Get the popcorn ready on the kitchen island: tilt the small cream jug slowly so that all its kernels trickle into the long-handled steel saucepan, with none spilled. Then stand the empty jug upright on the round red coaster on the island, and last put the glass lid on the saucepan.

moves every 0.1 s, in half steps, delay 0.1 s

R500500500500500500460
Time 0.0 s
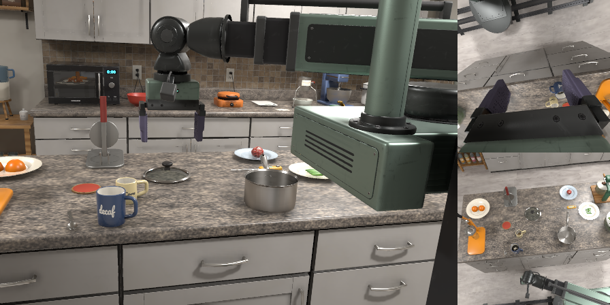C515 R473547449500600500403500475094e497499444

R500500504498502501460
R499500509496506501460
R498500522492512501500
R494498535486518503463
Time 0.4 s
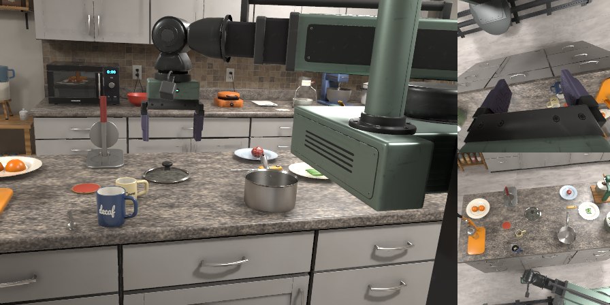C515 R472547452499600495402498482067e497499448

R489498549481526506500
R486494562475532508500
R480492570473534508500
R477490572473534508500
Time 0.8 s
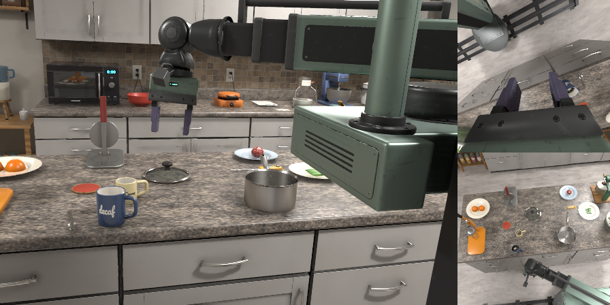C515 R469546466490597478401491507052e497499465

R474488575474532510500
R473486578476532510500
R470482581477532511500
R466480582475530512500
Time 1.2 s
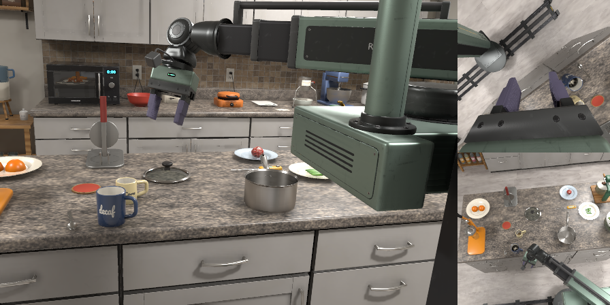C515 R463543481477591465405487530052e496499485

R466478587475528512500
R466476589475528514500
R465472591475526514500
R466470593475526514500
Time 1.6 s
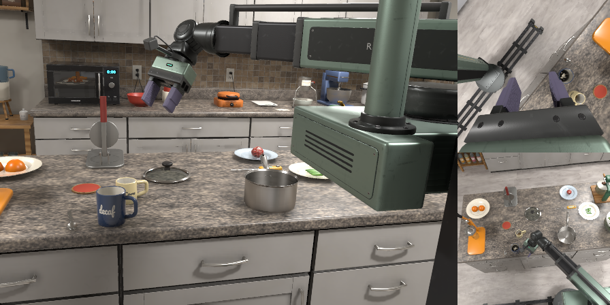C515 R456538501460580455415486551052e495499507

R466470598476524516500
R466468599476524516500
R468466603476522516500
R468464605476520516500
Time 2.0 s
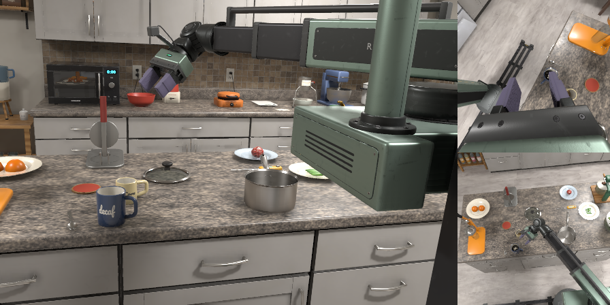C515 R448530526441563450429489569052e494499529

R469462607476520516500
R470460609477520518500
R472458608477518518500
R474456609477518518500
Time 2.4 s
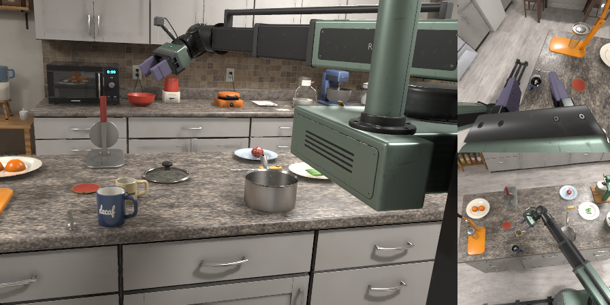C515 R443522547429548449439494579052e493499552

R478460601479516517500
R483466586482512514500
R486472563487508511500
R493482542492506507500
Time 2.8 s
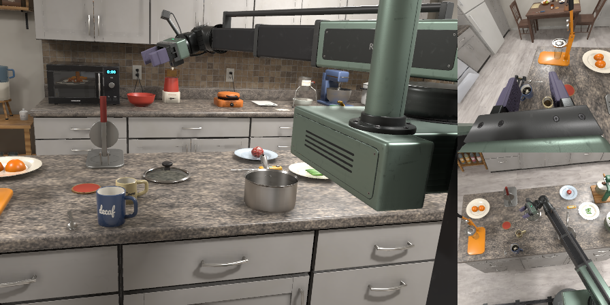C515 R439514568419532451448499585052e492499570

R497490520495504504500
R498496505
hold
hold
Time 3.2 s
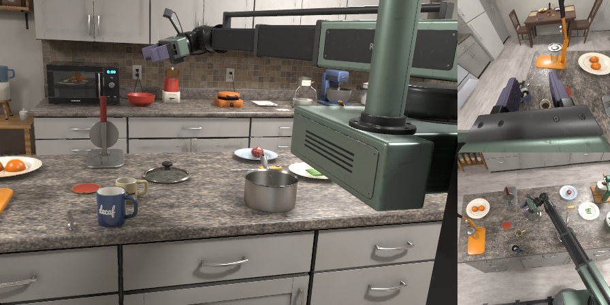C515 R438513569418530451449500586052e492499572

hold
R500502500
R500508500e498508501
R500514500e498516501
R500522500e498522501
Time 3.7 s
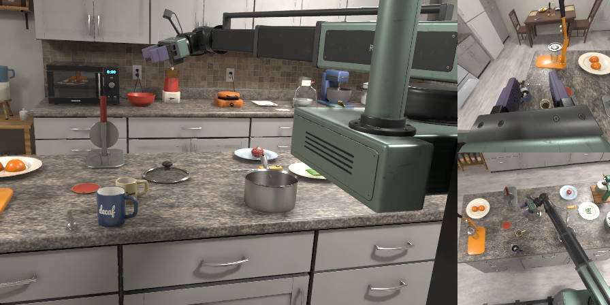C515 R439515569418530451449500586052e492500572

R500528500e498528501
R500536500e498536501
R500544500e498540501
R500550500e498544501
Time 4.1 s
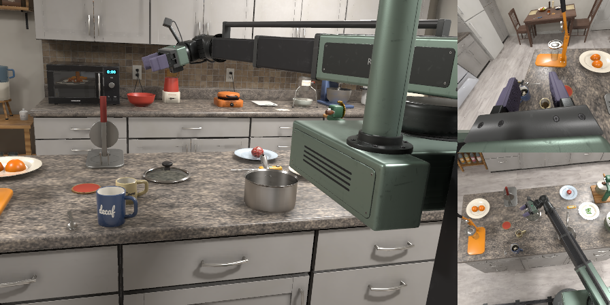C515 R439523569418530451449500586052e492508572

R500554500e498544501
R500554500e498544501
R500552500e498544501
R500550500e498544501
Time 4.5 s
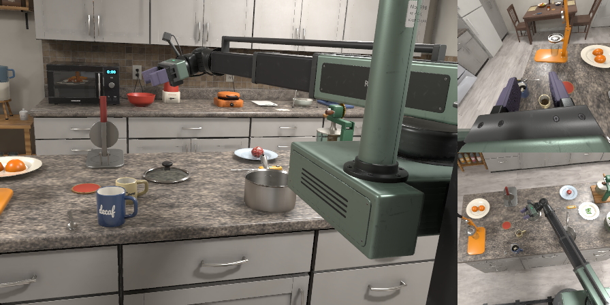C515 R439533569419532451449500586052e492518572

R500552500e498544501
R500550500e498544501
R500550500e498544501
R500550500e498544501
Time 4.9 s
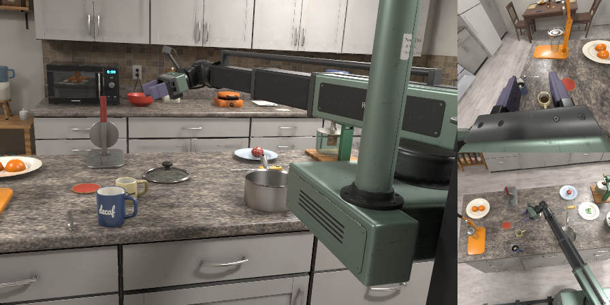C515 R439543569419532451449500586052e492528572

R500550500e498544501
R500550500e498544501
R500550500e498544501
R500550500e498544501
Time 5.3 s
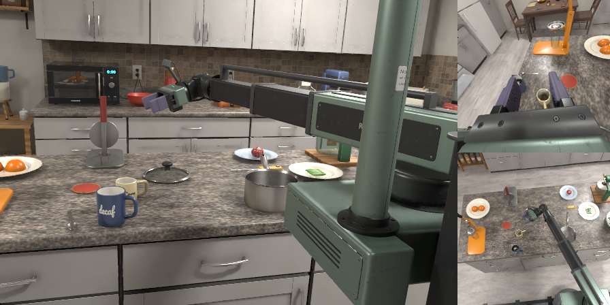C515 R439553569419532451449500586052e492538572

R500552500e498544501
R500548500e498544501
R500548500e498544501
R500550500e498544501
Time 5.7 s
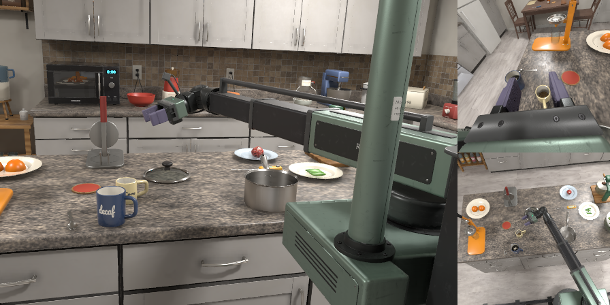C515 R439563569419532451449500586052e492548572

R500550500e498544501
R500550500e498544501
R500548500e499544503
R500550500e498544501
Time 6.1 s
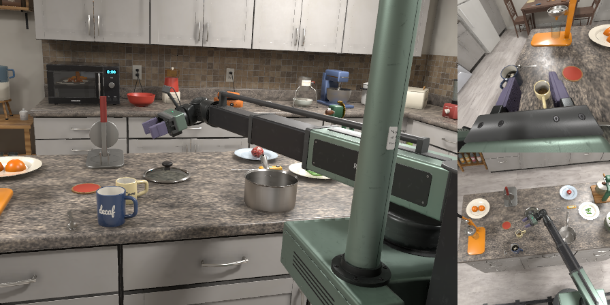C515 R438575569419532451449500586052e492558572

R500550500e498544501
R500550500e498544501
R500550500e498544501
R500552500e498544501
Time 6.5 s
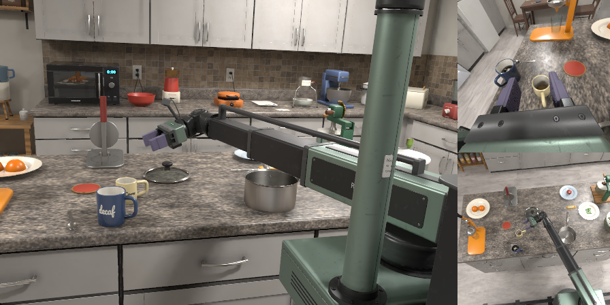C515 R438583569419532451449500586052e492568572

R500548500e499544503
R500548500e499544503
R500550500e499544503
R500548500e499544503
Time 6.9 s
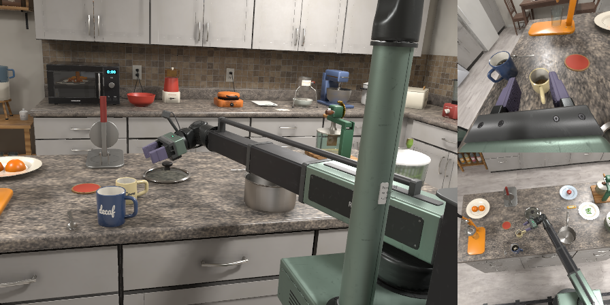C515 R438593569419532451449500586052e492578572

R500544500e501544502
R500538500e501542502
R500528500e501532502
R500518500e499520503
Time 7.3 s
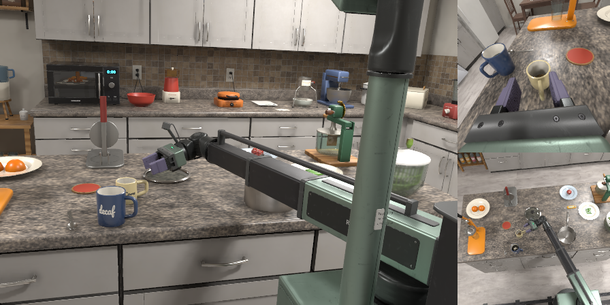C515 R438602569418530451449500586052e492587572

R500510500e499510503
R500506500
hold
R500500500
hold
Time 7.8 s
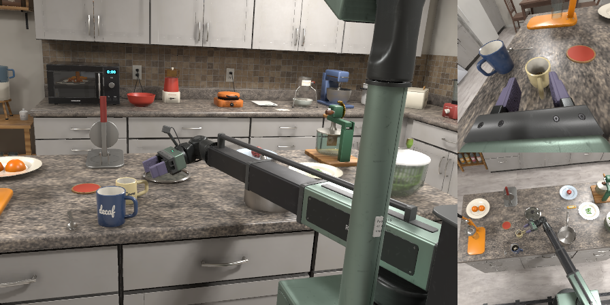C515 R438603569418530451449500586052e492588572

hold
R498508501503500497500
R496518501505500491500
R494532500509500484500
R489544500515500477500
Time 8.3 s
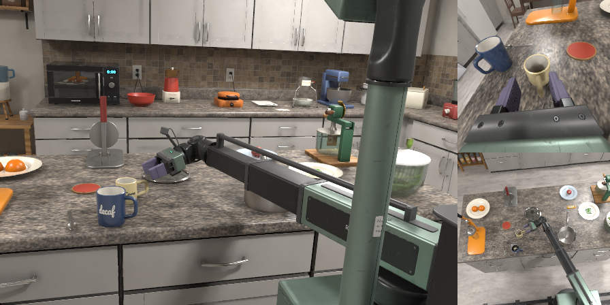C515 R437608569421540453449500586052e491588572

R487552499519500471500
R487554501519502467500
R487550501520502468500
R489544500517500472500
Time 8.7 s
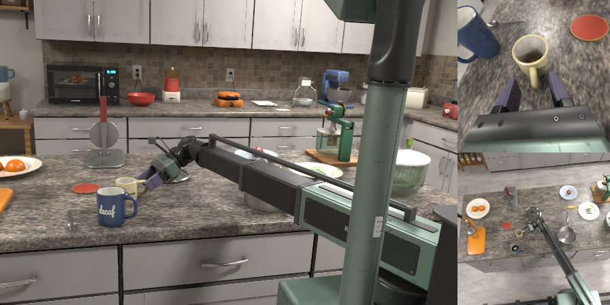C515 R435618569431561460449500586052e483588569

R494532500512500480500
R496520501507500486500
R498510501
hold
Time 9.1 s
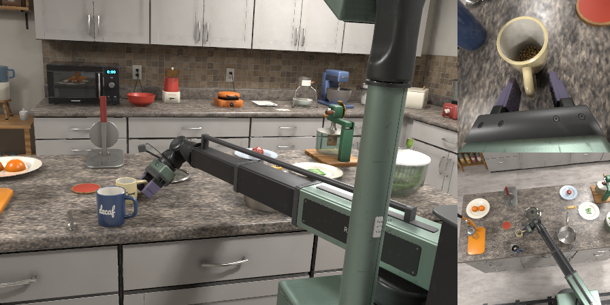C515 R434622569439570464449500586052e479588567

hold
R500502500500500500460
R500502500500500500460
R500500500500500500460
R500498500500500500460
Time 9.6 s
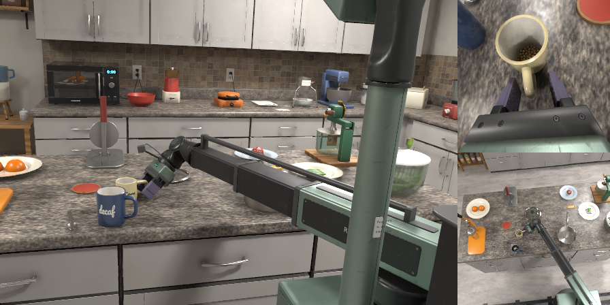C515 R434623569439570464449500586043e479588567

R500498500500500500464
hold
R500500500
hold
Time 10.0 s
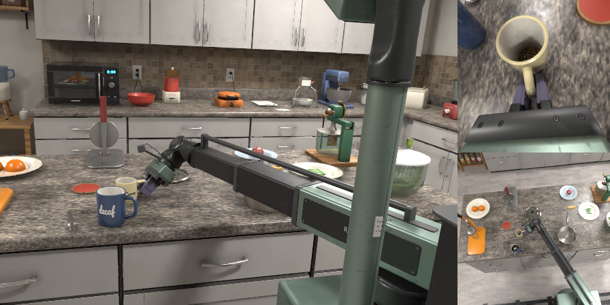C515 R434622569439570464449500586012e479588567

hold
hold
hold
hold
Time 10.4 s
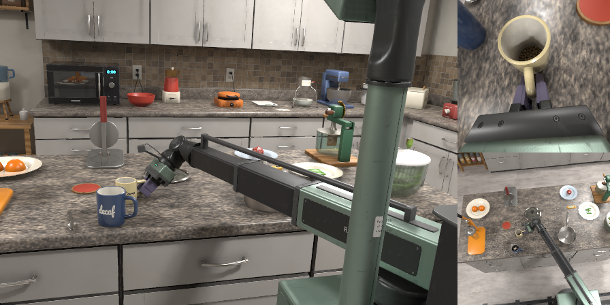C515 R434622569439570464449500586012e479588567

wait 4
R500498500
R500490500e499490498
R500478500e501478497
R500464500e502466499
R500454500e502458499
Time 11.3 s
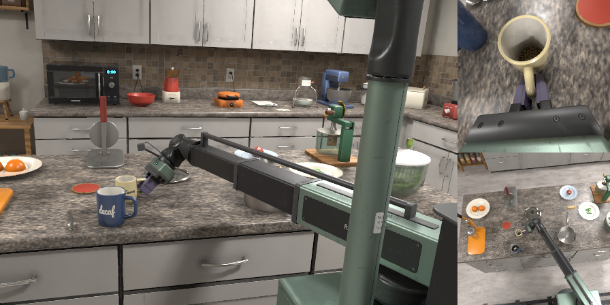C515 R434619569439570464449500586012e479584567

R500444500e504456500
R500444500e505456502
R500446500e504456500
R500446500e504456499
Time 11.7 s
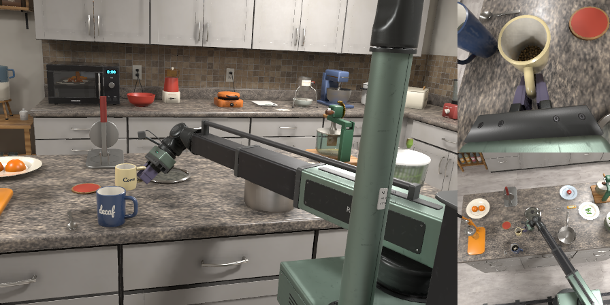C515 R434609569438569463449500586012e479574568

R502448499e504458499
R502450499e502456499
R500446500e502456499
R498448501e500456500
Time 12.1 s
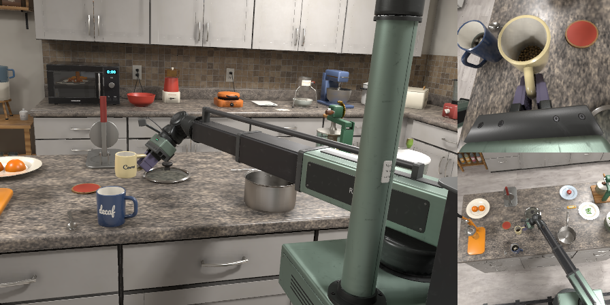C515 R434599569438569463449500586012e480564568

R500448500e502456499
R500448500e502456499
R500448500e502456499
R500448500e502456499
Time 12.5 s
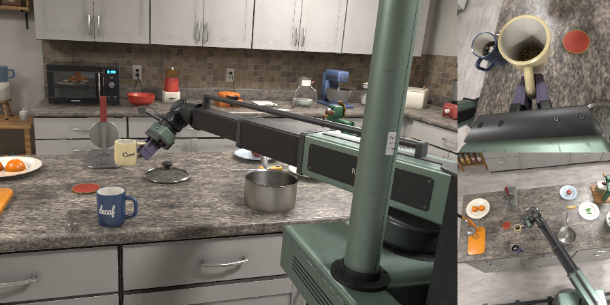C515 R434589569438569463449500586012e479554568

R500448500e502456499
R500454500e499456498
R500466500e499462496
R500480500e499478496
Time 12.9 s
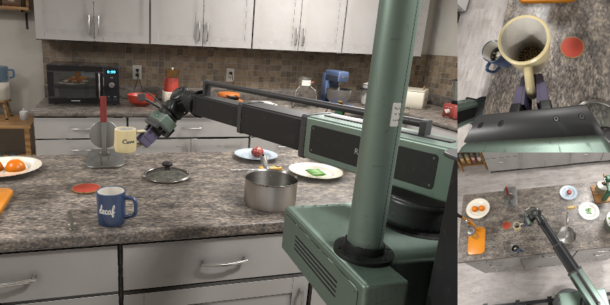C515 R434579569439570463449500586012e479544567

hold
hold
R508500499
R522498500501502502500
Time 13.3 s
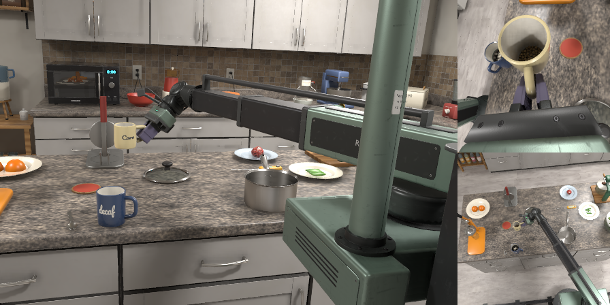C515 R434578569439570464449500586012e480543567

R539498502501504502500
R555498502500504500500
R574500503500504500500
R590500505500506500500
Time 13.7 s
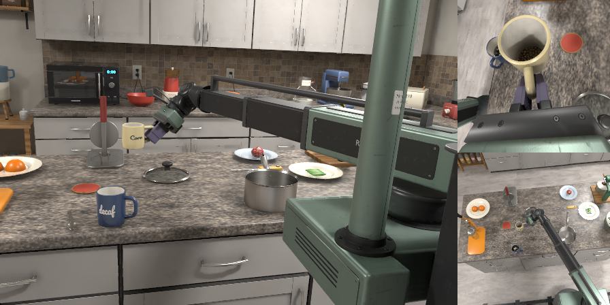C515 R444578570438570466451500587012e491543566

R599498506500506500500
R601500505500506500500
R601500505499508498500
R599500506499508498500
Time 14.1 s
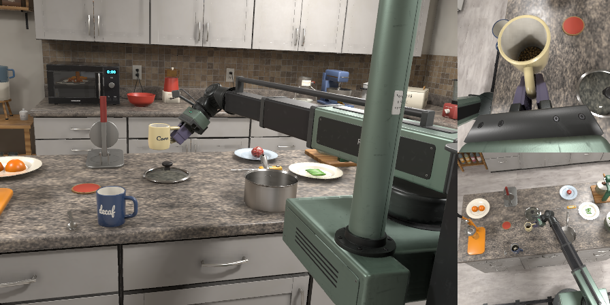C515 R468578571436570469457500590012e512543564

R599500506500506500500
R600500503500506500500
R600500503500506500500
R599500506500506500500
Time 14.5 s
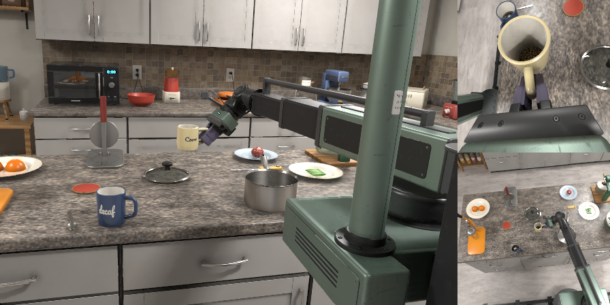C515 R488578572434570473461499592012e532543562

R599500506499506498500
R601500505499508498500
R601504505501508497500
R604508506502506493500
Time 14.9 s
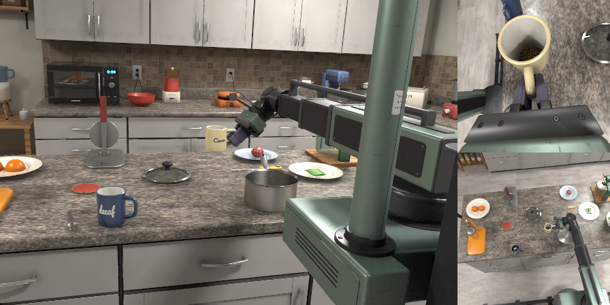C515 R513578573433571477467499594012e552543560

R604516508503506486500
R609524509505506479500
R607528509507506474500
R604528508508506471500
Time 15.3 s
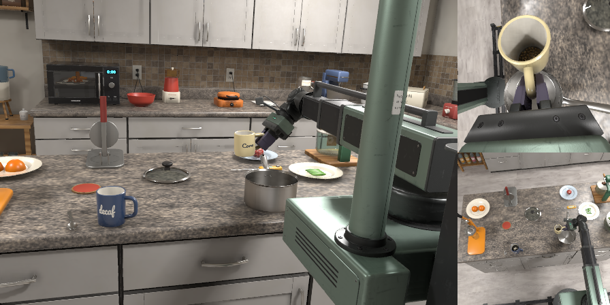C515 R533582574441578481471501596012e568543558

R588526506509506473500
R571522504508504477500
R547514505504502483500
R527508504502502488500
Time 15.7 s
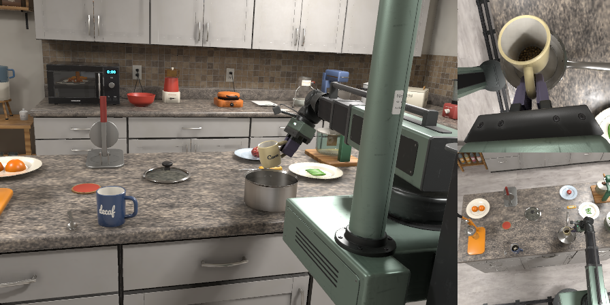C515 R552587575456589488475500597012e576543556

R512504504
hold
R500500500
hold
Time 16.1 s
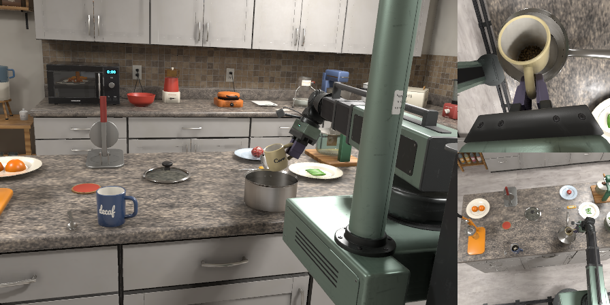C515 R554587576459590489475500597012e576543556

hold
R500502500501500497500
R501504502502500495500
R503508501504500490500
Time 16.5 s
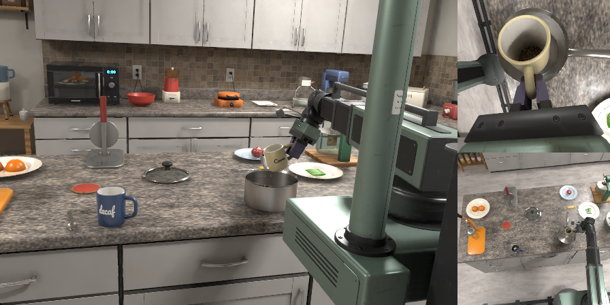C515 R554588576460591490475500597012e576543556

R503510501504500483500
R502512499506500476500
R502514499507500474500
R502512499507500474500
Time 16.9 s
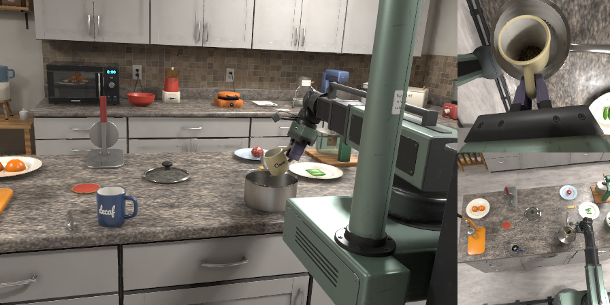C515 R554590576474596493475500597012e570543554

R500508500509500473500
R498506501508500471500
R497504499506500472500
R496502500507500474500
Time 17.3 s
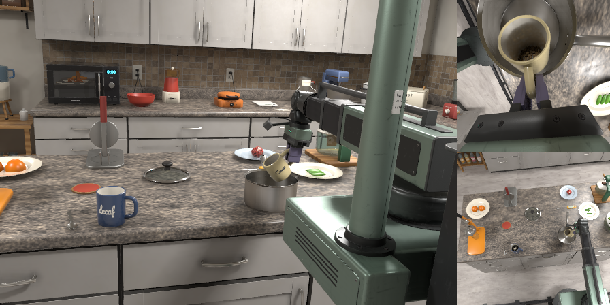C515 R554592576498600499475500597012e561543552

R493498498509500473500
R495494498508500471500
R495492498506500472500
R493490498507500474500
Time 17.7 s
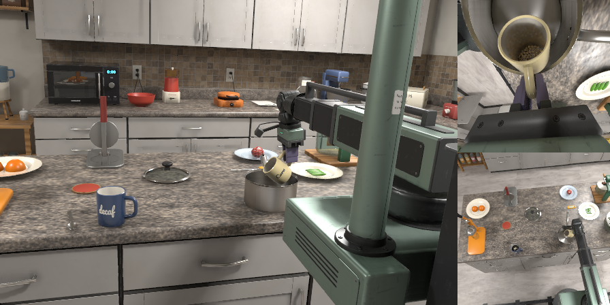C515 R553591576517599504475500597012e551543549

R491486499507500474500
R490484497507500474500
R492484497507500474500
R492484497506500476500
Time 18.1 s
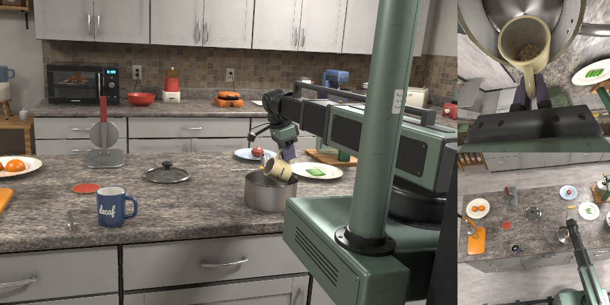C515 R551588575536593509475500597012e542543547

R490484497506500478500
R491482499505500481500
R492482497505500481500
R492484497504500483500
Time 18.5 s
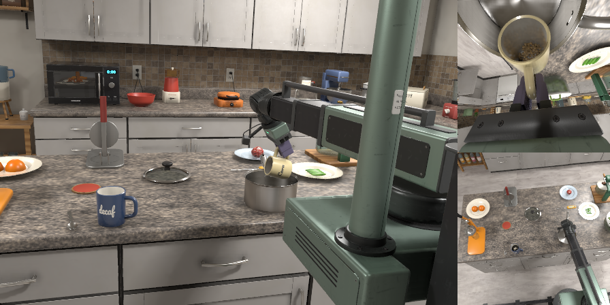C515 R550584575551585513475500597012e534543545

R490484497504500483500
R491484499504500483500
R495486498503500486500
R497486499504500488500
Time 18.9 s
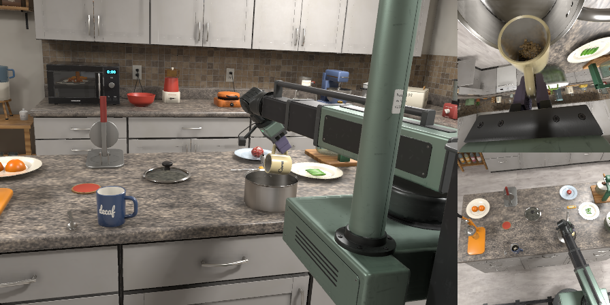C515 R548581574561578516475500597012e529543544

R502486499504500488500
R504486500502500488500
R504488500502500488500
R503488501503500490500
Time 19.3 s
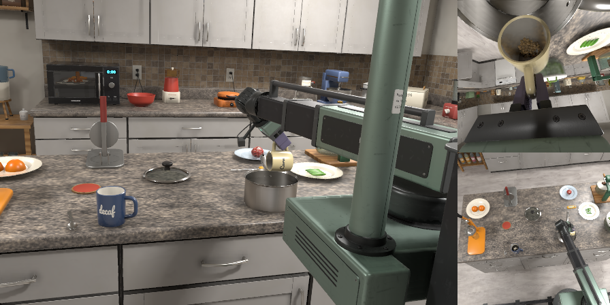C515 R548578574568572517475500597012e527543544

R503488501503500490500
R503488501503500490500
R503490501502500493500
R500494500500500496500
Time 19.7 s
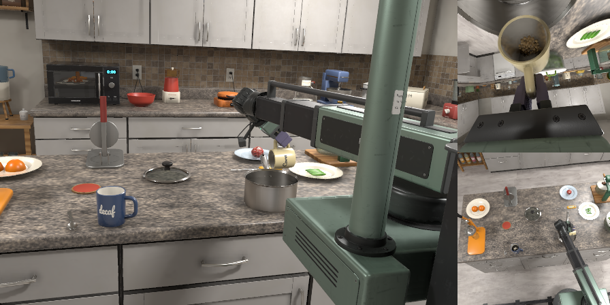C515 R549575574573566519475500597012e525543543

hold
hold
hold
hold
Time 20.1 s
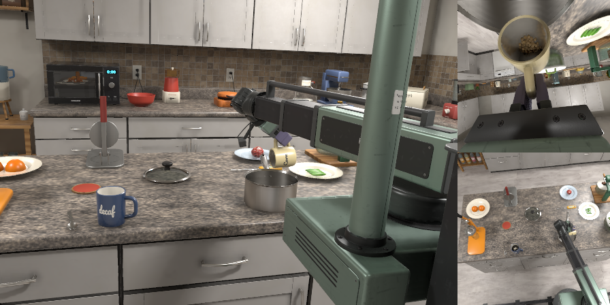C515 R549575574574565519475500597012e525543543

hold
hold
hold
R500496500501500497500
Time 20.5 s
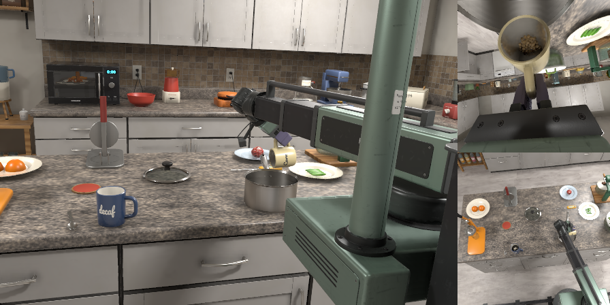C515 R549575574573565519475500597012e525543543

R503492501502500495500
R503490501502500493500
R502490499502500493500
R502492499502500495500
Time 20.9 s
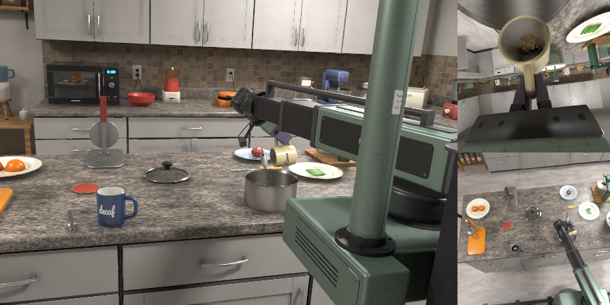C515 R549573575576562519475500597012e524543543

R503492501502500495500
R503492501502500493500
R500492500502500493500
R500492500502500493500
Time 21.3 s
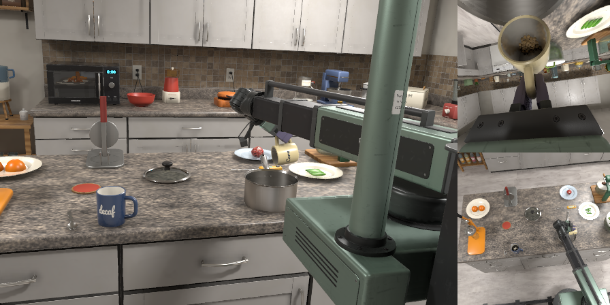C515 R550572575579558520475500597012e524543543

R502492499502500493500
R503492501502500495500
R503490501502500495500
R500490500502500495500
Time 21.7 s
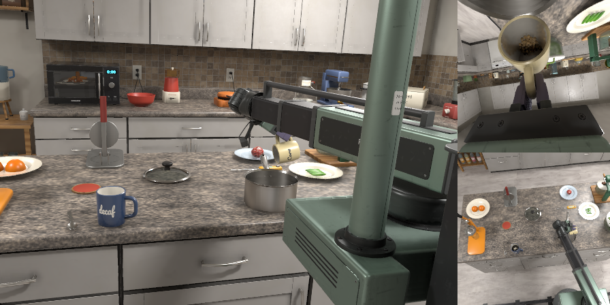C515 R550570575581554521475500597012e523544543

R500490500502500495500
R500490500500500496500
R497490499500500496500
R497490499502500493500
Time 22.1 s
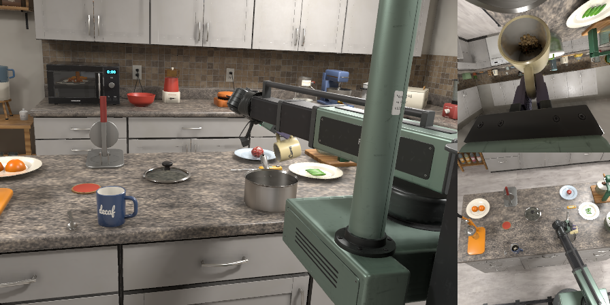C515 R550568575583551522475500597012e522543543

R497490499502500493500
R497492499502500493500
R497492499502500493500
R497492499502500495500
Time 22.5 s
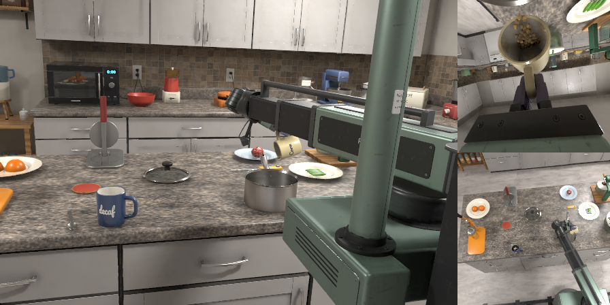C515 R550566575586547522475500597012e520543542

R497490499502500495500
R497490499502500493500
R496490500
R497490499502500495500
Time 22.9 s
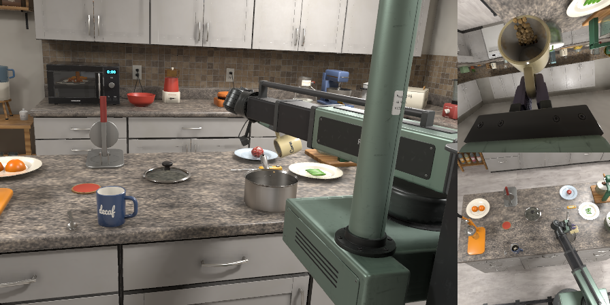C515 R549564574588543523475500597012e519543542

R497490499502500493500
R497492499502500493500
R497490499502500493500
R497488499502500493500
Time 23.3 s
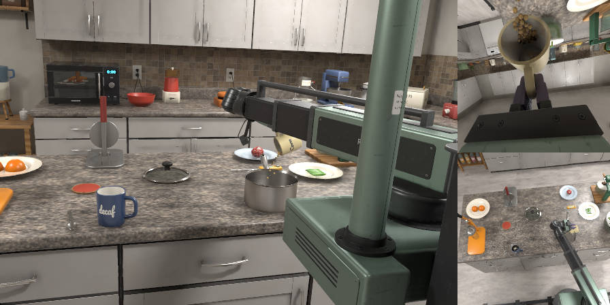C515 R548562574589539523475500597012e518543542

R496490500502500495500
R496490500502500495500
R497490499502500495500
R497490499502500495500
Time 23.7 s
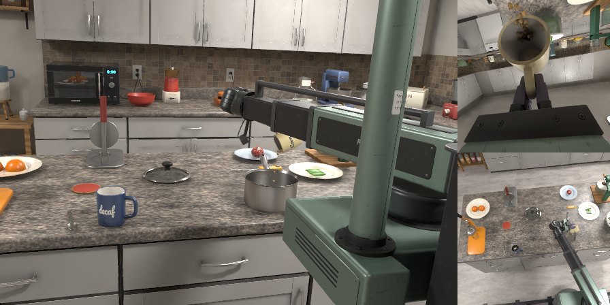C515 R547560574591534524475500597012e516543541

R497490499502500493500
R497490499500500494500
R497490499502500493500
R497488499502500493500
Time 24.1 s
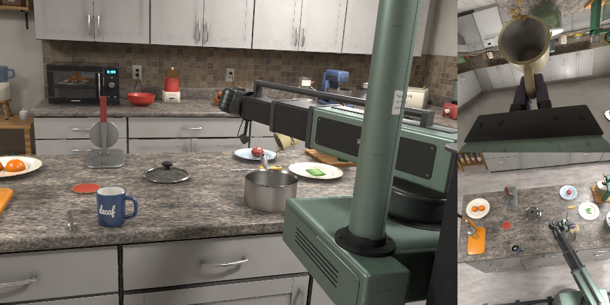C515 R547558574592530524475500597012e515543541

R497488499502500493500
R496486500502500493500
R496486500503500492500
hold
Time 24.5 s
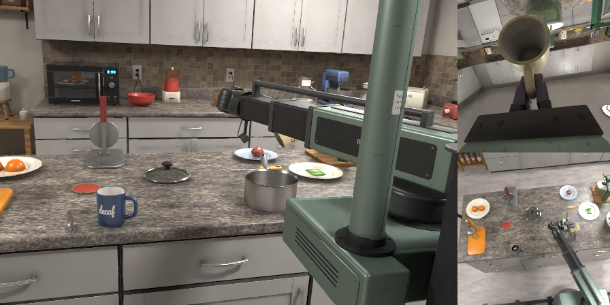C515 R546555574594525524475500597012e514543541

R500496500
R500498500499500498500
hold
hold
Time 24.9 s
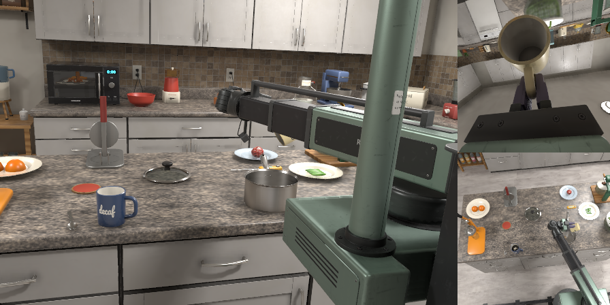C515 R546555574594523524475500597012e514543541

R504510499498500507500
R507526497497500514500
R513546501494500528500
R519566503490500540500
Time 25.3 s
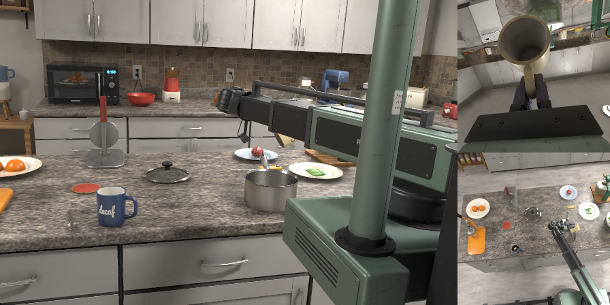C515 R547558573592531524475500597012e517543541

R512580504486500551500
R502586499484500558500
R497582499486500562500
R499574498486500563500
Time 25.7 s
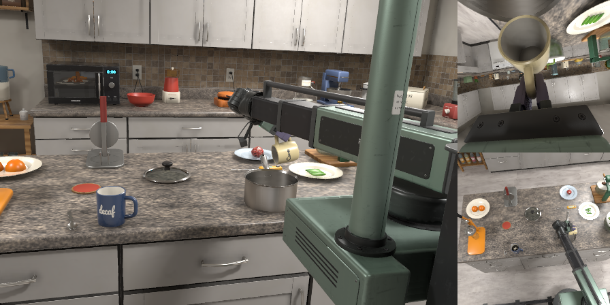C515 R549575574573566519475500597012e527543543

R508564499488500563500
R520554501490502562500
R522544502490504562500
R518532502492504561500
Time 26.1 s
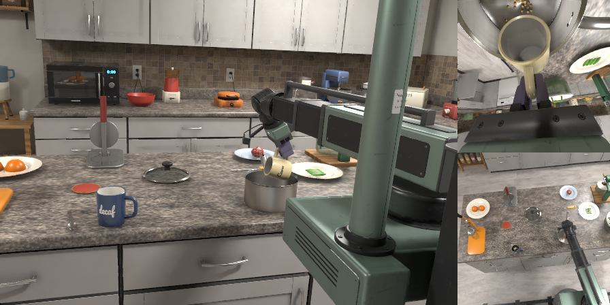C515 R552589574535593512477496597012e546543545

R513518499492504561500
R504504499490504562500
R483492500490506562500
R460480501490508562500
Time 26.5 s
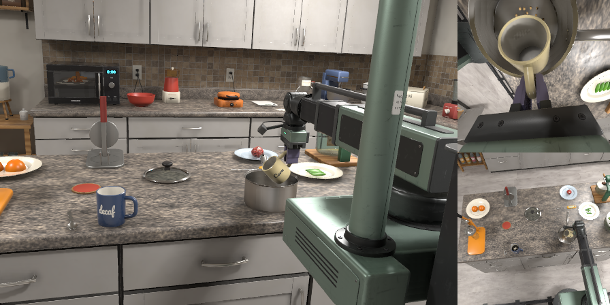C515 R553592574489599505483494598012e565543548

R429470500488508563500
R404460502488508561500
R383454503489508554500
R371452501491508547500
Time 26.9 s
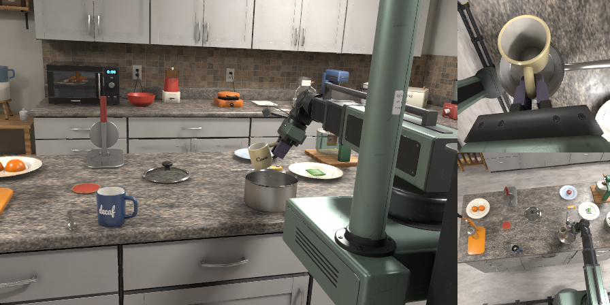C515 R536585574446584499493496600012e565543550

R370462502492506533500
R375476504495506521500
R377488506497508510500
R379494505500508504500
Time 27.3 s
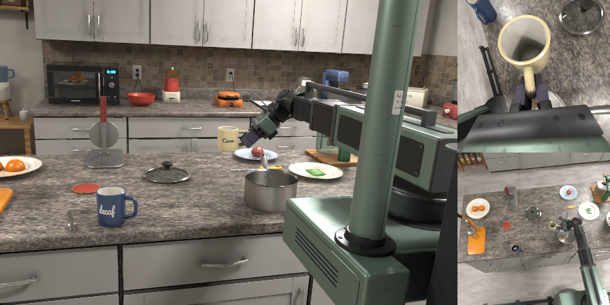C515 R505578576429571499500500600012e547543552

R379498505501508502500
R382500506500508500500
R382500506502508499500
R382500506502508499500
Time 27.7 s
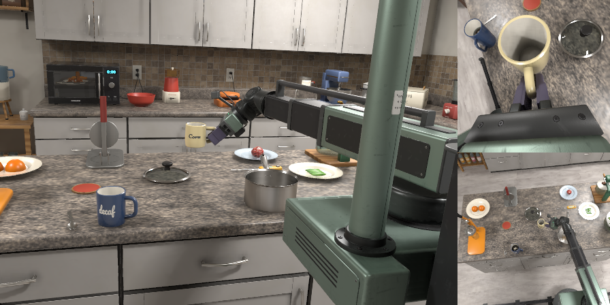C515 R482578577429570503505500600012e525543553

R381498504500508500500
R381498504500508500500
R381498504502508499500
R382500506502508499500
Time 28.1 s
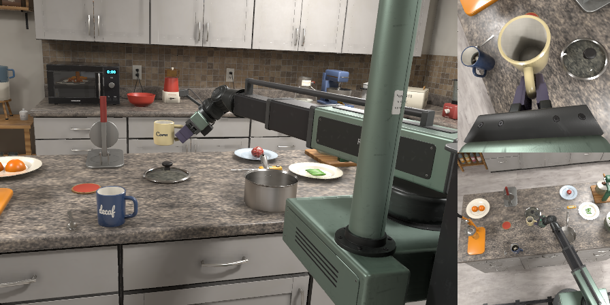C515 R453577579430570509513500599012e502543554

R382500506500508500500
R379500505500508500500
R379500505502508499500
R381500504503508501500
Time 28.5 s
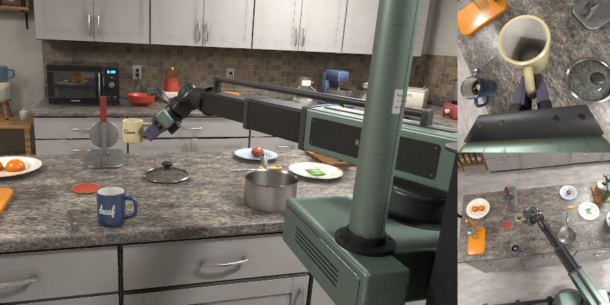C515 R431578580430571513518501598012e478543555

R384500505501506502500
R388500506500504500500
R403498506502504499500
R424498504
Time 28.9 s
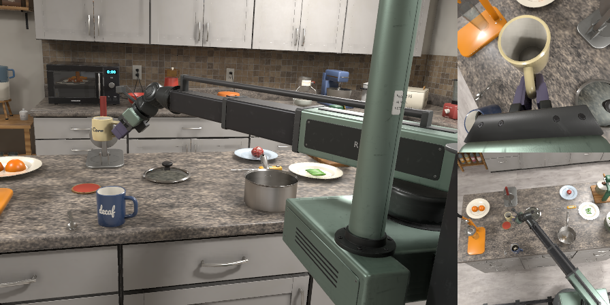C515 R406578582431570516523501597012e456543556

R449498503
R468500502
R485500500
hold
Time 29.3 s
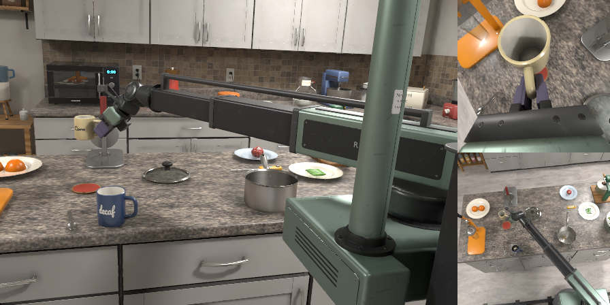C515 R396578582431571517523500597012e448543557

hold
hold
R501502502
R501510502e503512501
R500522500e502524499
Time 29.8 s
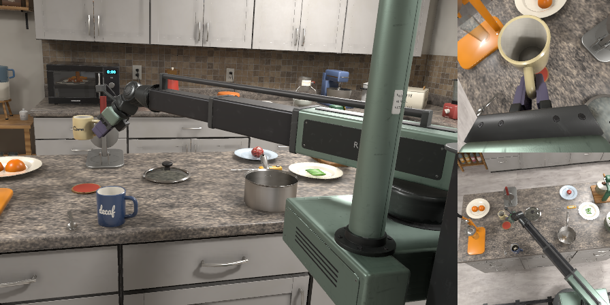C515 R396578582431570517523500597012e448544557

R500534500e500534500
R500546500e498540501
R500554500e496544501
R500554500e498544501
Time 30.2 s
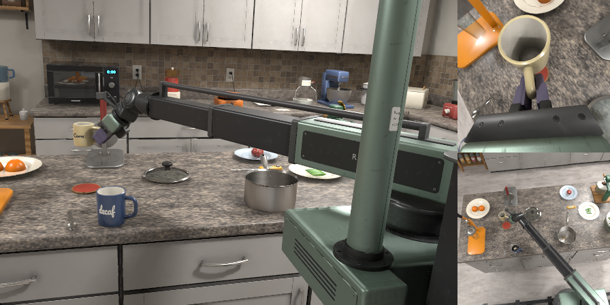C515 R396586582432571517523500597012e448553557

R502552499e500544500
R502552499e500544500
R500550500e500544500
R500552500e498544501
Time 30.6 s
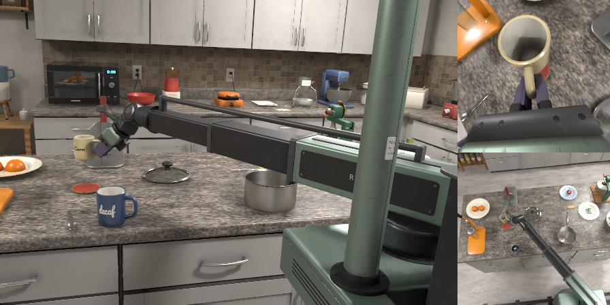C515 R396597582432572516523500597012e447563557

R500550500e500544500
R500550500e500544500
R500550500e500544500
R500550500e500544500
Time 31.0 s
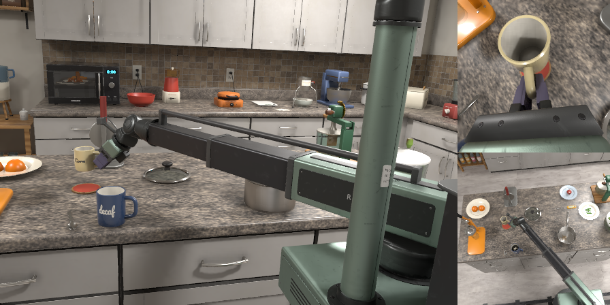C515 R396608582432572516523500597012e447573557

R500548500e500544500
R500550500e500544500
R500548500e502544499
R500538500e506544498
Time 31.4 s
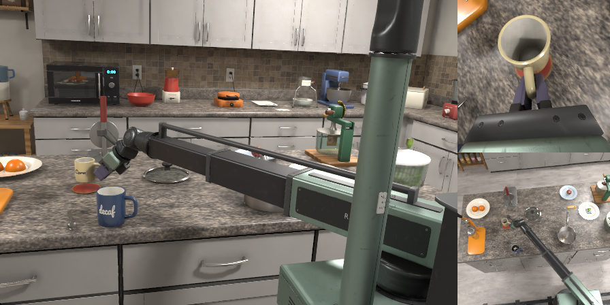C515 R396616582432572516523500597012e447583557

R502524499e506530498
R502510499e502512499
hold
hold
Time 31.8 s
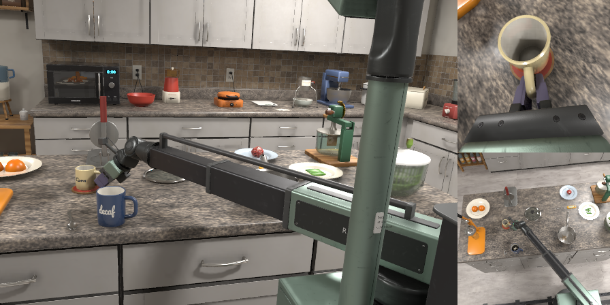C515 R396621582431570517523500597012e448587557

R500500500500500500540
R500500500500500500540
R500500500500500500540
R500500500500500500540
R500500500500500500540
R500500500500500500540
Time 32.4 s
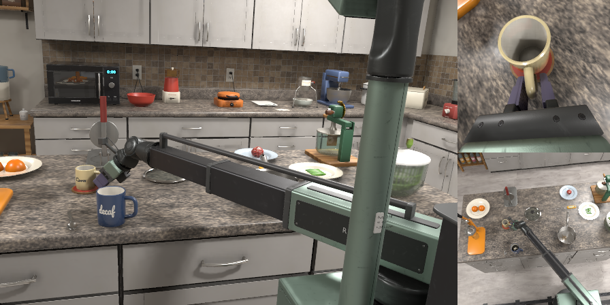C515 R396621582431570517523500597038e448587557

R500500500500500500530
hold
hold
hold
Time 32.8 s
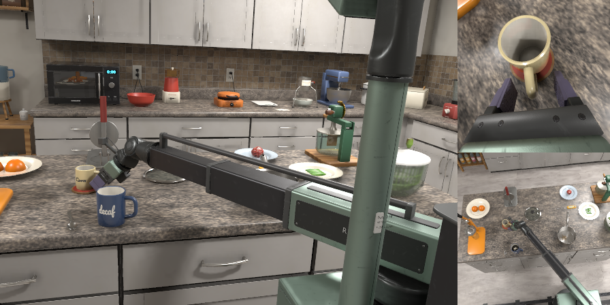C515 R396621582431570517523500597068e448587557

hold
R500496500501500504500
R498488501502500510500
R498474501504500520500
R496462500507500528500
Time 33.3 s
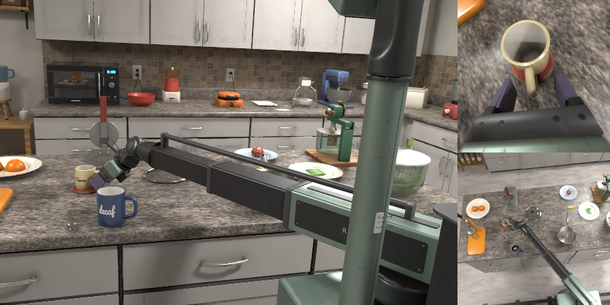C515 R396618582426564518523500597068e450587557

R496452500509500533500
R497448503508500536500
R506446510508500536500
R516446519510502535500
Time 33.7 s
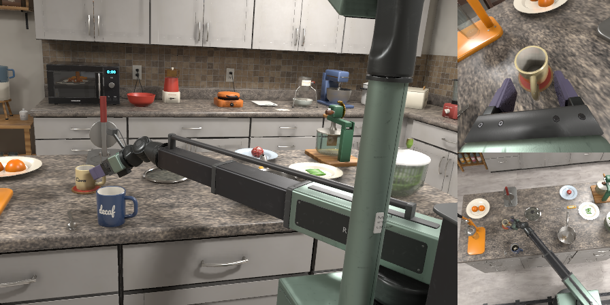C515 R396608583412543521523500597068e457587556

R536454535507504529500
R552468550504504520500
R563482561503504512500
R568492568502506506500
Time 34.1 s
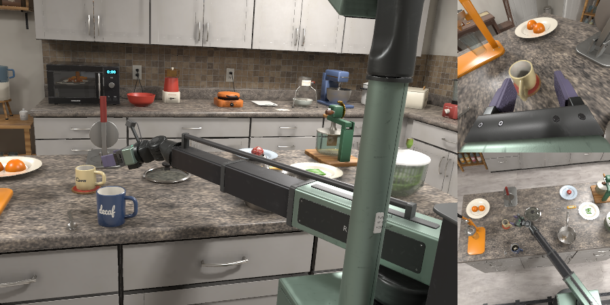C515 R406600593407528525526500596068e468587562

R571498571501506502500
R573500570500506500500
R572500568500506500500
R573500570500506500500
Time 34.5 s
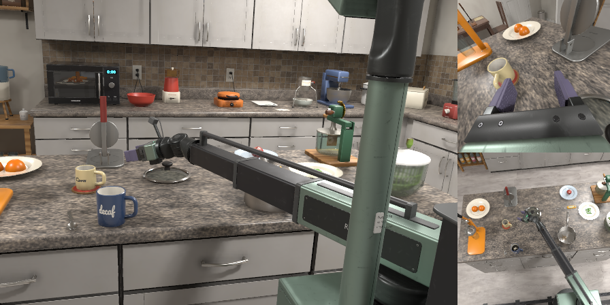C515 R422600609408528529531500595068e481587574

R571502571500506500500
R570502569499506498500
R563508561498506494500
R555514551496506491500
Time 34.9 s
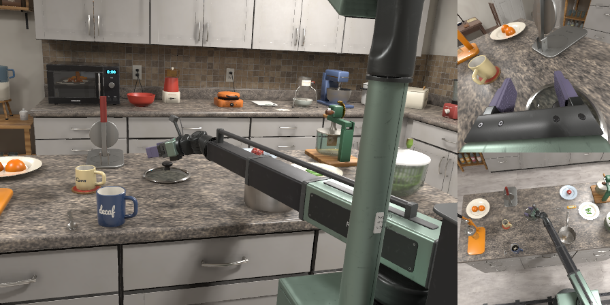C515 R437601623410529533535500594068e494587586

R541516538498504490500
R524514523497502493500
R511508511
hold
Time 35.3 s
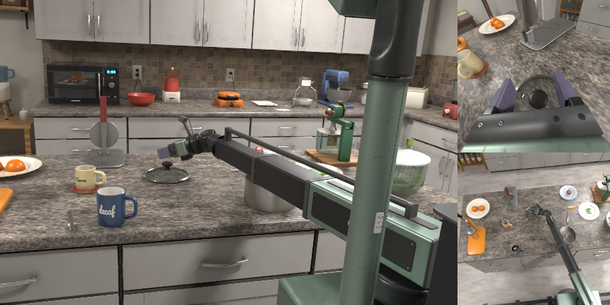C515 R444604629413535534536500593068e498587591

hold
R500506500499500496500
R498514501497500493500
R498524501496500484500
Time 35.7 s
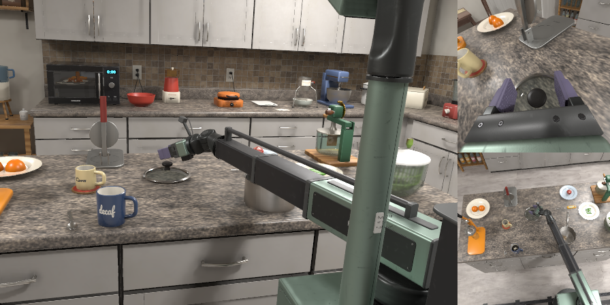C515 R444605629414538534537500593068e498587591

R497534499492500480500
R498538501490500476500
R498538501491500478500
R498528501493500483500
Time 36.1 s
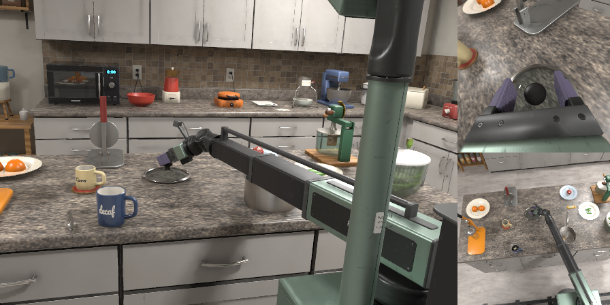C515 R443613629422554531536500593068e494587592

R499516498496500489500
R500508500
R500502500499500496500
hold
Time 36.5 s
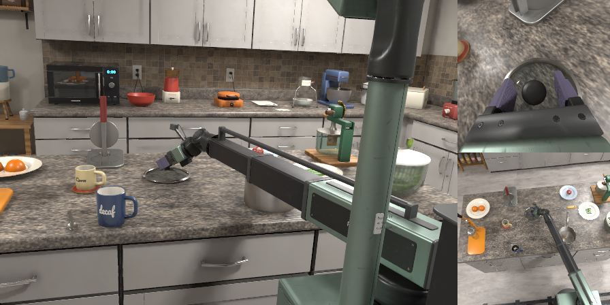C515 R443615629424558530537500593068e493587593

hold
R500500500500500500460
R500500500500500500460
R500500500500500500460
hold
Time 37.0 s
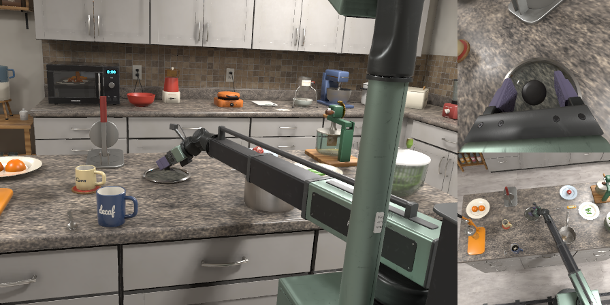C515 R443615629424558530537500593048e493587593

R500500500500500500460
R500500500500500500460
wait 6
R500496500
R500486500e499486498
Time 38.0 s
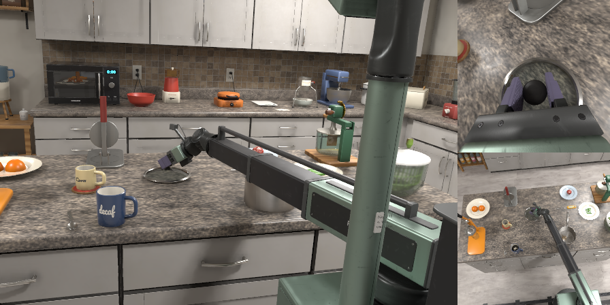C515 R443615629424558530537500593040e493586593

R500470500e499472498
R500456500e501460497
R502444499e505456496
R502438499e507456495
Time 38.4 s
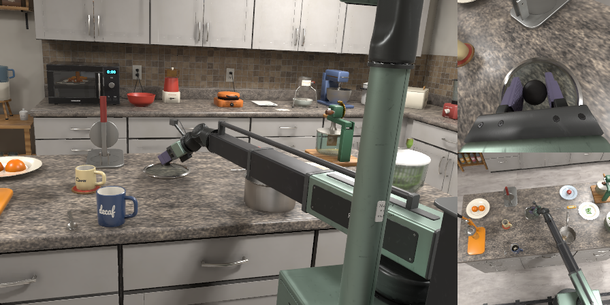C515 R443606629424557530537500593040e493578593

R502442499e503456497
R500446500e501456497
R500450500e499456498
R499448498e501456497
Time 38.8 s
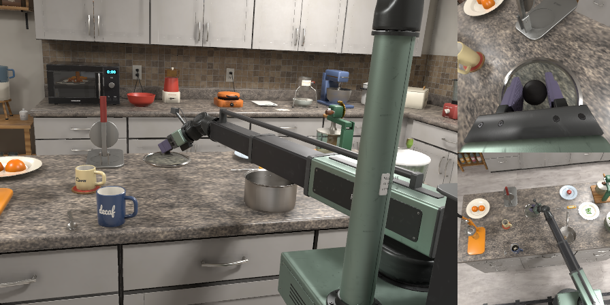C515 R443596629423556530537500593040e493568593

R501448497e501456497
R502454499e499456498
R500468500e496464501
hold
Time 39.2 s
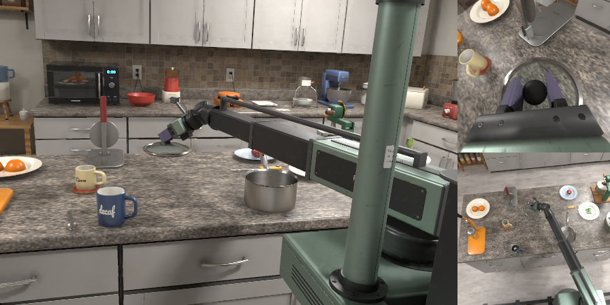C515 R443587629424558530537500593040e493559593

R500498500
hold
hold
R502498499
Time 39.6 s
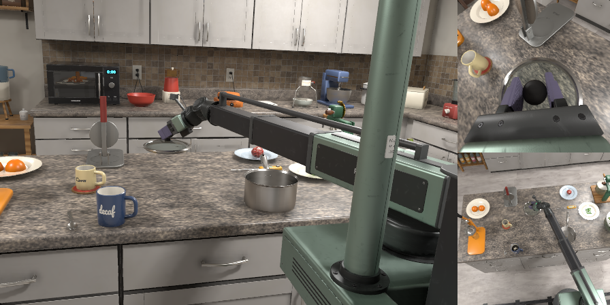C515 R443587629424558530537500593040e492559593

R509498494
R517498489
R532498479
R548498470
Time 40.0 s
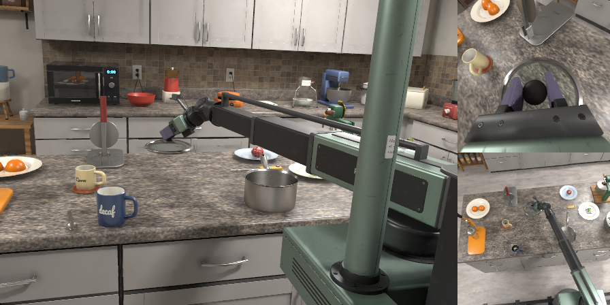C515 R448587626424558530536500593040e496559590

R568498460
R580500453
R584500447
R586500446500500500500
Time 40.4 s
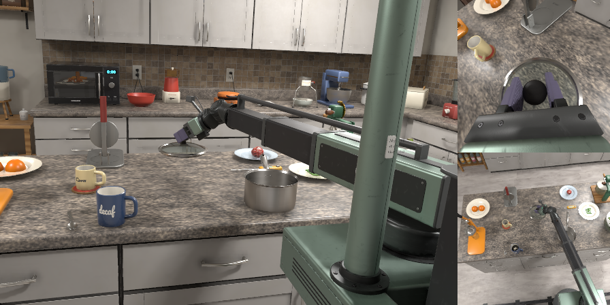C515 R463587617424558530537500593040e512559580

R588498446
R588500446
R588500446
R589500448
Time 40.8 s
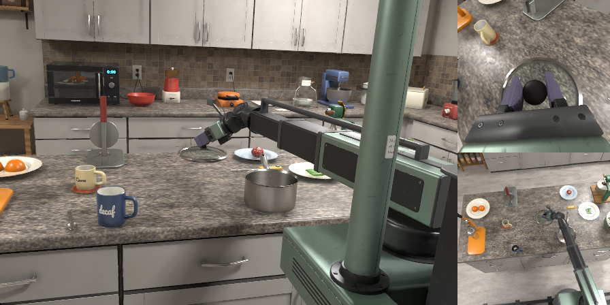C515 R482587605424558530537500593040e529559567

R589500448
R589500448
R586500446
R586500446
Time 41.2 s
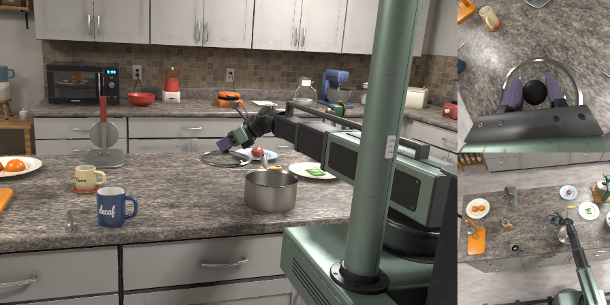C515 R502587593424557530537500593040e547559555

R588500446
R588500446
R587500448
R581500450
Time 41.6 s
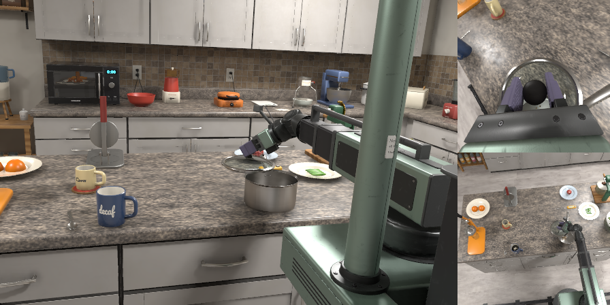C515 R523587580424557530537500593040e564559542

R569500458
R556500467
R539500478
R523500487
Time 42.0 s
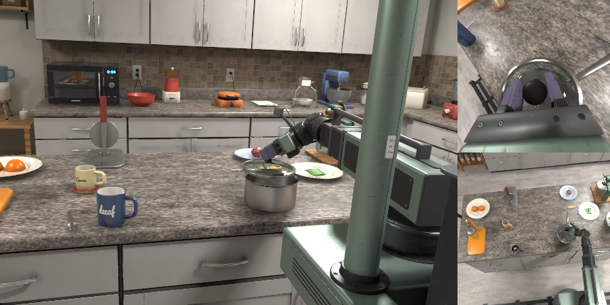C515 R534587573424557530537500593040e574559534

R510500494
R504500499
hold
hold
R500504500
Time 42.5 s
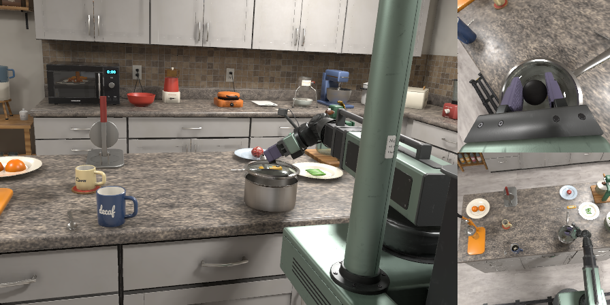C515 R535587573424558530537500593040e575559533

R500516500e500518500
R500530500e500532500
R500534500e500536500
R500524500e500526500
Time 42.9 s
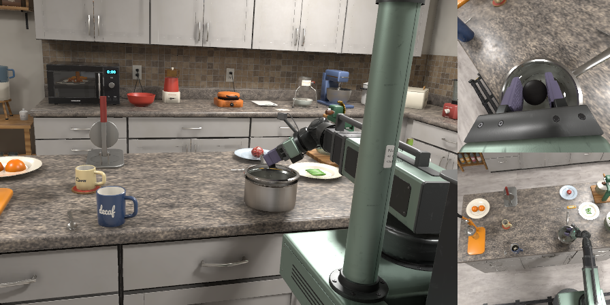C515 R535593573424558530537500593040e575564533

Re500510500
hold
hold
hold
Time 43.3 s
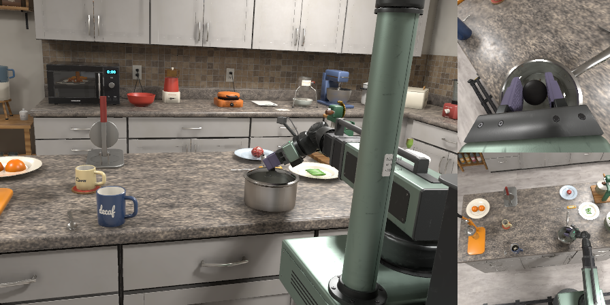C515 R535593573424558530537500593040e575565533

hold
R500502500500500500535
hold
hold
R500500500
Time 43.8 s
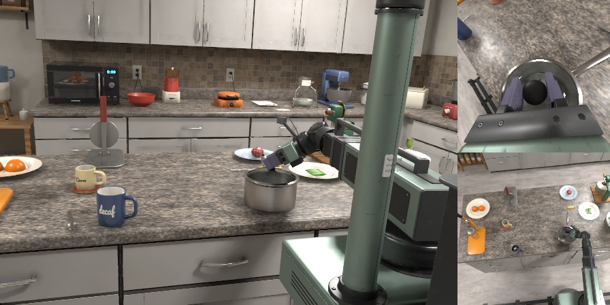C515 R535593573424558530537500593051e575565533

hold
hold
R500498500501500502500
R500492500502500506500
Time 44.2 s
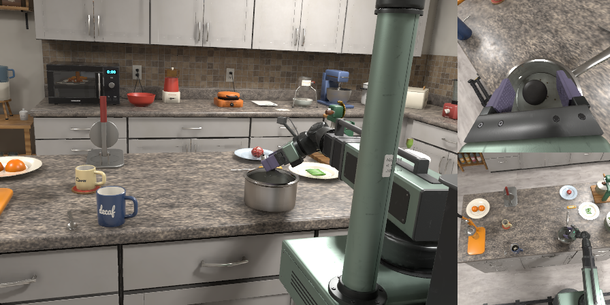C515 R535593573424557530537500593075e575565533

R500484500504500511500
R498470501507500519500
R502458499510500526500
R513452495512500530500
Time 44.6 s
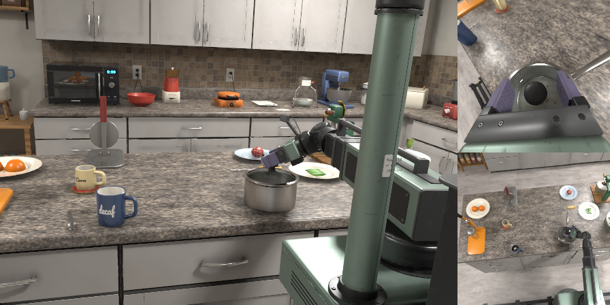C515 R535587573417545533537500593075e578565532

R530452488511500528500
R546458482510500524500
R563468475507500517500
R576482470504500509500
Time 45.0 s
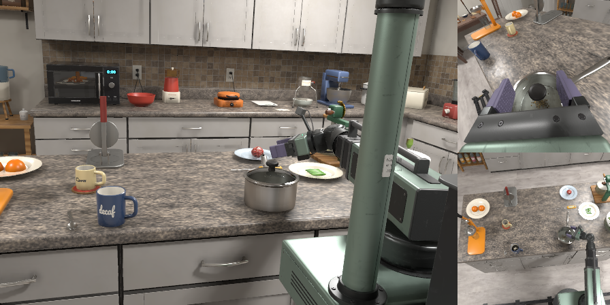C515 R542579570411529535537500593075e588565527

R579492471
R568500475501500502500
R552500479
R535500486
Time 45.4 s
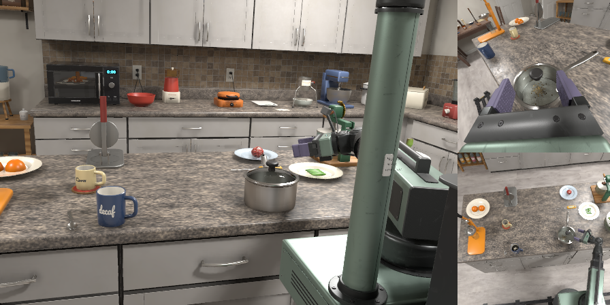C515 R558578564410526536537500593075e600565521

R520500492
R509500496
hold
hold
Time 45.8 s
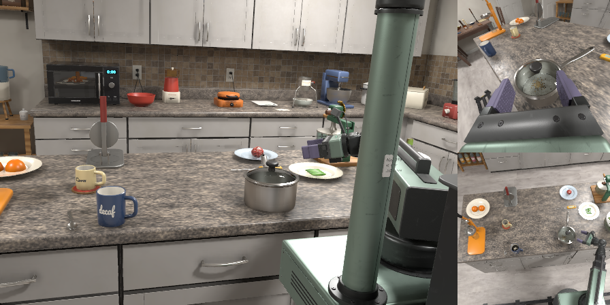C515 R562578562410526536537500593075e602565520

hold
hold
hold
hold
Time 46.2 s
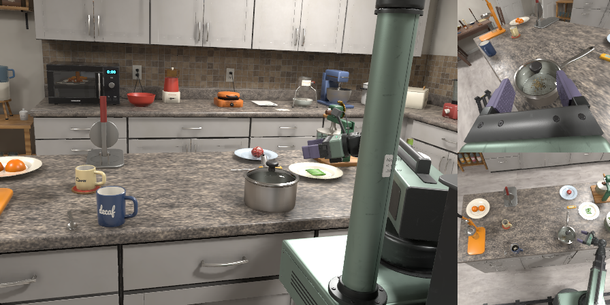C515 R562578562410526536537500593075e602565520

hold
hold
hold
hold
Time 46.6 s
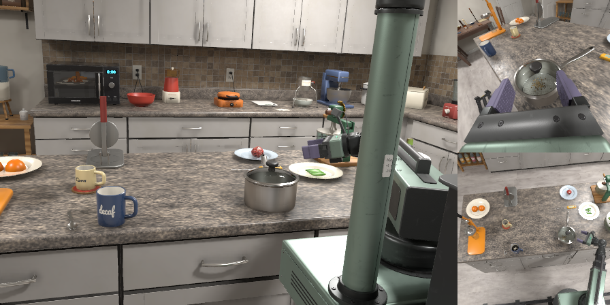C515 R562578562410526536537500593075e602565520

done
